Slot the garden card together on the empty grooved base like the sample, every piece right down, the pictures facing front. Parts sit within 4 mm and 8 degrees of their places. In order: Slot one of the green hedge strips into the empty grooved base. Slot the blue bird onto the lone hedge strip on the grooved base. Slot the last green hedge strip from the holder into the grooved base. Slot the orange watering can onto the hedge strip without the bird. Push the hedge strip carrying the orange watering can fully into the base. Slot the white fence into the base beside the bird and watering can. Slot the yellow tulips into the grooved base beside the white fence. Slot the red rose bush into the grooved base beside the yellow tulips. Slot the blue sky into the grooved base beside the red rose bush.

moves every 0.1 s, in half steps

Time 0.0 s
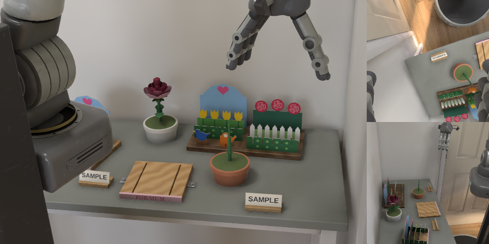C528 R542603505500600500417500555152t500408676i530590678m500590678r470590678e455499475

hold
B495500500
B482500500
B470500500
B467500500
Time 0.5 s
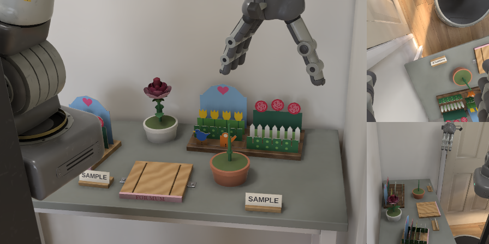C528 R537603498500600500417500555152t500408676i530590678m500590678r470590678e451499469

B475500500
hold
hold
hold
hold
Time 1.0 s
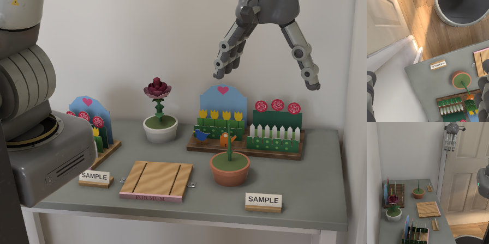C528 R535603495500600500417500555152t500408676i530590678m500590678r470590678e448499464

hold
hold
hold
hold
hold
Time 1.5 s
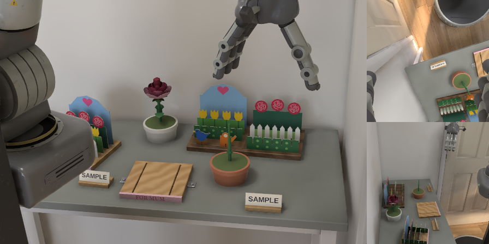C528 R535603494500600500417500555152t500408676i530590678m500590678r470590678e448499464

R502516520500502500500t500505500i500494500m500494500r500494500
R506536541500504500500t500512500i500488500m500488500r500488500
R510550557502512501500i500489500m500489500r500489500
R510554564504522501500t500510499i500490499m500490499r500490499
R510556567504526501500t500508499i500490499m500490499r500490499
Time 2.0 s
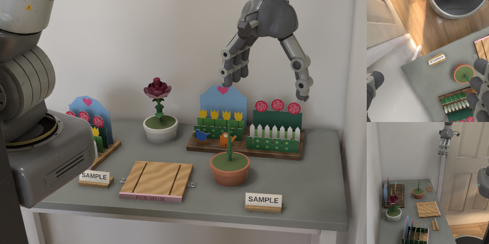C528 R537614507499600501424498565131t500421676i530575678m500575678r470575678e458502464

R509558569504528501500t500507500i500489500m500489500r500489500
R509558569506526499500t500506500i500488500m500488500r500488500
R510558567506526499500t500507500i500488500m500488500r500488500
R508558566504526501500t500508500i500488500m500488500r500488500
R510558567504526501500t500508499i500488500m500488500r500488500
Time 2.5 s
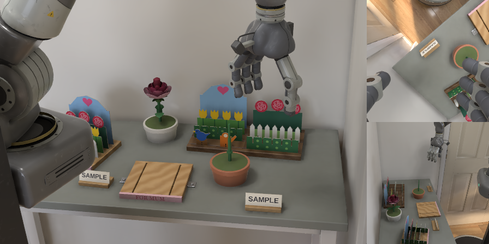C528 R540631526498600505443495582104t500431676i530558678m500558678r470558678e473510469

R510558567506526499500t500509499i500488500m500488500r500488500
R510558567504526498500t500510500i500488500m500488500r500488500
R510558567503526500500t500510500i500488500m500488500r500488500
R509558569504526501500t500511500i500488500m500488500r500488500
R510558567506526499500t500511500i500488500m500488500r500488500
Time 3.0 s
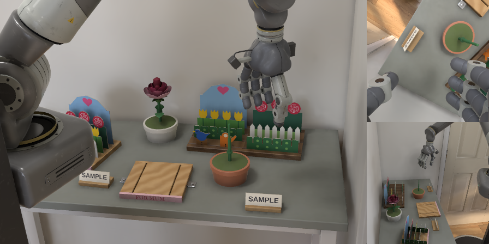C528 R542647545499600508466492594073t500444676i530540678m500540678r470540678e485520481

R508556566506526499500t500510500i500488500m500488500r500488500
R508556566506528499500t500512500i500488500m500488500r500488500e533544542
R510558567506528499500t500512500i500488500m500488500r500488500
R510558567506526499500t500512500i500488500m500488500r500488500
R510558567504526501500t500512500i500489500m500489500r500489500
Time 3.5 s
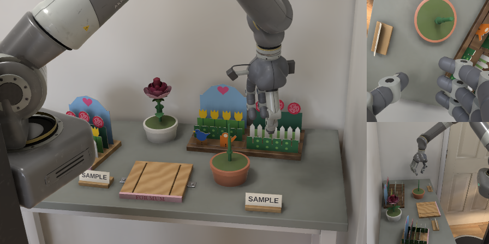C528 R545663564501599512491488599040t500460676i530523678m500523678r470523678e494533494

R512558568504526501500t500512500i500495500m500495500r500495500
R512558568506526499500t500512500i500496500m500496500r500496500
R510556567506526499500t500513500
R507556567506526499500t500513500i500498500m500498500r500498500
R510556567504526498500t500503499i500497499m500497499r500497499
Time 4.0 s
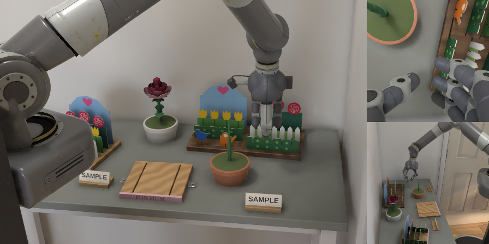C528 R548680582503599515516484598017t500477676i530517678m500517678r470517678e498548509

R510556564504524498500t500511496i500493498m500493498r500493498
R509546553503516500500t500503500i500499500m500499500r500499500
R507534539503506500500t500511497i500496499m500496499r500496499
R504516521t500499502i500503501m500503501r500503501
Rt500499502
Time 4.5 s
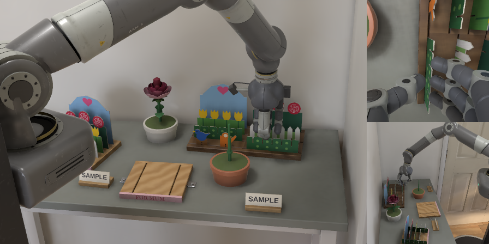C528 R549689593504599516525483595007t500484675i530514677m500514677r470514677e498561520

R500498500t500497502
hold
R502502501
R505518509
R507534516
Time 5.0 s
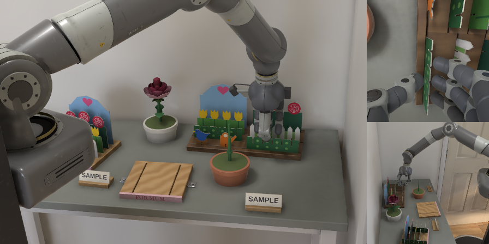C528 R550692595504598517525483595011t500482676i530516678m500516678r470516678e499563520

R506540512
R502532504501502498500
R501518498
R501504498
hold
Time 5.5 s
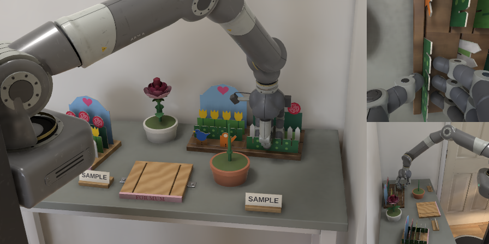C528 R551697596505598517526482595011t500482676i530516678m500516678r470516678e499568522

hold
R500500500t500505500i500495500m500495500r500495500
R500502500
Rt500505500i500495500m500495500r500495500
R500498500t500505500i500495500m500495500r500495500
R500496500t500505500i500495500m500495500r500495500
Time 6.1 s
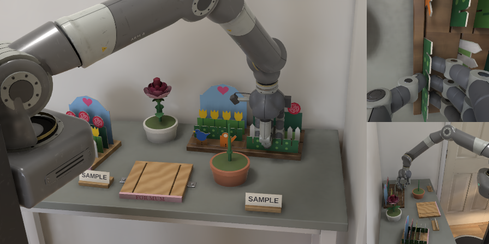C528 R551697596505598517526482595001t500486676i530511678m500511678r470511678e499568522

R500494500t500503498i500499499m500499499r500499499
R500484497t500508496i500497498m500497498r500497498
R498470493t500513493i500495497m500495497r500495497
R494454479t500513493m500494497r500494497
R491450470t500513494i500494498m500494498r500493498
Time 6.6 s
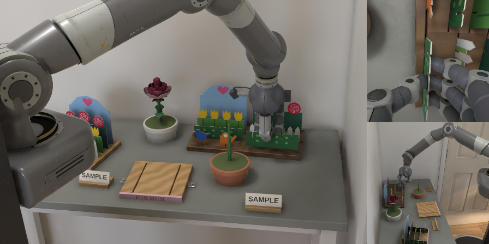C528 R550691594505598517526482595000t500489675i530509677m500509677r470509677e499562520

R495466478
Rm500494498r500494498
R499502502
hold
R494496501499498502500
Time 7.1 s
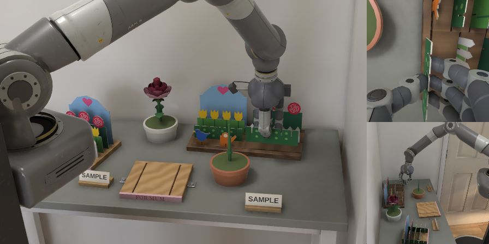C528 R549687591505598517526482595000t500489675i530509678m500509677r470509678e498557518

R472486503500488500500
R444476509500476500500
R420472510500462500500
R409476511498448499500
R403482512498442499500
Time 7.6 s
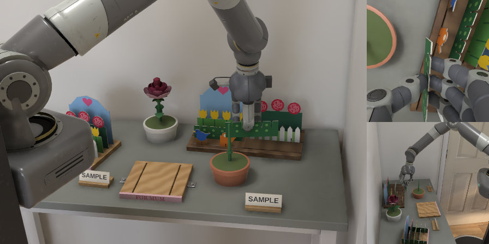C528 R533681593501598518498482598000t500489675i530509678m500509677r470509678e495549516

R399488511499440502500e494478488
R400492499499440502500e498482486
R404496485499440502500e495480483
R411498464500442500500e498478478
R417500446500442500500
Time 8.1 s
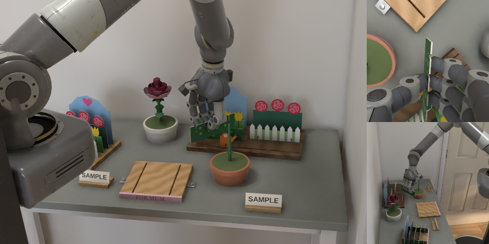C528 R506680590492599515445483582000t500489675i530509678m500509677r470509678e493542512

R427502431499440502500
R439506423497440500500
R446508418497442500500
R450512416499442502500
R451526417499446502500
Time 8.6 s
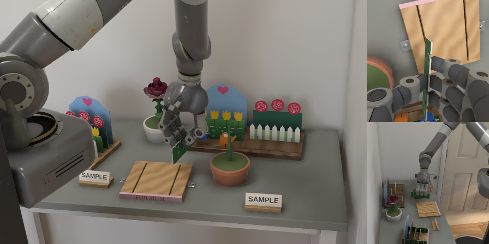C528 R489681569486599507409484539000t500489675i530509678m500509677r470509678e494536502

R458540428499454502500
R473552457499472502500
R490556484
R497536497
R500512500
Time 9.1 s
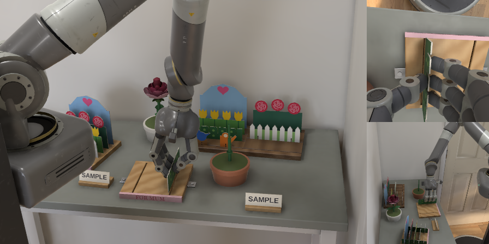C528 R482693559484599504403483518000t500489675i530509678m500509677r470509678e497542503

hold
hold
hold
hold
R502502501503500497500
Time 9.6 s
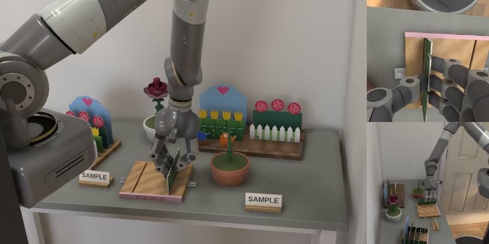C528 R482693559484599504403484518000t500489675i530509678m500509677r470509678e497542503

R503508503507500495500
R500510503t500512495i500493497
R500508500
R500506497
R499504494
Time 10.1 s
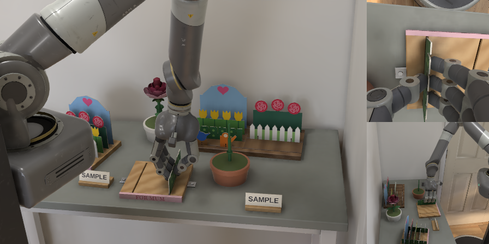C528 R483695559486599506403485518000t500488675i530509677m500509677r470509678e496542505

R500502497497500500500
R500504503494500501500
R499510504494500501500
R500514503
hold
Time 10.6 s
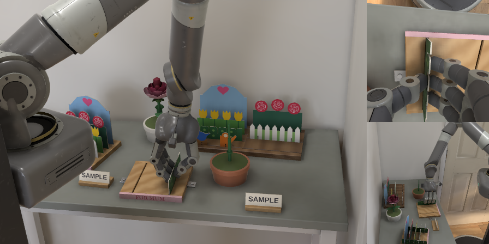C528 R483698559486599503403485518000t500488675i530509677m500509677r470509678e497544507

hold
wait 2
R500502500t500506498i500497499m500497499r500497499
Rt500501500i500499500m500499500r500499500
Rt500498500i500502500m500502500r500502500
Rt500497500i500503500m500503500r500503500
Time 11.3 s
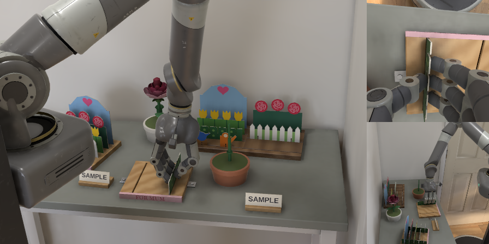C528 R483698559486599503403485518000t500487676i530510678m500510678r470510678e497544507

R500500500t500496500i500504500m500504500r500504500
R500498500t500495500i500505500m500505500r500505500
R500490500r500505500
R500482500m500503500
R500460503500504500500
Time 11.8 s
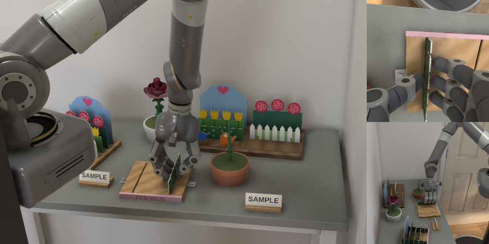C528 R483696559486599503403486518010t500482676i530515678m500515678r470516678e496542506

R502444510500510500500i500501500
R508448525502528501500
R514464540502548501500
R519478549500556503500
R520484552500556500500
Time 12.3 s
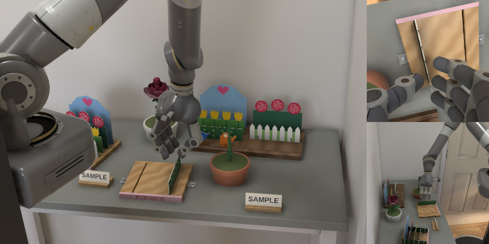C528 R486684567487599508414485548011t500482676i530516678m500516678r470516678e492535504

R517490552500556500500
R519494553502556501500e486502530
R520500555502556501500e485504534
R520504552502556501500e479504542
R516504554501558498500e474504546
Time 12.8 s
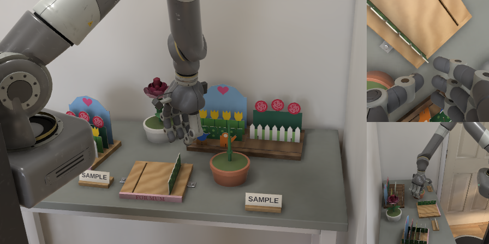C528 R491683582492599514451484586011t500482676i530516678m500516678r470516678e487535514

R516504554501558498500e470504547
R520504555503556500500
R520504555503556500500
R519504553500556500500
R516502554500554500500
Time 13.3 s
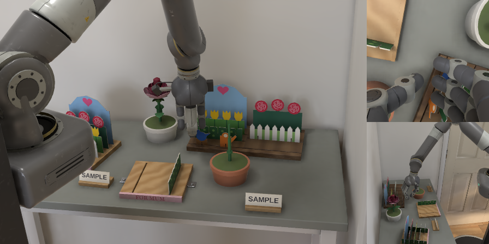C528 R497685597501599517503483599011t500482676i530516678m500516678r470516678e478538528

R515502548501542498500
R514502540501526498500
R510502523501514498500
hold
hold
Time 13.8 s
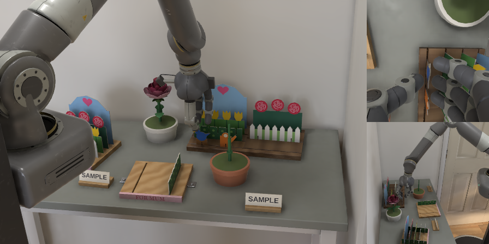C528 R499685606505599516526483595011t500482676i530516678m500516678r470516678e474541535

hold
R503518505
R506536512500498503500
R505540509
R503530503
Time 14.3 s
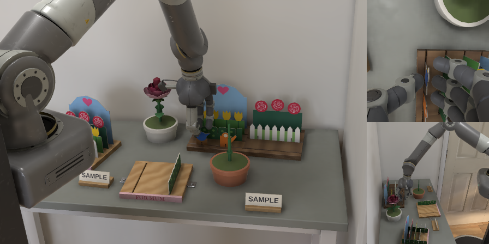C528 R500691607504599516525483595011t500482676i530516678m500516678r470516678e476547537

R498516499
hold
hold
hold
Rt500513496m500491497
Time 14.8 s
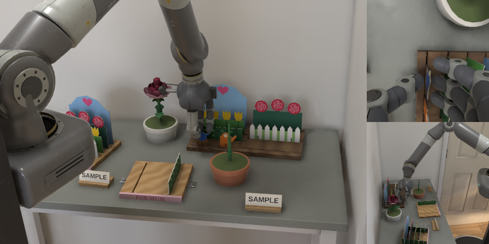C528 R500693607504599517525483595011t500482676i530516678m500516678r470516678e476548538

hold
Rt500512495m500491496
Rt500510496m500491496
Rt500512495
hold
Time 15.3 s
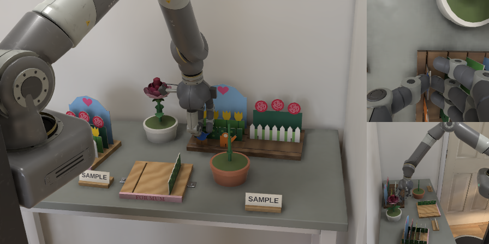C528 R500693607504599517525483595000t500492673i530516678m500512676r470516678e476548538

hold
Rt500511495
Rt500512495
hold
hold
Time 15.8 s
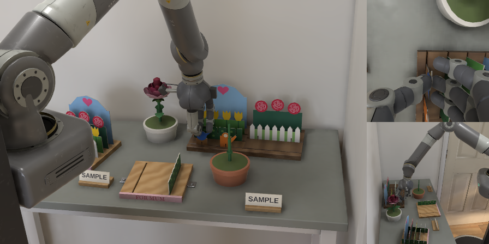C528 R500693607504599517525483595000t500494673i530516678m500514677r470516678e476548538

hold
R498484499
R498468493
R495452481
R492450468
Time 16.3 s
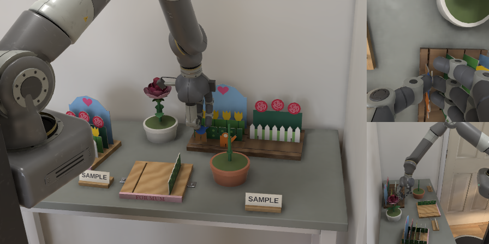C528 R499686604504598517525482595000t500495673i530516678m500514677r470516678e475543535

R495466478
hold
hold
R500502500
R497496495
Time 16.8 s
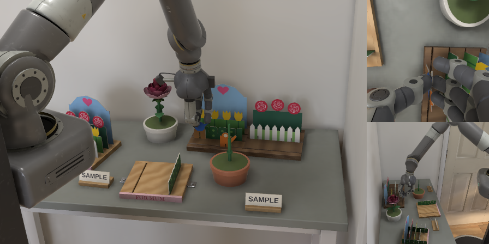C528 R499683602504599517525483595000t500495673i530516678m500514677r470516678e474538532

R488484470
R477470443
R468462418501498498500
R464464404501496498500
R462470400500496500500
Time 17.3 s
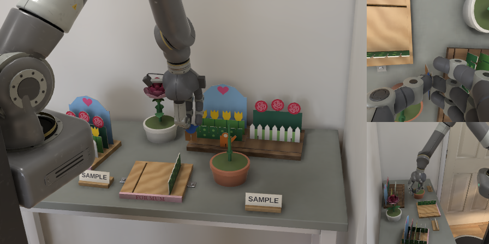C528 R491675583505598518523481596000t500495673i530516678m500514677r470516678e470525522

R461476399499496502500
R461482399497496500500
R460488396497496500500
R459502398500496500500
R463518403500496500500
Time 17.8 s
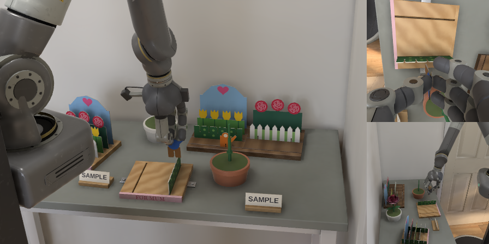C528 R480672555505598519519481596000t500495673i530516678m500514677r470516678e463513508

R474536430
R486546463
R494534485
hold
hold
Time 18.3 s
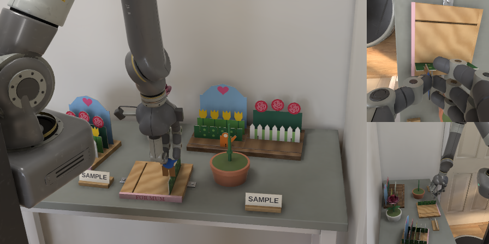C528 R477679547504598518519481597000t500495673i530516678m500514677r470516678e465516512

hold
R502506501
R502512501
R500518500
R500520500
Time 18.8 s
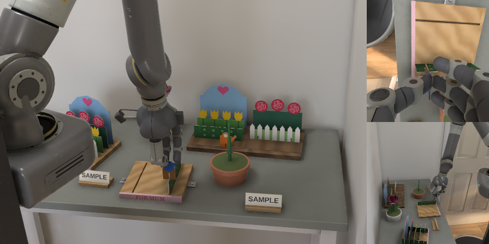C528 R478682547504598518519482597000t500495673i530516678m500514677r470516678e465517515

R500520500
R500518500
R500518500
R500516500
R500516500
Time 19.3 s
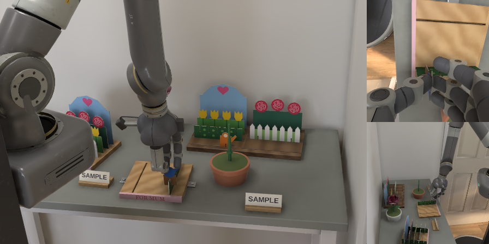C528 R478687547504598518519482597000t500495673i530516678m500515677r470516678e467521519

R500518500
R500522500
R500522500
R500514500
hold
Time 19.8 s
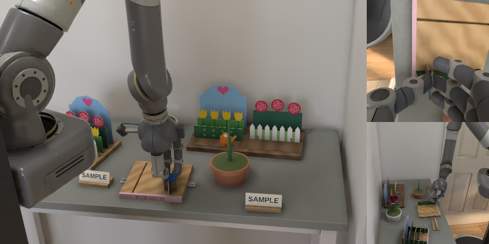C528 R478691547504598518519482597000t500495673i530516678m500515677r470516678e469525523

hold
Rt500490502m500503500
Rt500491502m500504500
Rt500492501m500504500
Rt500491501
Rt500491502m500500501
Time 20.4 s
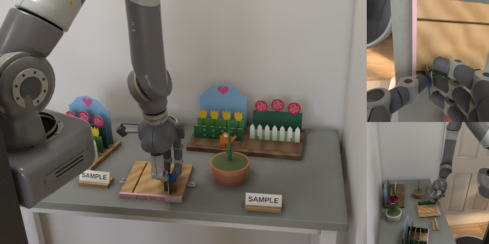C528 R478691547504598518519482597009t500486674i530516678m500518677r470516678e468525523

Rm500498501
Rt500496501
hold
hold
R502494504t500501500
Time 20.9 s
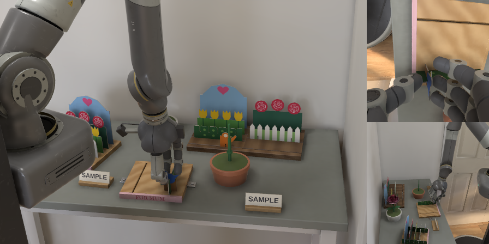C528 R478691547504598518519482597014t500480676i530516678m500517678r470516678e468525523

R504486511
R506462518
R511440527t500501500
R529452554503500500500
R544478582506502499500
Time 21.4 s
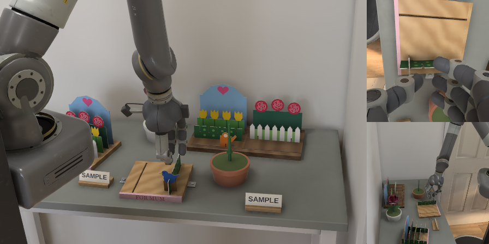C528 R482681557505598519519480596012t500481676i530516678m500517678r470516678e466519516

R550500597506504499500
R552508598506504499500
R549512596507504498500
R550516594508504499500
R550518597508504499500
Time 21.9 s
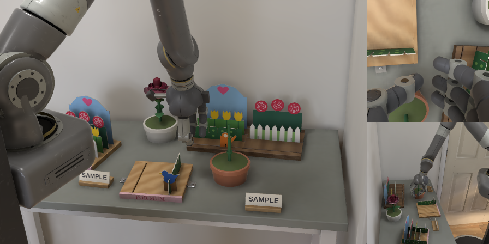C528 R496684584506597524522475594012t500481676i530516678m500517678r470516678e474529522

R551518595507502498500
R549518596507502498500
R547518595507504498500
R541516579507504498500
R531512561
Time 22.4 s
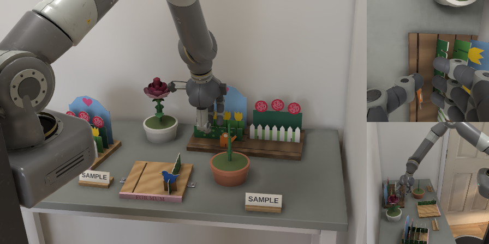C528 R509688608508596528525471592012t500481676i530516678m500517678r470516678e480544531

R518506532
hold
hold
R498500499
R500504503
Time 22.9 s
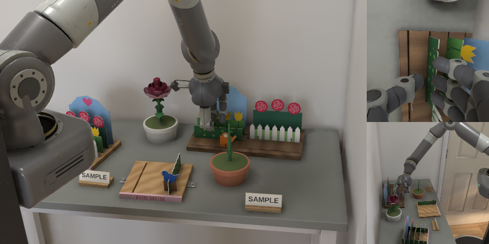C528 R510689611508595529525470592012t500481676i530516678m500517678r470516678e481547533

R505516519503500500500
R508530535
R506538528
R502536510
R501520498
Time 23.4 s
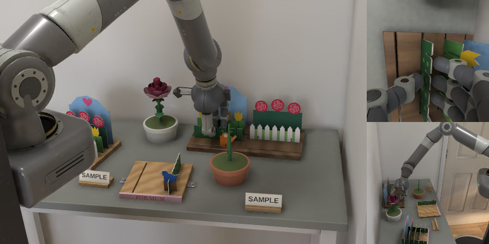C528 R512697616508595530525469592012t500481676i530516678m500517678r470516678e482555537

hold
hold
hold
R500500500t500505500i500496500m500496500r500496500
hold
Rt500505500m500495500r500496500
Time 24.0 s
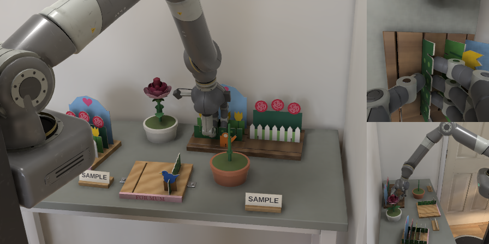C528 R512697616508595530525469592006t500485676i530513678m500514678r470513678e482555537

Rt500505500i500496500m500495500r500495500
R500498500t500505500i500496500m500495500
R500494500t500505500i500496500m500495500r500495500
R500482497t500500499i500496500m500500499r500499500
R498470493t500506497i500498499m500498499r500498499
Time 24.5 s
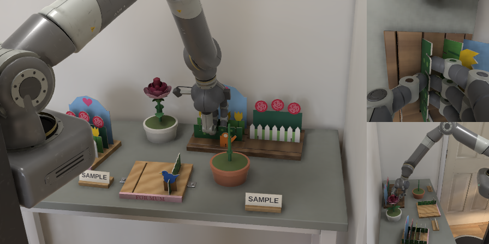C528 R512695616508595530525469592000t500487676i530510678m500510678r470510678e482554536

R495456481t500511495i500496498m500495498r500495498
R493450471t500515493i500495497m500493497r500493497
R493466477
Rt500514494i500494498m500493497r500493497
hold
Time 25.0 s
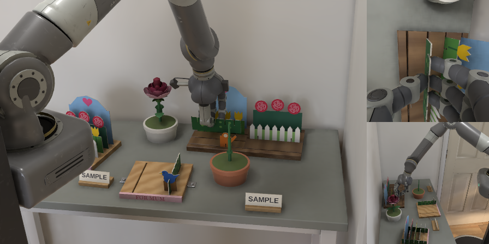C528 R510687611508595530525468592000t500489675i530510678m500509678r470509678e480545532

hold
R478484490498488499500i500493497
R452472480498474499500
R440470467497460497500
R436476459494448495500e512468456
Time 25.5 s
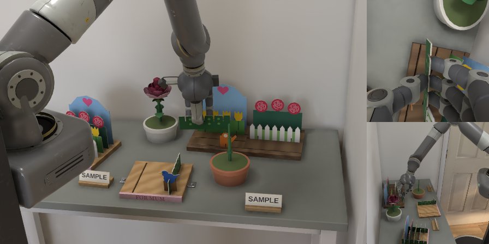C528 R500682606503595530502470595000t500489676i530509678m500509678r470509678e480539527

R436482451493442497500e516474454
R436486446493442497500e517478457
R440490441493442497500e515482459
R442496438493440497500e515486463
R442500438493440497500e514490467
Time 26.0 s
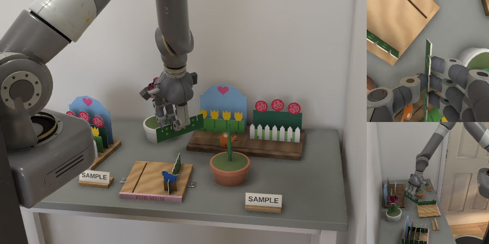C528 R483679590493597523449477583000t500489676i530509678m500509678r470509678e483533516

R442502438493442497500
R442504438493442497500
R442506438493442497500
R442512438493442497500
R442518441493442497500
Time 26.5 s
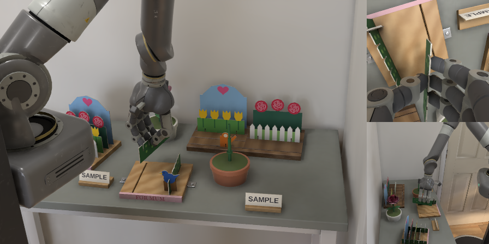C528 R467681573488599511412484544000t500489676i530509678m500509678r470509678e484530511

R444530442493446497500
R452540448493454497500
R470550468496472499500
R489554488498490499500
R500536497
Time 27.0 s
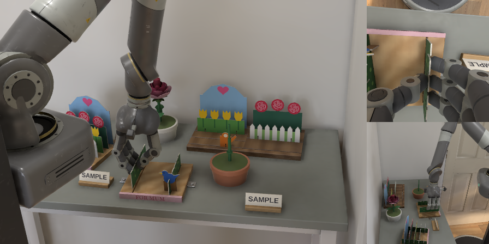C528 R458693563488599504402487518000t500489676i530509678m500509678r470509678e482534520

hold
hold
hold
R500502500503502500500
R498504499507502498500
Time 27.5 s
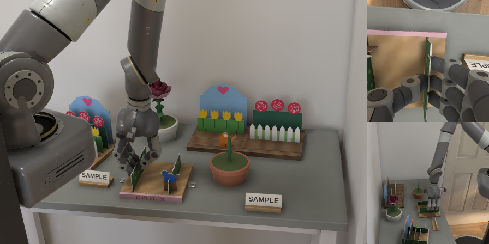C528 R458694563488599505403488519000t500489676i530509678m500509678r470509678e481535522

R497508497
R497508500
R500506500
R501502496
R500502497496500502500
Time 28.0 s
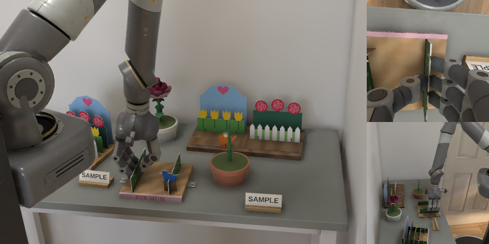C528 R458695563489599507403488519000t500489676i530509677m500509678r470509678e478535524

R500504503493500502500
R502510504494500501500
R499514502
hold
R500502500
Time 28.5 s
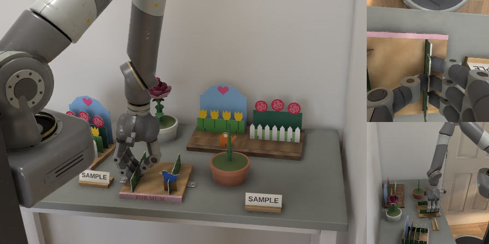C528 R458697563488599503403488519000t500489676i530509677m500509678r470509678e481538525

hold
hold
R500502500t500510496i500495498m500495498r500494498
Rt500503498i500498499m500498499r500498499
Rt500499500i500501500m500501500r500501500
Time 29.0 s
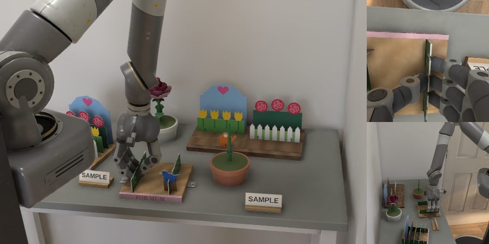C528 R458697563488599503403488519000t500488676i530510678m500510678r470510678e481538525

Rt500498500i500502500m500502500r500502500
R500500500t500497500i500503500m500503500r500503500
R500498500t500496500i500504500m500504500r500504500
R500492500t500494500i500505500m500505500r500505500
R502482501
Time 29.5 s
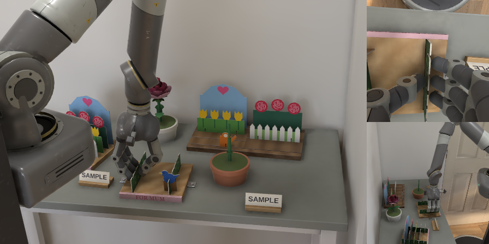C528 R458696563488599503403488519008t500483676i530515678m500515678r470515678e481537525

R506460505500502500500t500497500
R518442509500508500500
R538448520502528501500
R558466534500548503500
R569480542500556503500
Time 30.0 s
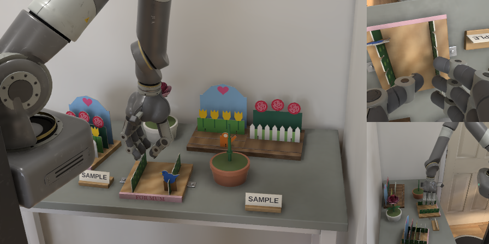C528 R468685569489599507411487544012t500481676i530516678m500516678r470516678e483531515

R573488543502558501500
R571492542502558501500
R571496542502558501500
R571502542503556500500
R570506544503556500500
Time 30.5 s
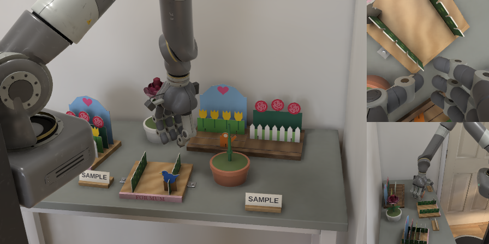C528 R488684581493599513447485584012t500481676i530516678m500516678r470516678e485534515

R570506544502558501500
R571508542502558501500
R570508544503556500500
R570506544503556500500e501526524
R570504544503558500500
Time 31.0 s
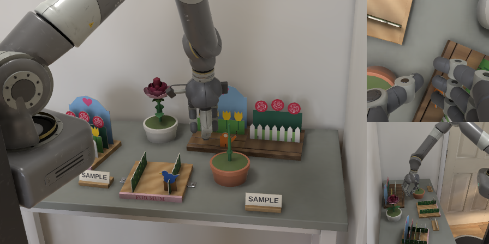C528 R507686593500599516499484599012t500481676i530516678m500516678r470516678e486541521

R570506541503554500500
R560506538503540500500
R547504528500524500500
R526500516501512498500
R507500503
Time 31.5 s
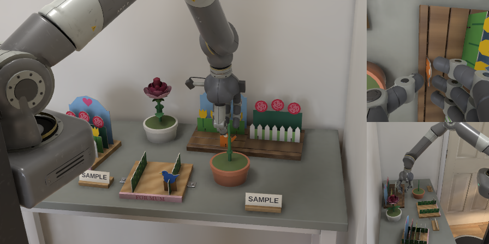C528 R520687601504599517526483595012t500481676i530516678m500516678r470516678e487548527

R500500500
hold
R502502501
R501514508
R502526517500498500500
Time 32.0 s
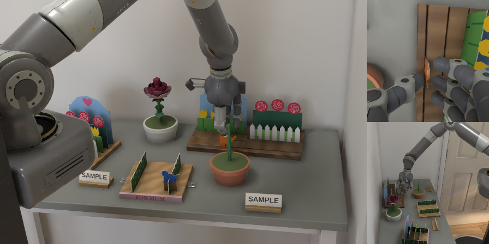C528 R520689602505598517526482595012t500481676i530516678m500516678r470516678e487549528

R500532513
R502528504
R500516497
hold
hold
Rt500513496m500491497
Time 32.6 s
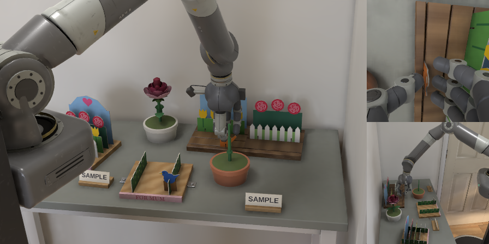C528 R520694603504598517525483595012t500481676i530516678m500516678r470516678e488554530

hold
Rt500512496m500491497
Rt500512495m500492496
Rt500512495
Rm500491496
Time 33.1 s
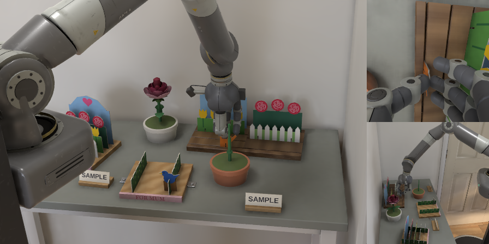C528 R520694603504598517525482595000t500492673i530516678m500512676r470516678e488554530

Rt500509496m500490496
Rm500489495
hold
hold
R500484500
R498466496
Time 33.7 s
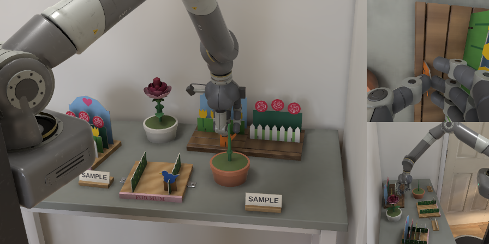C528 R520691603505598517525482595000t500493673i530516678m500513676r470516678e487553530

R495452481
R489450468
R493468477
R499490492
hold
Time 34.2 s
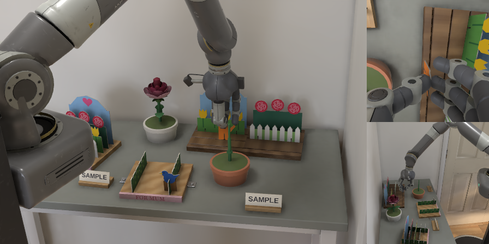C528 R519683598505598517525482595000t500493673i530516678m500513676r470516678e486544525

hold
R474488481
R449474464
R432470450500498500500
R423474443500496500500
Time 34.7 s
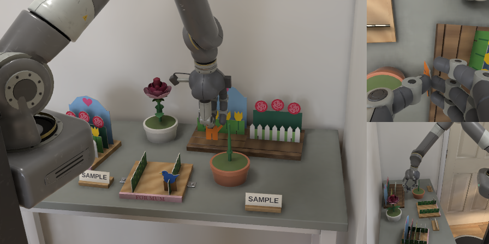C528 R507678590504598517524482595000t500493673i530516678m500513676r470516678e481535522

R418478439500496500500
R415480439
R417482441500498500500
R418484439500496500500
R417488438
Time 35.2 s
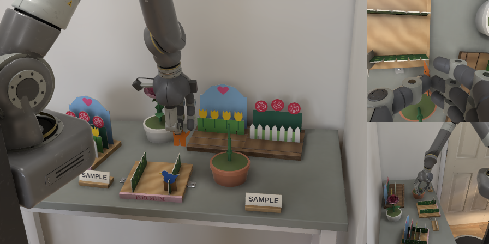C528 R485673573505598519521481596000t500493673i530516678m500513676r470516678e467519516

R417490438499498502500
R417494441499496502500
R417500441
R418510439500498500500
R421522442500498500500
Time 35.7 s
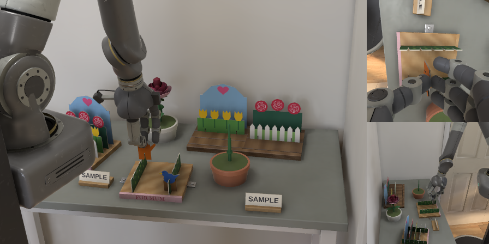C528 R462673556504598519519480596000t500493673i530516678m500513676r470516678e451511516

R443536459
R468542476
R488528490
R497510497500498500500
hold
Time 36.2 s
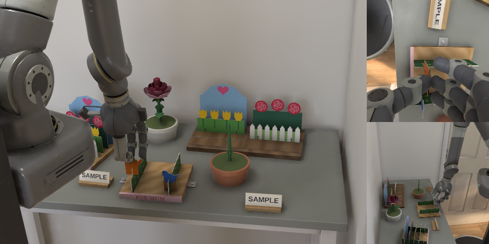C528 R455680552504598519518480596000t500493673i530516678m500513676r470516678e445515525

hold
hold
hold
R501504498
R503512500
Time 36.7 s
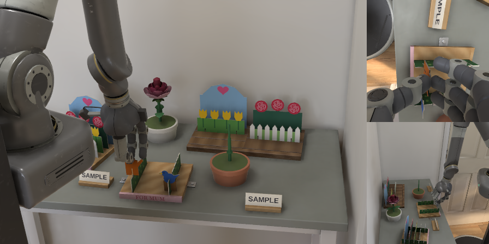C528 R455681552504598519518480596000t500493673i530516678m500513676r470516678e446515525

R502518501502502501500
R500520500
R498520499500500500500
R500518500
R500518500
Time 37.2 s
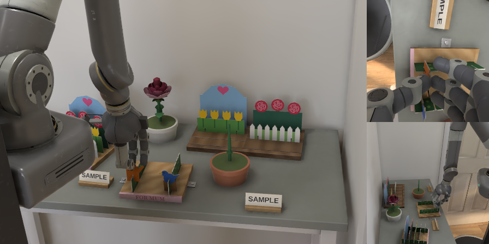C528 R456686552504598520519480596000t500493673i530516678m500513676r470516678e447519531

R500516500
R500518500
R500520500
R500520500
R500520500
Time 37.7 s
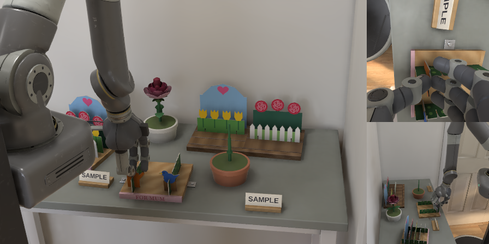C528 R456691552504598520519480596000t500493673i530516678m500513676r470516678e448524535

R500514500
hold
hold
Rt500491502m500504500
Rt500492500m500504499
Rt500493500
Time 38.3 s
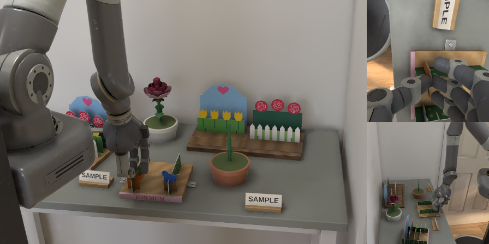C528 R456692552504598520519480596001t500492672i530516678m500516676r470516678e448525537

Rt500492501m500504500
Rt500490502m500501501
Rt500487504
Rt500484505
Rt500485505m500499500
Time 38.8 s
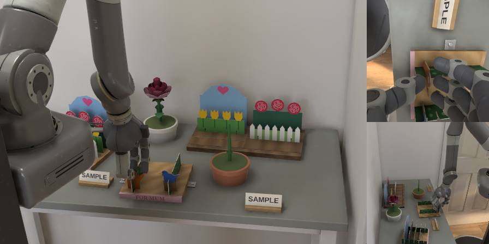C528 R456692552504598520519480596011t500484672i530516678m500518676r470516678e448525537

Rt500488505
Rt500492504
Rt500498503
Rt500505500m500499501
R500498500t500510498
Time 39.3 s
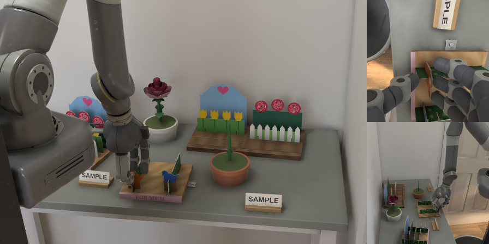C528 R455692552504598519519480596019t500475677i530516678m500518676r470516678e448526537

Rt500513496
Rt500514495
R501498506t500514494m500499499
R501500506
Rt500504498
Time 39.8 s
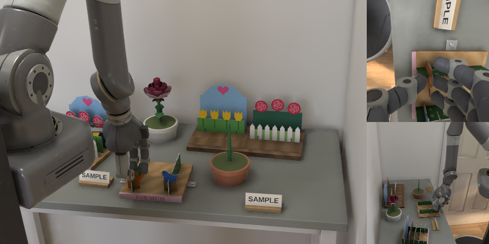C528 R455692551504598519519481596008t500486673i530516678m500517677r470516678e448525537

Rt500499500
Rt500495501
R502498507t500496502m500502501r500499500
R502494507t500502500i500497499m500500501r500497498
R507476511t500508498i500495499m500497500r500494498
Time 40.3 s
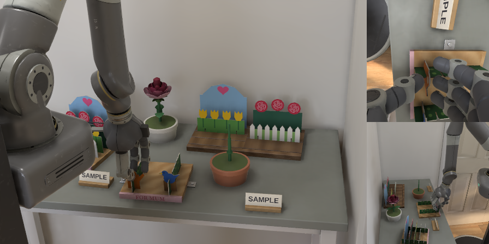C528 R456691552504598519519480596013t500482674i530516678m500518677r470516678e448525536

R519452515t500512496i500494498m500495499r500493498
R540446530m500496498
R568462550t500498502i500504502m500501501r500505502
R590480567500502500500t500497502
R595494564i500505502
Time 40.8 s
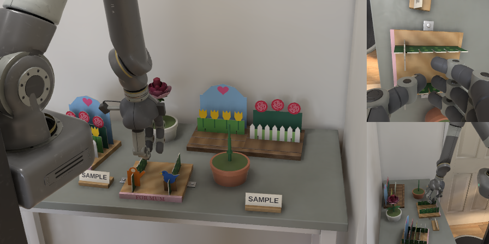C528 R469681562504598519519481596008t500484675i530514678m500516677r470514677e457518523

R593496560500502500500t500497501
R590498560
R589502562502502501500
R589504562500504500500
R589506559
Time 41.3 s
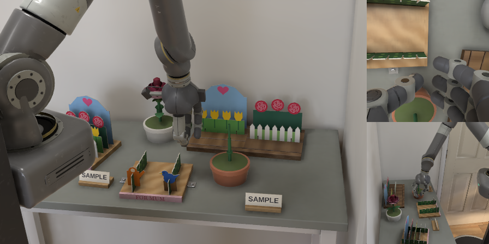C528 R494681579504598518522482596012t500481676i530516678m500517678r470516678e475528520

R586508559501502498500e553550501
R590508557e551554500
R595508554501502498500
R594508550500502500500
R594508545500502500500
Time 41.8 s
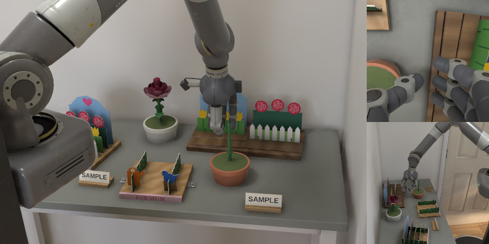C528 R519684594504598517523483596012t500481676i530516678m500517678r470516678e488543521

R599508539
R602508536501502498500
R600506535501504498500
R600506532
R593504528
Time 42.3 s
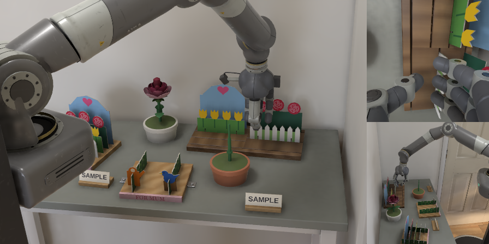C528 R546686604503599516525483595012t500481676i530516678m500517678r470516678e497564524

R578504522
R554502516
R525500507
R506498502
hold
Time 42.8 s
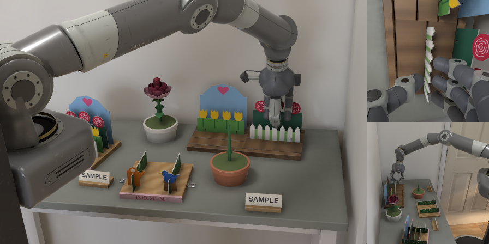C528 R558686607504598517525483595012t500481676i530516678m500517678r470516678e498576527

hold
R469498493500494500500
R434494486500484500500
R410488478499468502500
R400488474499454502500
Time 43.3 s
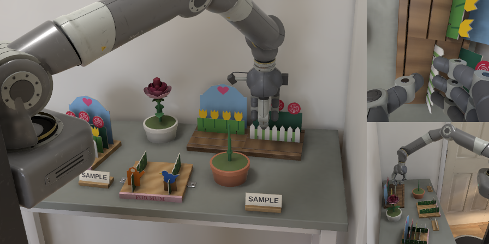C528 R546685604502599517513483598012t500481676i530516678m500517678r470516678e497565524

R398492474497450503500
R396492473497450503500
R397490471497448503500e498458470
R396488470499448504500
R400488465499450504500
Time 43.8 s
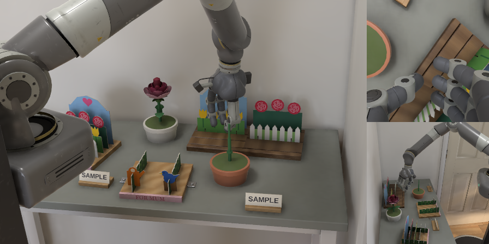C528 R518682597493599515466484593012t500481676i530516678m500517678r470516678e496550516

R401488464497448503500
R402490462497448503500
R401494461497450503500
R403496458497450503500
R404498456497450503500
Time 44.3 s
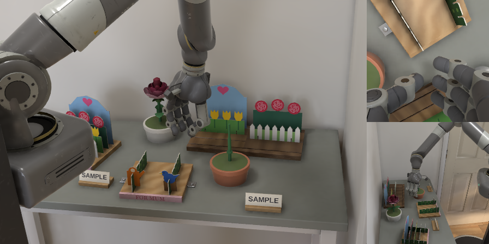C528 R490680586486599508427484566012t500481676i530516678m500517678r470516678e492541512

R404502456497450503500
R403506455496450505500
R403510455497448503500
R411518457497452503500
R435534469497470503500
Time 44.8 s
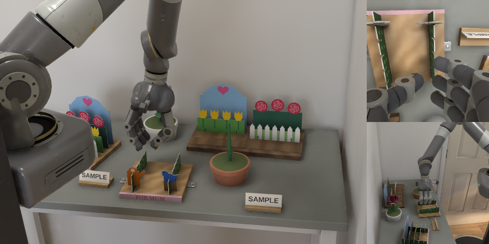C528 R464682573482598498405483525012t500481676i530516678m500517678r470516678e489537514

R463544483499490502500
R485530493
R497508497
hold
hold
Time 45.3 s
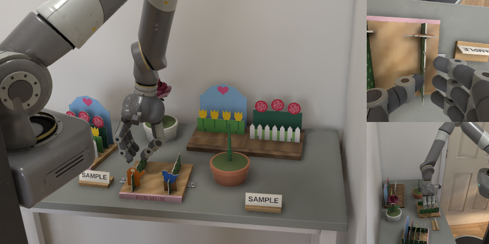C528 R459688571481598497404482520012t500481676i530516678m500517678r470516678e488540517

R501516498e512516502
R503530497e515526507
R503534497500498503500e510524510
R501530498e506522512
R498518499500500500500e504514508
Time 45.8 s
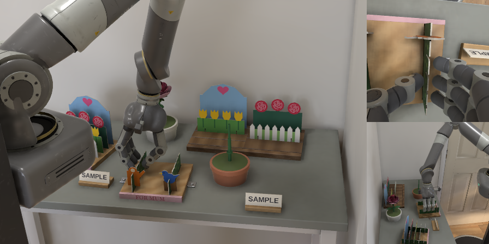C528 R460695570480598497404481520012t500481676i530516678m500517678r470516678e491546519

hold
hold
hold
hold
R502502501t500505500i500495500m500496500r500496500
Rm500495500r500495500
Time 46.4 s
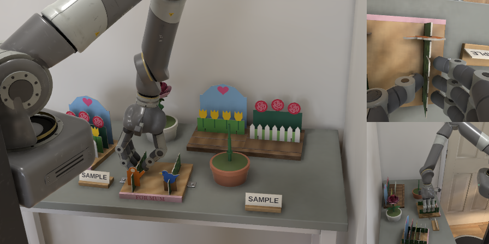C528 R460696570480598497404481520011t500482676i530516678m500516678r470516678e491546520

Rt500505500i500494500m500495500r500495500
R500498500t500505500i500494500m500495500r500495500
Rt500505500i500495500m500495500r500495500
R501496498t500502500m500495500r500495500
R500490497501500498500t500505497i500497498m500498499r500498498
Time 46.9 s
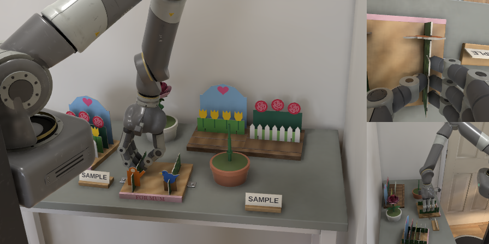C528 R460696570480598497404481520000t500487677i530509679m500510679r470509679e491546520

R500486497504500498500t500511495i500495497m500497498r500496498
R500488497504500498500t500515492i500493496m500495497r500495497
R500492497505500497500t500514493r500494497
R500494497507500498500t500514493i500493497m500494497r500492497
R498496496507500498500
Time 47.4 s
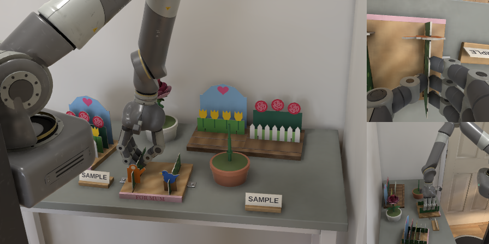C528 R460693570483598501403483519000t500489675i530508678m500509678r470509678e489542518

Rt500513494
hold
hold
hold
hold
hold
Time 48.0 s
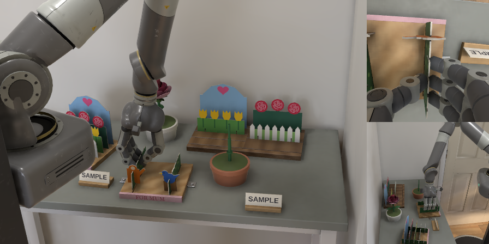C528 R460693569483599503403483519000t500489675i530508678m500509677r470509678e488541518

R501502498
hold
hold
hold
R496502502502500494500
R493504502506502489500
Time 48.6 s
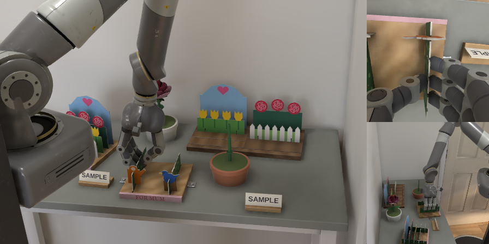C528 R460693569485599504403484519000t500489675i530508678m500509677r470509678e487540519

R493508502
R497508500
R503506497
R501502496
R498504499496500499500
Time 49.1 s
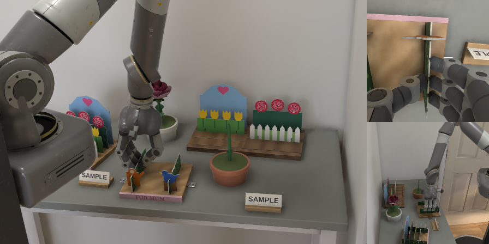C528 R459695569488599506403487520000t500489675i530508678m500509677r470509678e483538523

R500506503493500499500
R500512503
R502514501499500502500
hold
hold
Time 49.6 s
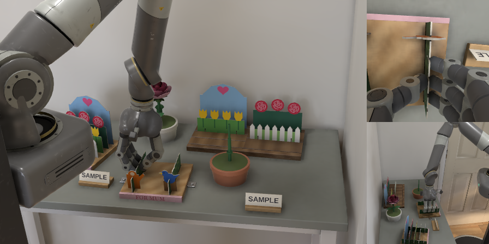C528 R459697570488599503403487520000t500489675i530508678m500509677r470509678e484541525

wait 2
R500502500t500507497i500496499m500497499r500496498
Rt500501500i500499500m500499500r500499500
Rt500498500i500502500m500502500r500502500
Rt500497500i500503500m500503500r500503500
R500500500t500496500i500504500m500504500r500504500
R500496500t500495500i500506500m500505500r500505500
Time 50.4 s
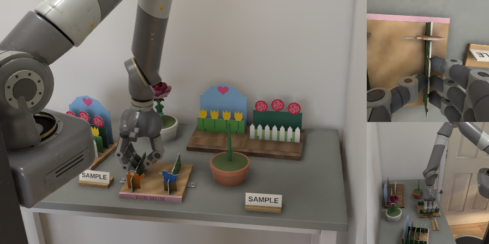C528 R459698570488599503403487520003t500486676i530511678m500512677r470512678e484541525

R500490500
R502482501r500503500
R509460505
R524442512500506500500t500499500
R554448528500524500500m500501500
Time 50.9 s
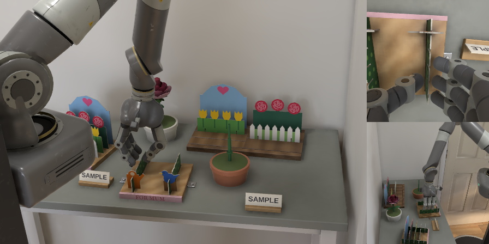C528 R462689571488599503403488522010t500482676i530516678m500516678r470516678e484536519

R583468541502542501500
R596484549500550503500
R599490549502552501500
R598494548503552500500
R596496547503550500500
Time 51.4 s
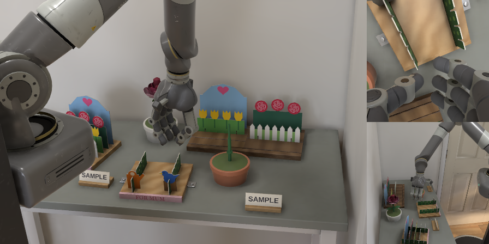C528 R487684584490599509422486562012t500481676i530516678m500516678r470516678e490539514

R599498546502550501500
R601502543502552501500
R601504540501552498500
R599502539501550498500e513536513
R599504536503550500500
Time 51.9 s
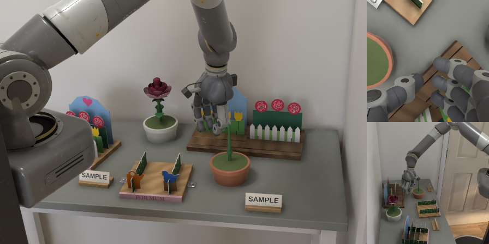C528 R514684596494599514461485591012t500481676i530516678m500516678r470516678e494549517

R603506532503550500500
R604504530504550498500
R604502530503550497500
R604504527501552498500
R602504526503548500500
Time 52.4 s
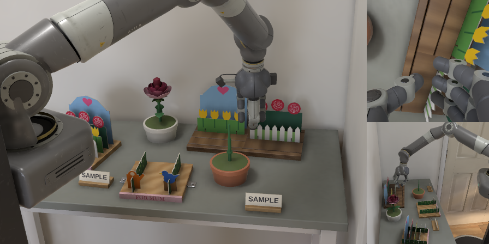C528 R543685604501599516508484598012t500481676i530516678m500516678r470516678e497563523

R588504522501534498500
R569504517501520498500
R537502509
R510500503
hold
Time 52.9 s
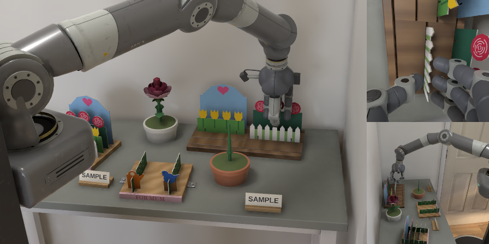C528 R558686607504599516526483595012t500481676i530516678m500516678r470516678e498576528

hold
R504528508
R506556515501500498500
R503560513
R502544504
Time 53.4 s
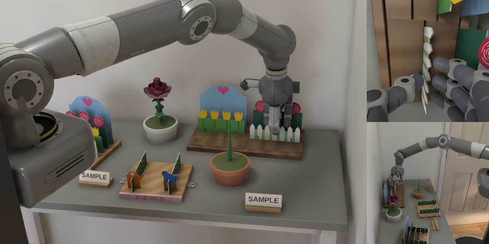C528 R559695610505598517525483595012t500481676i530516678m500516678r470516678e497584530

R500522500
hold
hold
hold
R501502498t500504500i500496500m500497500r500496500
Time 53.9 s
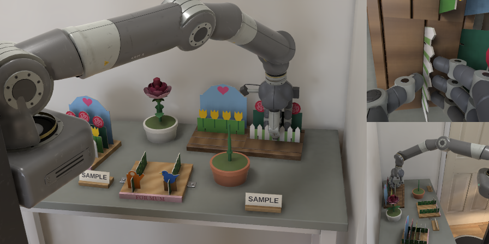C528 R559698610505598517525482595012t500481676i530516678m500516678r470516678e497587530

Rt500505500i500495500m500496500r500495500
R500500500i500495500r500495500
Rt500505500i500495500m500496500r500495500
Rt500505500i500495500m500496500r500495500
R500494500t500505500m500496500r500495500
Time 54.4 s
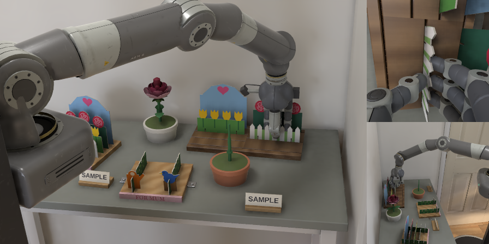C528 R559698610505598517525482595000t500487676i530510679m500511678r470510679e497587530

R498482499t500499500i500499500m500496501r500499500
R498470493t500503499i500497499m500499500r500498499
R495454481t500509496i500495498m500498499r500495498
R491448470t500515493i500492497m500496497r500493497
R494464475t500516493m500495497r500492497
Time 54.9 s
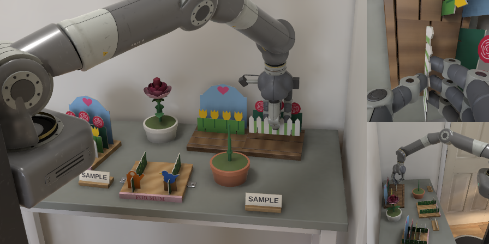C528 R558687605506598517525482595000t500488676i530509678m500509678r470509678e498575527

Ri500491496m500494497r500491496
hold
hold
R471484497
R442470492
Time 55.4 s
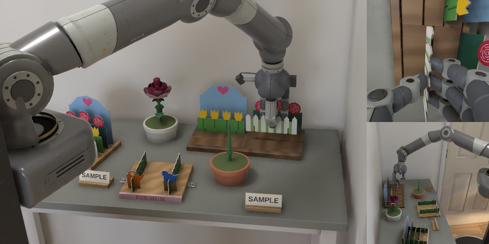C528 R554685604505598517525482595000t500489676i530508678m500509677r470509678e498570525

R419464486497498500500e482416481
R407466479e477416484
R406470473
R403476468497498503500
R404482463
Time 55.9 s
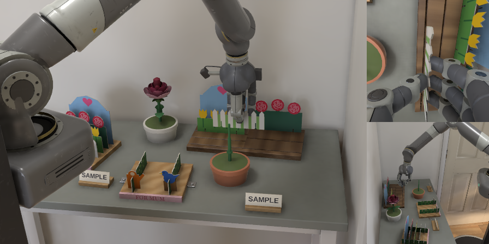C528 R528677597505599516524483596000t500489676i530508678m500509677r470509678e491547521

R406486460496498502500
R408492454
R407494453497498503500
R411496448
R413498445497498500500
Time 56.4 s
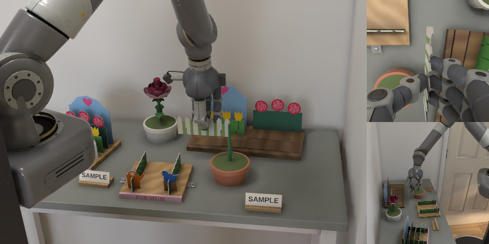C528 R503675584504599515523485596000t500489676i530508678m500509677r470509678e480530518

R413500443497496500500
R415500439496496502500
R419502435
R423506433
R424512431497498503500
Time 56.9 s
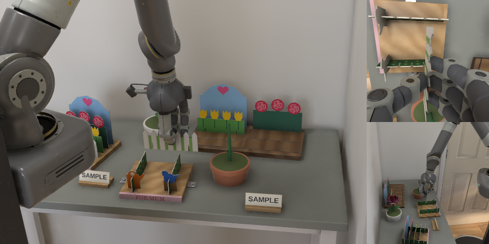C528 R480676567503599513521486597000t500489676i530508678m500509677r470509678e467519516

R429520435
R448532453497498500500
R470540473
R488528490
hold
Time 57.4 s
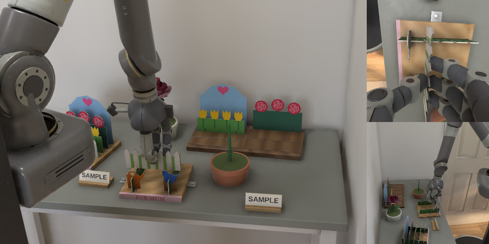C528 R471684558503599512519488597000t500489676i530508678m500509677r470509678e460520523

hold
R500500500
hold
R500508500
R500514497
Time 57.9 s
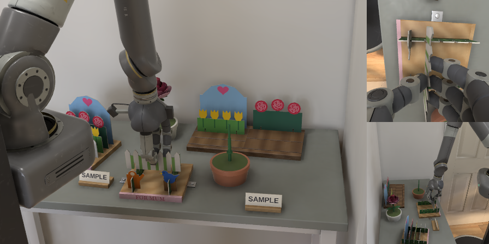C528 R471685557503599512519488597000t500489676i530508678m500509677r470509678e460520524

R500520497
R500520500
R500520500
R500520500
R500518500
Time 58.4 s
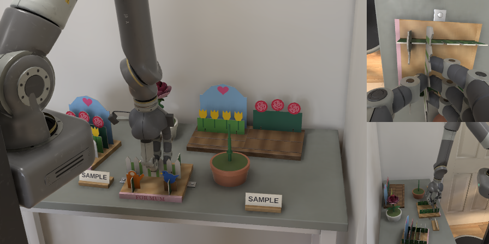C528 R471690557503599512519488597000t500489676i530508678m500509677r470509678e461524529

R500516500
R500516500
R500518500
R500522500
R500520500
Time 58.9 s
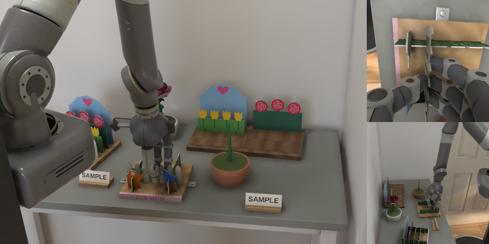C528 R471695557503599512519488597000t500489676i530508678m500509677r470509678e461528533

R500514500
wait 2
Rt500511496i500494498m500496499r500494498
Rt500504498i500498499m500499499r500498499
Rt500499500i500501500m500501500r500501500
Rt500498500i500502500m500502500r500502500
R499502502t500497500i500503500m500503500r500503500
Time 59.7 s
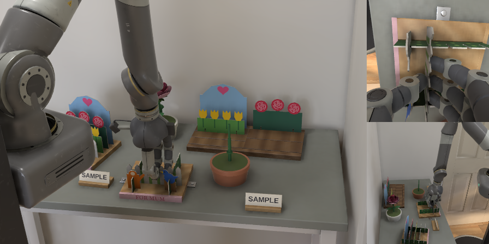C528 R471696557503599512519488597000t500487676i530510678m500511677r470510678e461530534

R500498500t500496500i500504500m500504500r500504500
R500492500t500494500i500506500m500505501r500506500
R500482500
R502454501t500497500
R505430507
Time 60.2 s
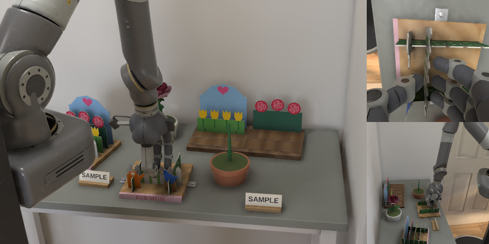C528 R471691558503599512519488597011t500481676i530516678m500516678r470516678e461525530

R524434534503502500500m500501500
R543452565507502501500
R556470584508502499500
R559482586510502498500
R556490589510502498500
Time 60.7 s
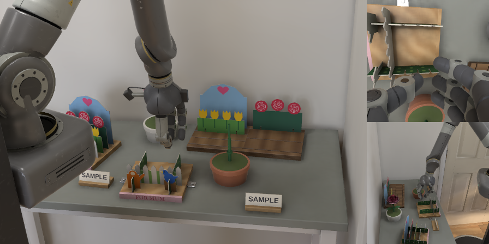C528 R482679574504598517521482596012t500481676i530517678m500516678r470517678e467522520

R559494589510504498500e541534507
R559500589511504499500e540538511
R558504588511502499500e533542516
R556506586511502496500e529546521
R558506588511504496500e528548523
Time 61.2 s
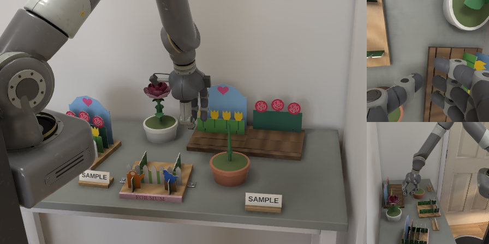C528 R498679599506596526523474594012t500481676i530517678m500516678r470517678e477533524

R558504588513504497500e525550523
R555504585510502498500
R546504573507502498500
R536502557507502498500
R519500531
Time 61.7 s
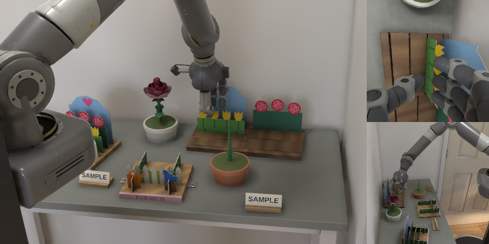C528 R512680620508594532525467591012t500481676i530517678m500516678r470517678e483546530

R505500509
hold
hold
R503506518501498498500
R506516533
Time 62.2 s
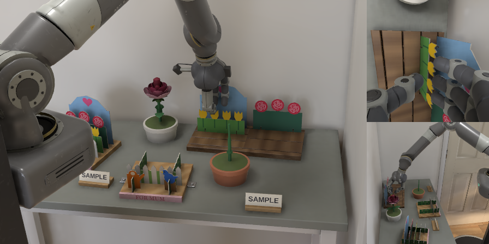C528 R513680623509594533525465591012t500481676i530517678m500516678r470517678e483548531

R506530528
R503538513
R500534503
R500526500
R501514498
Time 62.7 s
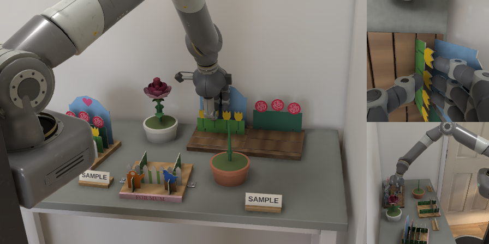C528 R514689627509594533524465591012t500481676i530517678m500516678r470517678e484556536

R503504500
hold
hold
Rt500504500i500495500m500495500r500495500
R500500500t500505500i500494500r500494500
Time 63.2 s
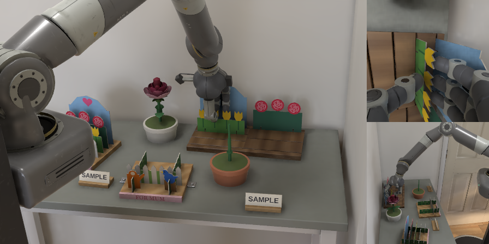C528 R514689627509594534524465591009t500482676i530515679m500515678r470515679e484557536

Rt500505500m500495500
Rt500505500i500494500m500494500r500494500
R500498500t500505500i500495500m500495500r500495500
R498494499t500501500i500499500m500499500r500499500
R500482497t500506497i500497498m500498498r500498498
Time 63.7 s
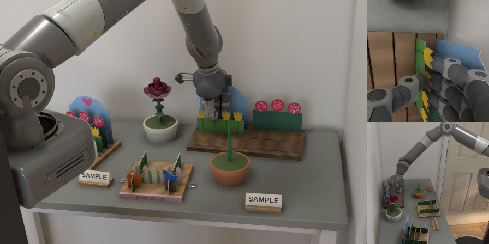C528 R514689627509594533524465591000t500486677i530510679m500510679r470510679e484556536

R498468493t500511494i500495497m500496497r500495497
R495454481t500514492i500493496m500493496r500493496
R491452470t500513493
R493468477t500513495m500494498
R498490490r500493498
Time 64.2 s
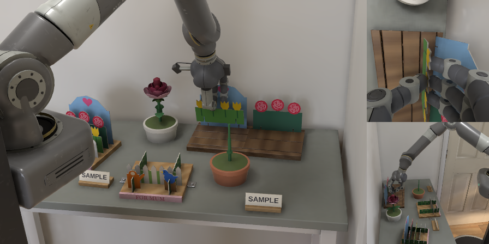C528 R512679622509594534524465590000t500488675i530509677m500509677r470509677e482546531

hold
Ri500493498
R495498496
R484488479497500500500
R466478460497498500500
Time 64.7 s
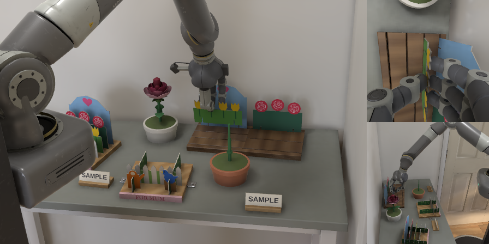C528 R510677619509594533524466591000t500489675i530509678m500509678r470509678e481544530

R452472441494498501500
R446474430492498501500
R442478428490498502500
R439482425489498504500
R439482425489496504500
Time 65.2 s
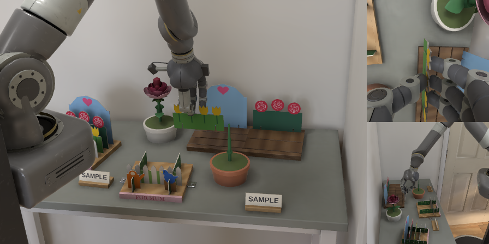C528 R495671599507596526522473594000t500489676i530509678m500509678r470509678e473529523

R438484427490496502500
R438486427490498502500
R438488424489498504500
R439492425487498503500
R439498425489498501500
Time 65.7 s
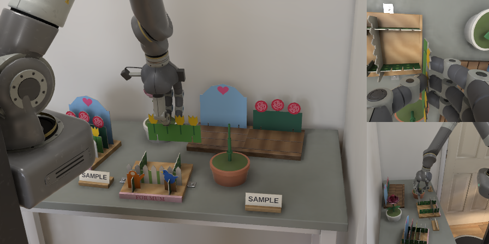C528 R478668579505598518521482596000t500489676i530509678m500509678r470509678e463517516

R440510428490496502500
R444522432490496502500
R462534451493498502500
R477540474496500502500
R490528490
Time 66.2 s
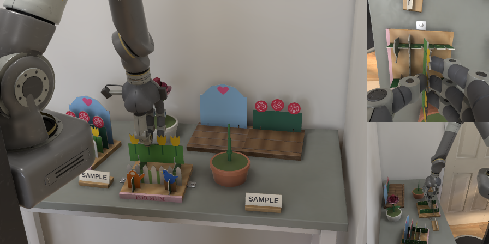C528 R467675565503599512519487597000t500489676i530509678m500509678r470509678e456515519

hold
hold
hold
hold
hold
R500500500
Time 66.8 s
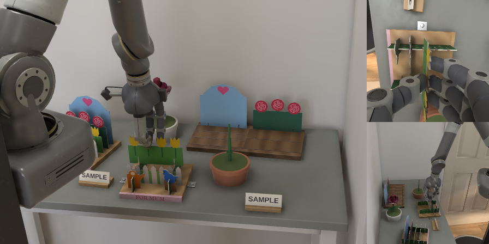C528 R467676565503599512519487597000t500489676i530509678m500509678r470509678e457516520

hold
hold
R499506502
R498512499502502501500
R498516499
R500520500
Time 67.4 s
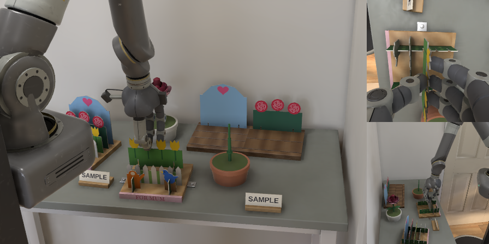C528 R467678565503599513520487597000t500489676i530509678m500509678r470509678e457517522

R500520500
R500520500
R500516500
R500514500
R501516498
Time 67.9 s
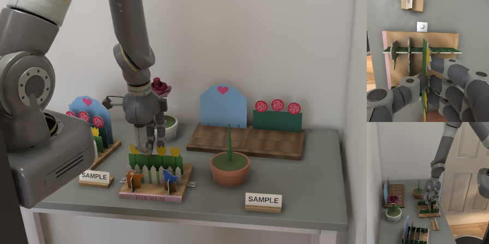C528 R467683565502599513520487597000t500489676i530509678m500509678r470509678e457520526

R500518500
R502520501
R502522501
R500514500
hold
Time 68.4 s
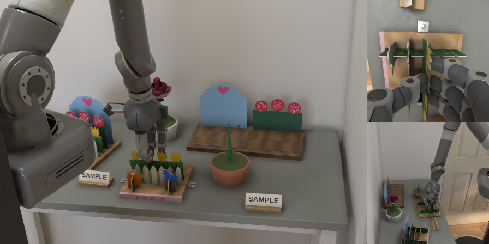C528 R467687566503599513520487597000t500489675i530509678m500509678r470509678e458524530

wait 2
R500504500t500509496i500495498m500496499r500494498
R500506500t500503498i500498499m500498499r500498499
R500504500t500499500i500501500m500501500r500501500
Rt500498500i500502500m500502500r500502500
R500502500t500497500i500503500m500503500r500503500
R499498502t500496500i500504500m500504500r500504500
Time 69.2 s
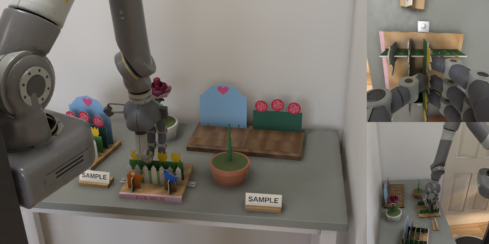C528 R467688565503599513520487597001t500487675i530511678m500511678r470511678e458524530

R499490502t500494500i500506500m500505500r500506500
R500480500t500496500
R506456502i500503500r500503500
R518434509
R547440528501500498500e536476439
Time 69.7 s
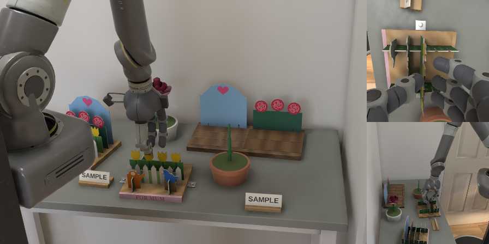C528 R468678567503599513520487597011t500482675i530516678m500516678r470517678e458518522

R578460547503500500500e556502456
R593478557504502501500e561520472
R594486558506502499500e558528482
R593490557506502499500
R593494557506502499500
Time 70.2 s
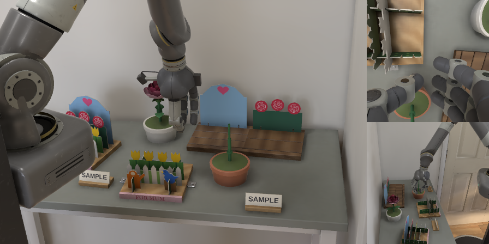C528 R492671581504599516521483596011t500482675i530516678m500516678r470517678e473523514

R593498557507502498500
R593498557505502497500
R593500557505502497500
R593502557506502499500
R594504558506502499500
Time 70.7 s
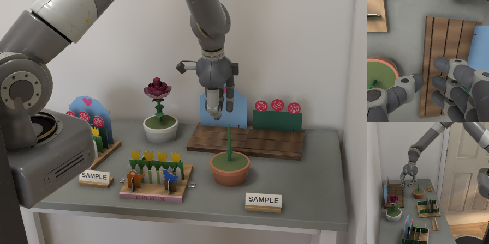C528 R518671597505598520523479595011t500482675i530517678m500516678r470517678e486536516

R593504557507502498500
R592502558507502498500
R593500557505502497500
R593502557505502497500
R590502554507502498500
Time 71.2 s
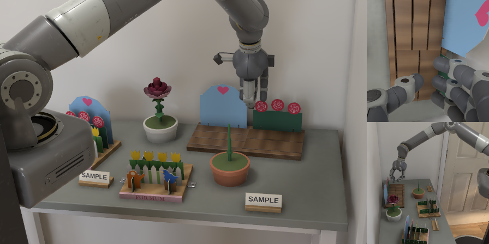C528 R543672613506597524524475594011t500482675i530516678m500516678r470517678e494556523

R576502549505502497500e503574538
R561500539
R534498525
R514500508
hold
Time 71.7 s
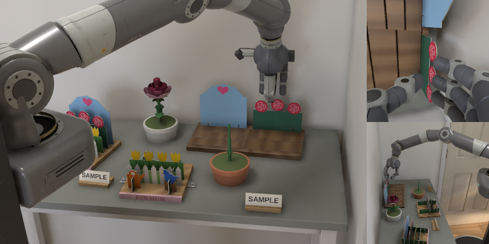C528 R557672621507596526525473593011t500482675i530517678m500516678r470517678e495571530

hold
R505508519
R508518535503502500500
R505534529
R502540514
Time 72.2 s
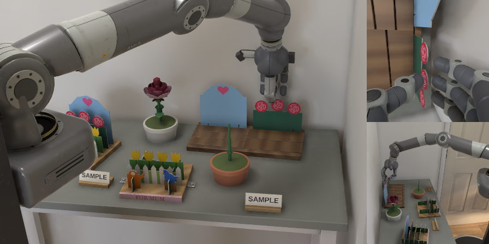C528 R558676626507596527525472593011t500482675i530517678m500516678r470517678e493580534

R502536501
R502528501
R500514500500500500500
R499504502
R500498500
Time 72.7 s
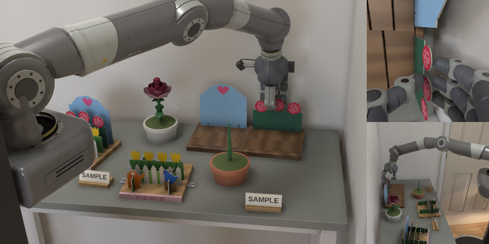C528 R558682627507596527525472592011t500482675i530517678m500516678r470517678e493586535

hold
Rt500503500i500496500m500496500r500495500
R500500500t500504500i500495500
Ri500495500m500495500r500494500
Rt500504501i500495500m500495500r500494500
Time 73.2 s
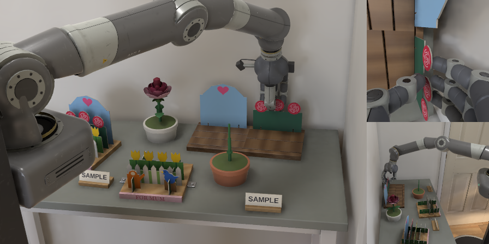C528 R558682626507596527525472592005t500485675i530513678m500513678r470512678e493586535

R500498500t500504501i500495500m500495500r500494500
Rt500504500i500495500m500495500
R500494500t500503498i500499499m500499499r500498498
R500484497t500508496i500497498m500497498r500496497
R498470493t500513493i500495497m500495497r500494496
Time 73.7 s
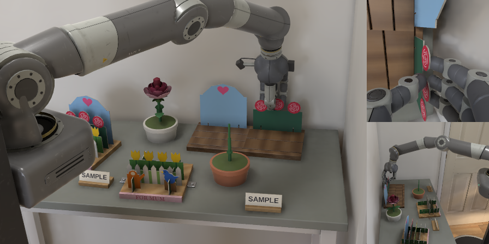C528 R558681626507596527525472592000t500487676i530509678m500509678r470509678e493584535

R495454481t500513493i500494497m500494497r500493497
R491448470t500513494i500493497r500493498
R494466475m500494498
R498490490
hold
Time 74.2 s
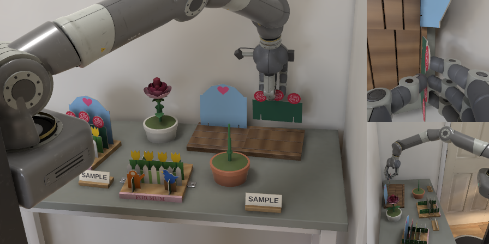C528 R557672621508596528525471592000t500488675i530508677m500508677r470508678e495570530

hold
hold
hold
R500500500
R498498499
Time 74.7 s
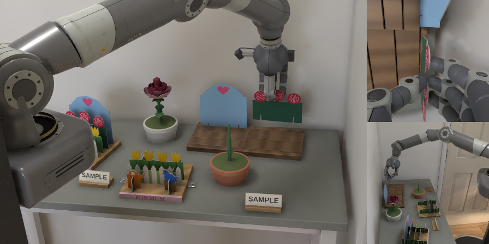C528 R557672622507596527525472592000t500488675i530508677m500508677r470508678e495571530

hold
hold
hold
R476488486
R449474471497498500500
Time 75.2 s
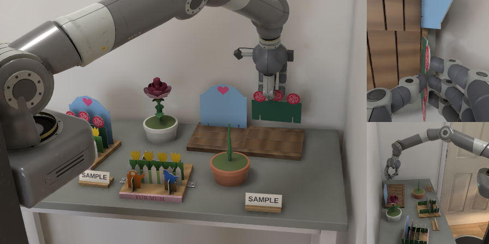C528 R555671620507596527525472593000t500488675i530508677m500508677r470508678e495567528

R426468458
R415474452496498502500
R412480450495498503500
R411482451493498502500e471426472
R409486450493498502500
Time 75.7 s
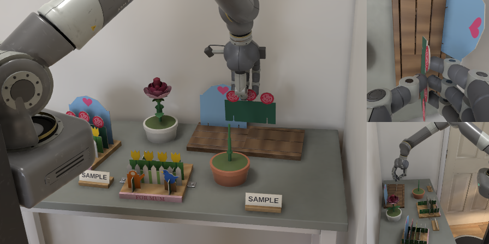C528 R532664608507597524524475594000t500488675i530508677m500508677r470508678e488542520

R409488450493496502500
R411490448
R411492451495498503500
R411492451493496502500
R410494453493496502500
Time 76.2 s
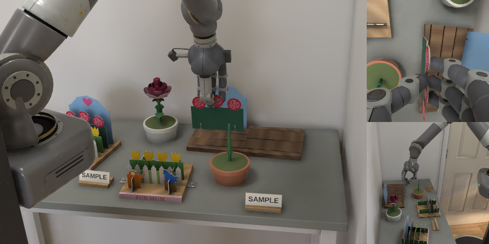C528 R508661594505598520521479595000t500488675i530508677m500508677r470508678e477525514

R408496452493498502500
R409498450495498503500
R411500448495498503500
R412504450493498502500
R411510451494496501500
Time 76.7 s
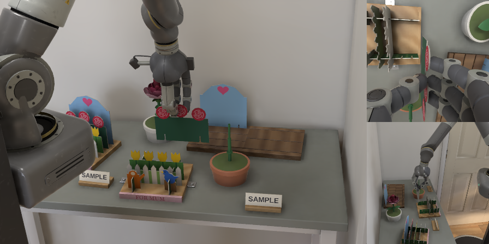C528 R483661580504599516520484597000t500488675i530508677m500508677r470508678e463514512

R416518455494496501500
R438530465
R465540480
R486528492
R497510497499500502500
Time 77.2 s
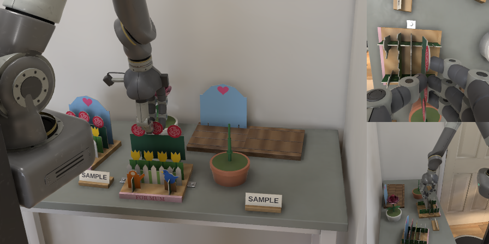C528 R469669572503599513518486597000t500488675i530508677m500508677r470508678e457513516

hold
hold
hold
Ri500495498
R500502500
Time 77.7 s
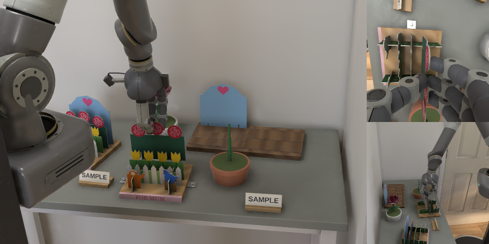C528 R469669572503599513518487597000t500488675i530508677m500508677r470508678e457514516

R499508502
R499514504500502500500
R499520502
R499520502
R500518500
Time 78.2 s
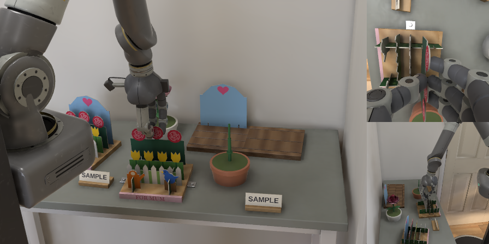C528 R468673572503599513519487597000t500488675i530509677m500508677r470508678e458516520

R500518500
R500516500
R500516500
R500518500
R500520500
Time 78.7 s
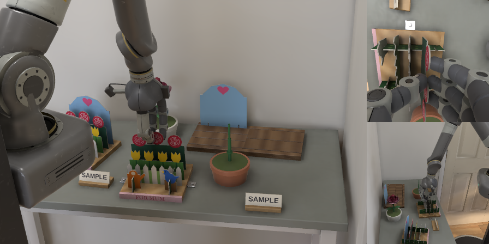C528 R468677572503599513519487597000t500488675i530509677m500508677r470508678e458519523

R503522500
R502518501
hold
R500502500
hold
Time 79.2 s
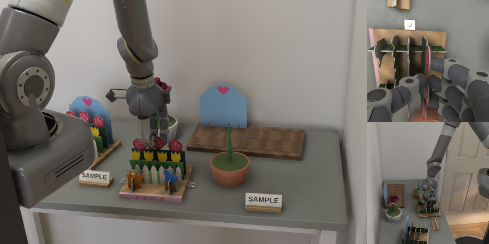C528 R469680572503599513519487597000t500488675i530509677m500509677r470508678e459521526

hold
Rt500506497i500497499m500497499r500496498
R500504500t500501500i500499500m500499500r500499500
Rt500498500i500502500m500502500r500502500
R500502500t500497500i500503500m500503500r500503500
R499500502t500496500i500504500m500504500r500504500
R499496502t500496500i500504500m500504500r500504500
R500490500i500504500m500504500r500506500
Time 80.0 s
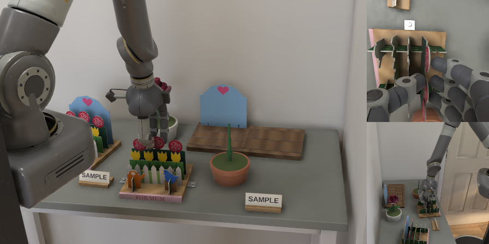C528 R468680573503599513519487597006t500484675i530513678m500513678r470513678e458521526

R500480500i500503500m500503500
R503456503
R510434510t500499501m500502501
R529436534503500500500
R551454561506502499500
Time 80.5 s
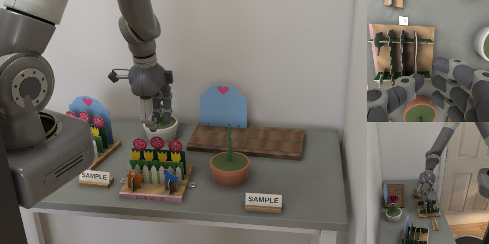C528 R473667578504599515519485597011t500482676i530516678m500516678r470517678e458515517

R562472579507504501500i500501500
R564480583508504499500
R564486580508502499500e540532514
R566492581508502499500e542538518
R568498581508504496500e537542525
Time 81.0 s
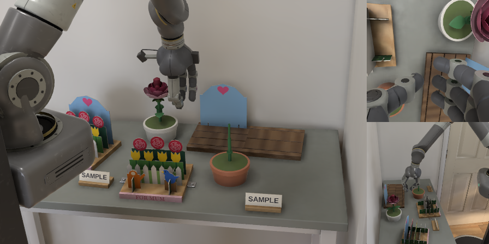C528 R491663600505598521522478595011t500482676i530516678m500516679r470517678e468522519

R566500581508504496500e531546528
R566500581510504498500e530548529
R566500581510502498500
R567500582510502498500
R564500580507504498500
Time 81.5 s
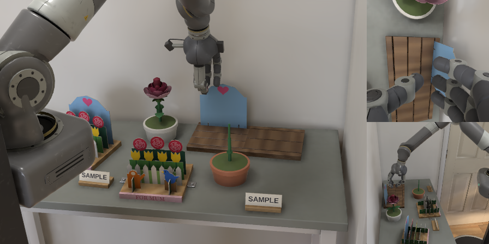C528 R509663623507596528524472593011t500482676i530516678m500516679r470517678e477536528

R553500568507502498500
R540500553
R523498529504502498500
hold
R500500500501500498500
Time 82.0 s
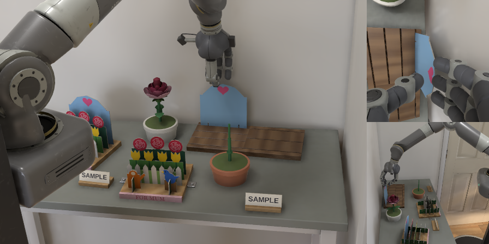C528 R516662633508595530525469592011t500482676i530516678m500516679r470517678e480546533

R500500497
R500502503
R503512518
R506526531
R506542528
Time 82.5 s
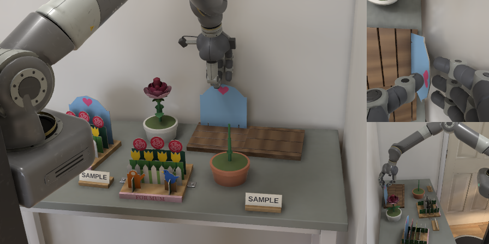C528 R517666637508595530525469592011t500482676i530516678m500516679r470517678e480550536

R503550513
R500544500
R500530500
R500514500
hold
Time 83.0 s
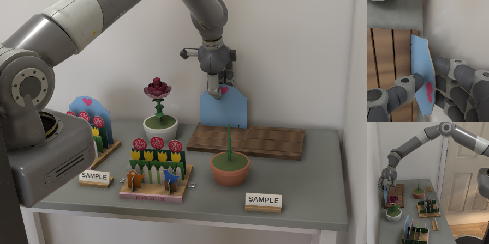C528 R518675638508595530525469592011t500482676i530516678m500516679r470517678e481557539

hold
R500500500
hold
hold
R500500500t500505500i500496501m500494500r500495500
hold
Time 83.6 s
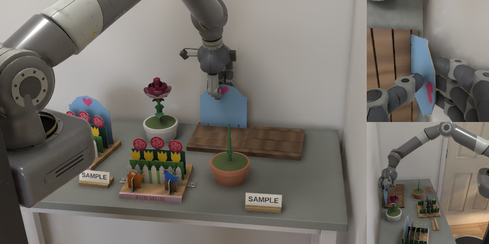C528 R518675638508595530525469592010t500482676i530516678m500516679r470516678e481557539

Rt500505500i500495500m500494499r500495500
Rt500505500i500494500m500494500r500494500
R500498500t500505500i500494500m500495500r500494500
R500494500t500503498i500498499m500498499r500499499
R498482499t500508496i500497498m500496497r500497498
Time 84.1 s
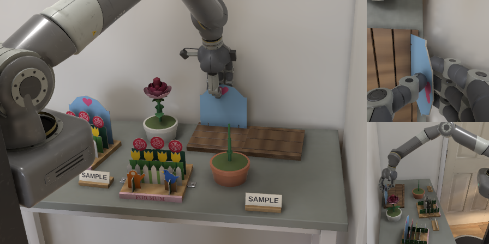C528 R518675638508595530525469592000t500487677i530510679m500509679r470510679e481557539

R498470493t500514493i500495497m500494496r500495497
R494454479t500514493i500494497m500493496r500494497
R492450468t500514494m500492497r500494497
R496464476t500513494
Ri500494498r500494498
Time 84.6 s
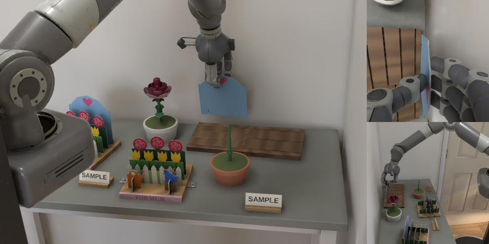C528 R516664632508595531525468592000t500489675i530509677m500509678r470509677e480547534

R499502502
hold
R497496495
R483486473498498499500
R463476450497498500500
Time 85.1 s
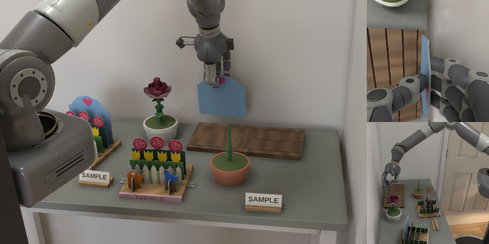C528 R515664631508595530524469592000t500489675i530509678m500509678r470509677e479544532

R446470430493498502500
R438472421490498502500
R433478418490496502500
R430480418490496502500e471440456
R427482418490498502500
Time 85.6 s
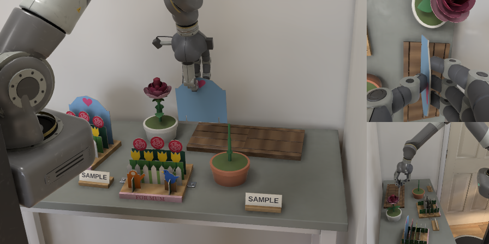C528 R498657609506597524522475594000t500489675i530509678m500509678r470509677e471525521

R429486419490498502500
R428488421489496504500
R429492419489496504500
R429502419492496504500
R431516424492496504500
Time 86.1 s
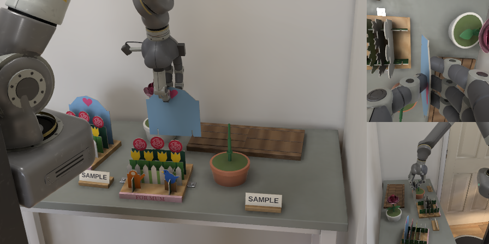C528 R478654587504598517520483596000t500489675i530509678m500509678r470509677e460512512

R449534446493498502500
R471544469494500501500
R487532487
R495510496499500502500
hold
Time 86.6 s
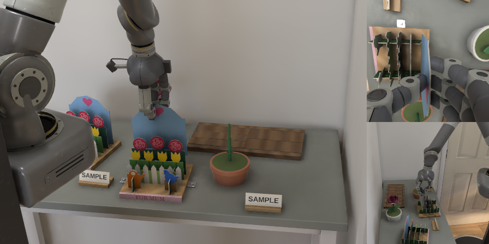C528 R470662579503599513519486597000t500489675i530509678m500509678r470509677e458512514

hold
R502504501
R502510501
R502516501
R500520500
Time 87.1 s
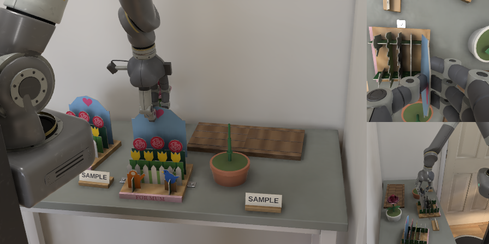C528 R470664579502599513519486597000t500489675i530509678m500509678r470509677e458513515

R500520500
R500518500
R500516500
R500516500
R500516500
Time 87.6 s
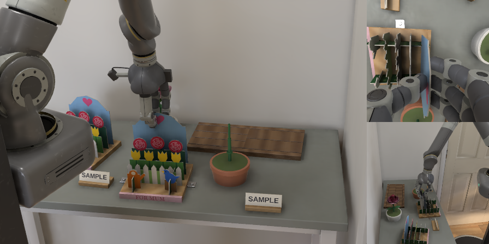C528 R470669579503599513519486597000t500489675i530509678m500509678r470509677e459516518

R501518498
R500520500
R500520500
R500514500
hold
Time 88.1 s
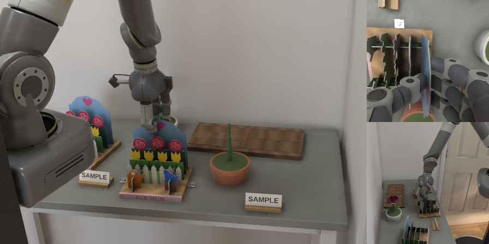C528 R470673579502599513519486597000t500489675i530509678m500509678r470509677e460518522

hold
R500504500t500510496i500496499m500494498r500496499
Rt500503499i500499500m500498500r500499500
Rt500499500i500501500m500501500r500501500
R501502498t500498500i500502500m500502500r500502500
Rt500496500i500503500m500503500r500503500
R500498500t500496500i500504500m500504500r500504500
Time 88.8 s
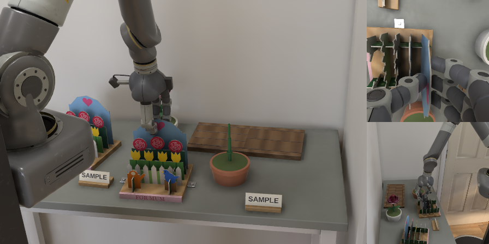C528 R470673579503599513519486597001t500487675i530511678m500511678r470511678e460519522

R500490500t500487500i500512500m500512500r500512500
R500480500t500480500i500519500m500519500r500519500
R500452503t500480500i500519500m500520500r500519500
R502424510
R504404521t500493500i500507500r500507500
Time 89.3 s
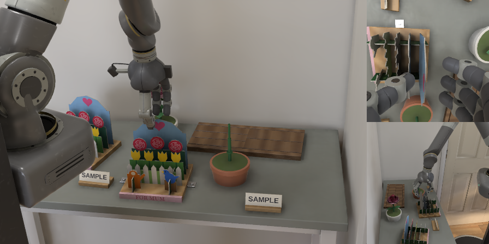C528 R471663580503599514519486597043t500466676i530532678m500532678r470532678e458513515

R505400532
R509410540
R509426540
R506458525
hold
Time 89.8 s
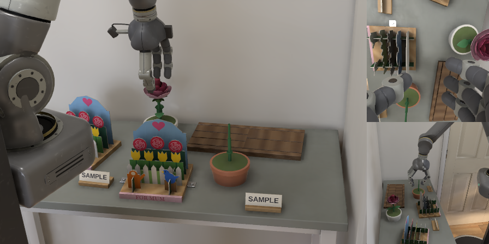C528 R472642588503599513519486597048t500464676i530534678m500535678r470534678e453507507

R500500503
hold
R500498500
R500490497e505492497
R500476497e507476498
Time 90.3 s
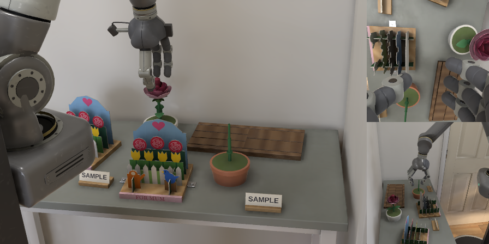C528 R472641589503599513519486597048t500464676i530534678m500535678r470534678e454507507

R501460498e503462500
R499450502e498456499
R499448502e497456497
R500454500e498458499
R500460500e502460501
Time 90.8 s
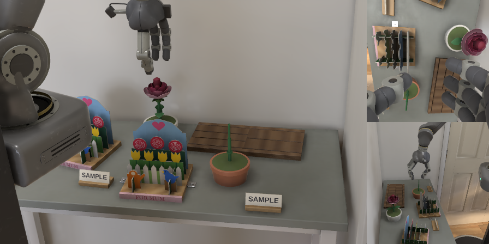C528 R472628589503599513519486597048t500464676i530534678m500535678r470534678e454495506

R500472500e505464507
R500488500e505480507
hold
hold
hold
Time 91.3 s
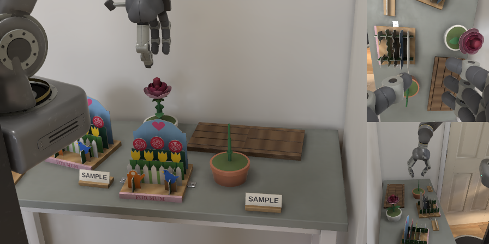C528 R472624589503599513519486597048t500464676i530534678m500535678r470534678e454490507

hold
R506520479503504500500t500504500i500496500m500496500r500496500
R512544456504506498500t500512500i500488500m500488500r500488500
R516560439508508496500i500488500m500488500
R518566433512510494500t500512500i500488500m500488500r500488500
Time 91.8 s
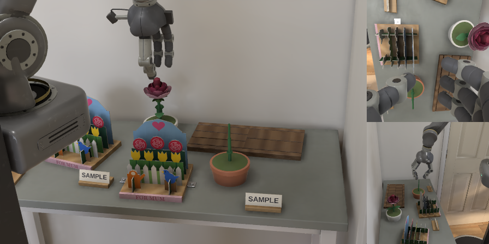C528 R474633581505599516523483596031t500471676i530526678m500526678r470526678e455490506

R517570431514512496500t500501500i500499500m500499500r500499500
R517570431514512496500t500506498i500497499m500497499r500497499
R518572430512512494500t500505500i500495500m500495500r500495500
R515572430512512494500t500504500i500495500m500495500r500495500
R515570430513514493500t500503501i500496500m500496500r500496500
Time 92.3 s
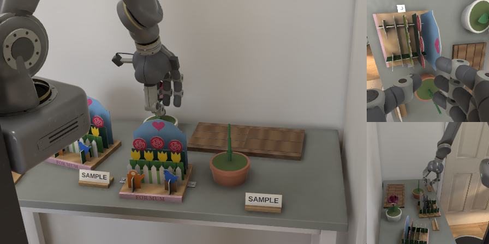C528 R479653562511595528533470590016t500479675i530518678m500519678r470519678e456494513

R517570431513514493500t500502500r500499500
R520572431513512493500t500508498i500496499m500496499r500496499
R521574432512512494500t500502500i500499500m500499500r500499500
R520574434512512494500t500506498i500496499m500496499r500496499
R516576436513512493500t500497501i500501500m500501500r500501500
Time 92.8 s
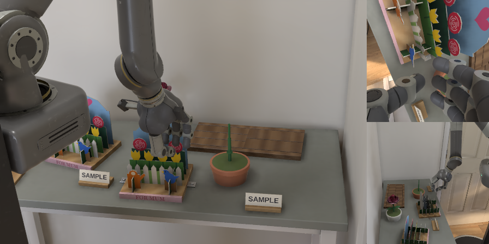C528 R484672543519591538541458581008t500484675i530515678m500516678r470516678e468512529

R515580440513512493500
R513582449509510495500m500502501r500502501
R508574471505506497500t500498501
R502560491
R502534504
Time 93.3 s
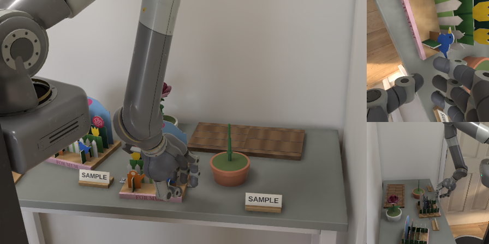C528 R487692533526587543545450574012t500481676i530516678m500517678r470517678e487540533

R502510510
R504500511
R502500510
R502500510
R505500509
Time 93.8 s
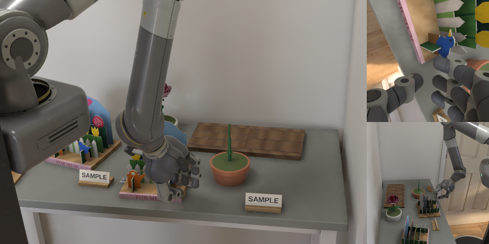C528 R488694535526587542545450574013t500481676i530516678m500517678r470517678e486541534

hold
R500500500
R496498489
R491496480
R492484481
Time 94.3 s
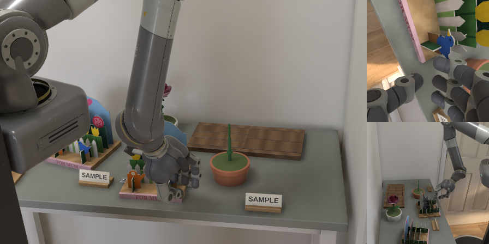C528 R488694534526587542545450574013t500481676i530516678m500517678r470517678e486541534

R496470489
R497466495
R498470496
R500482497
hold
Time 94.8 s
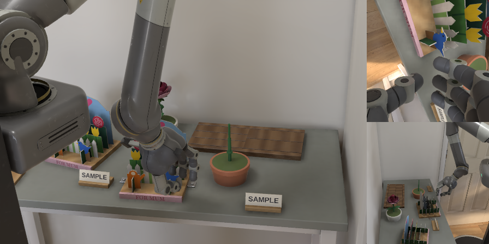C528 R487686532526587542545450574013t500481676i530516678m500517678r470517678e485533531

hold
hold
R521480499493500502500t500492500i500509501m500508500r500508500
R545460498485500503500t500486500i500514501m500514500r500514500
R558450495482500503500i500513500
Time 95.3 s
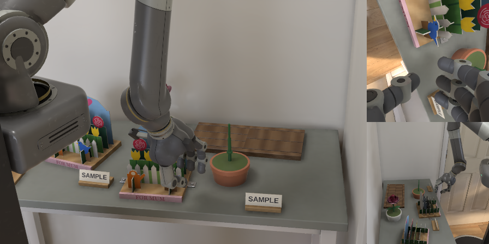C528 R493681532525590536546456577029t500473676i530525679m500526678r470526678e481525529

R561448495481500505500r500508500
R558450495481500505500
R548460495483500502500
R527476499489500501500
hold
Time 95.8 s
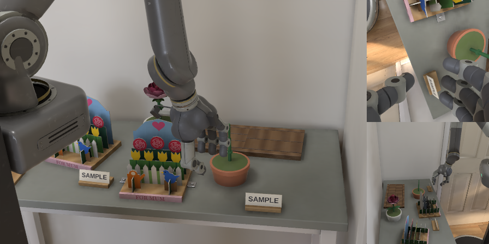C528 R504671530522595524547468583040t500467676i530531678m500531678r470531678e473509520

R500500500
hold
hold
hold
hold
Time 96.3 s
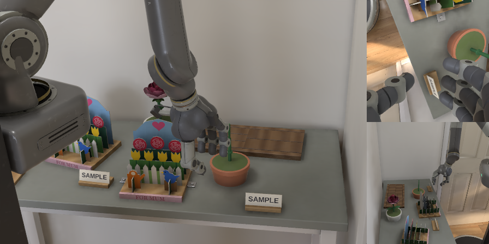C528 R504671530522595524547468583040t500467676i530531678m500531678r470531678e473508520

hold
hold
hold
hold
hold
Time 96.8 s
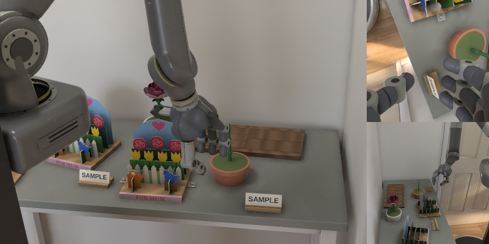C528 R504671530522595524547468583040t500467676i530531678m500531678r470531678e473508520

done
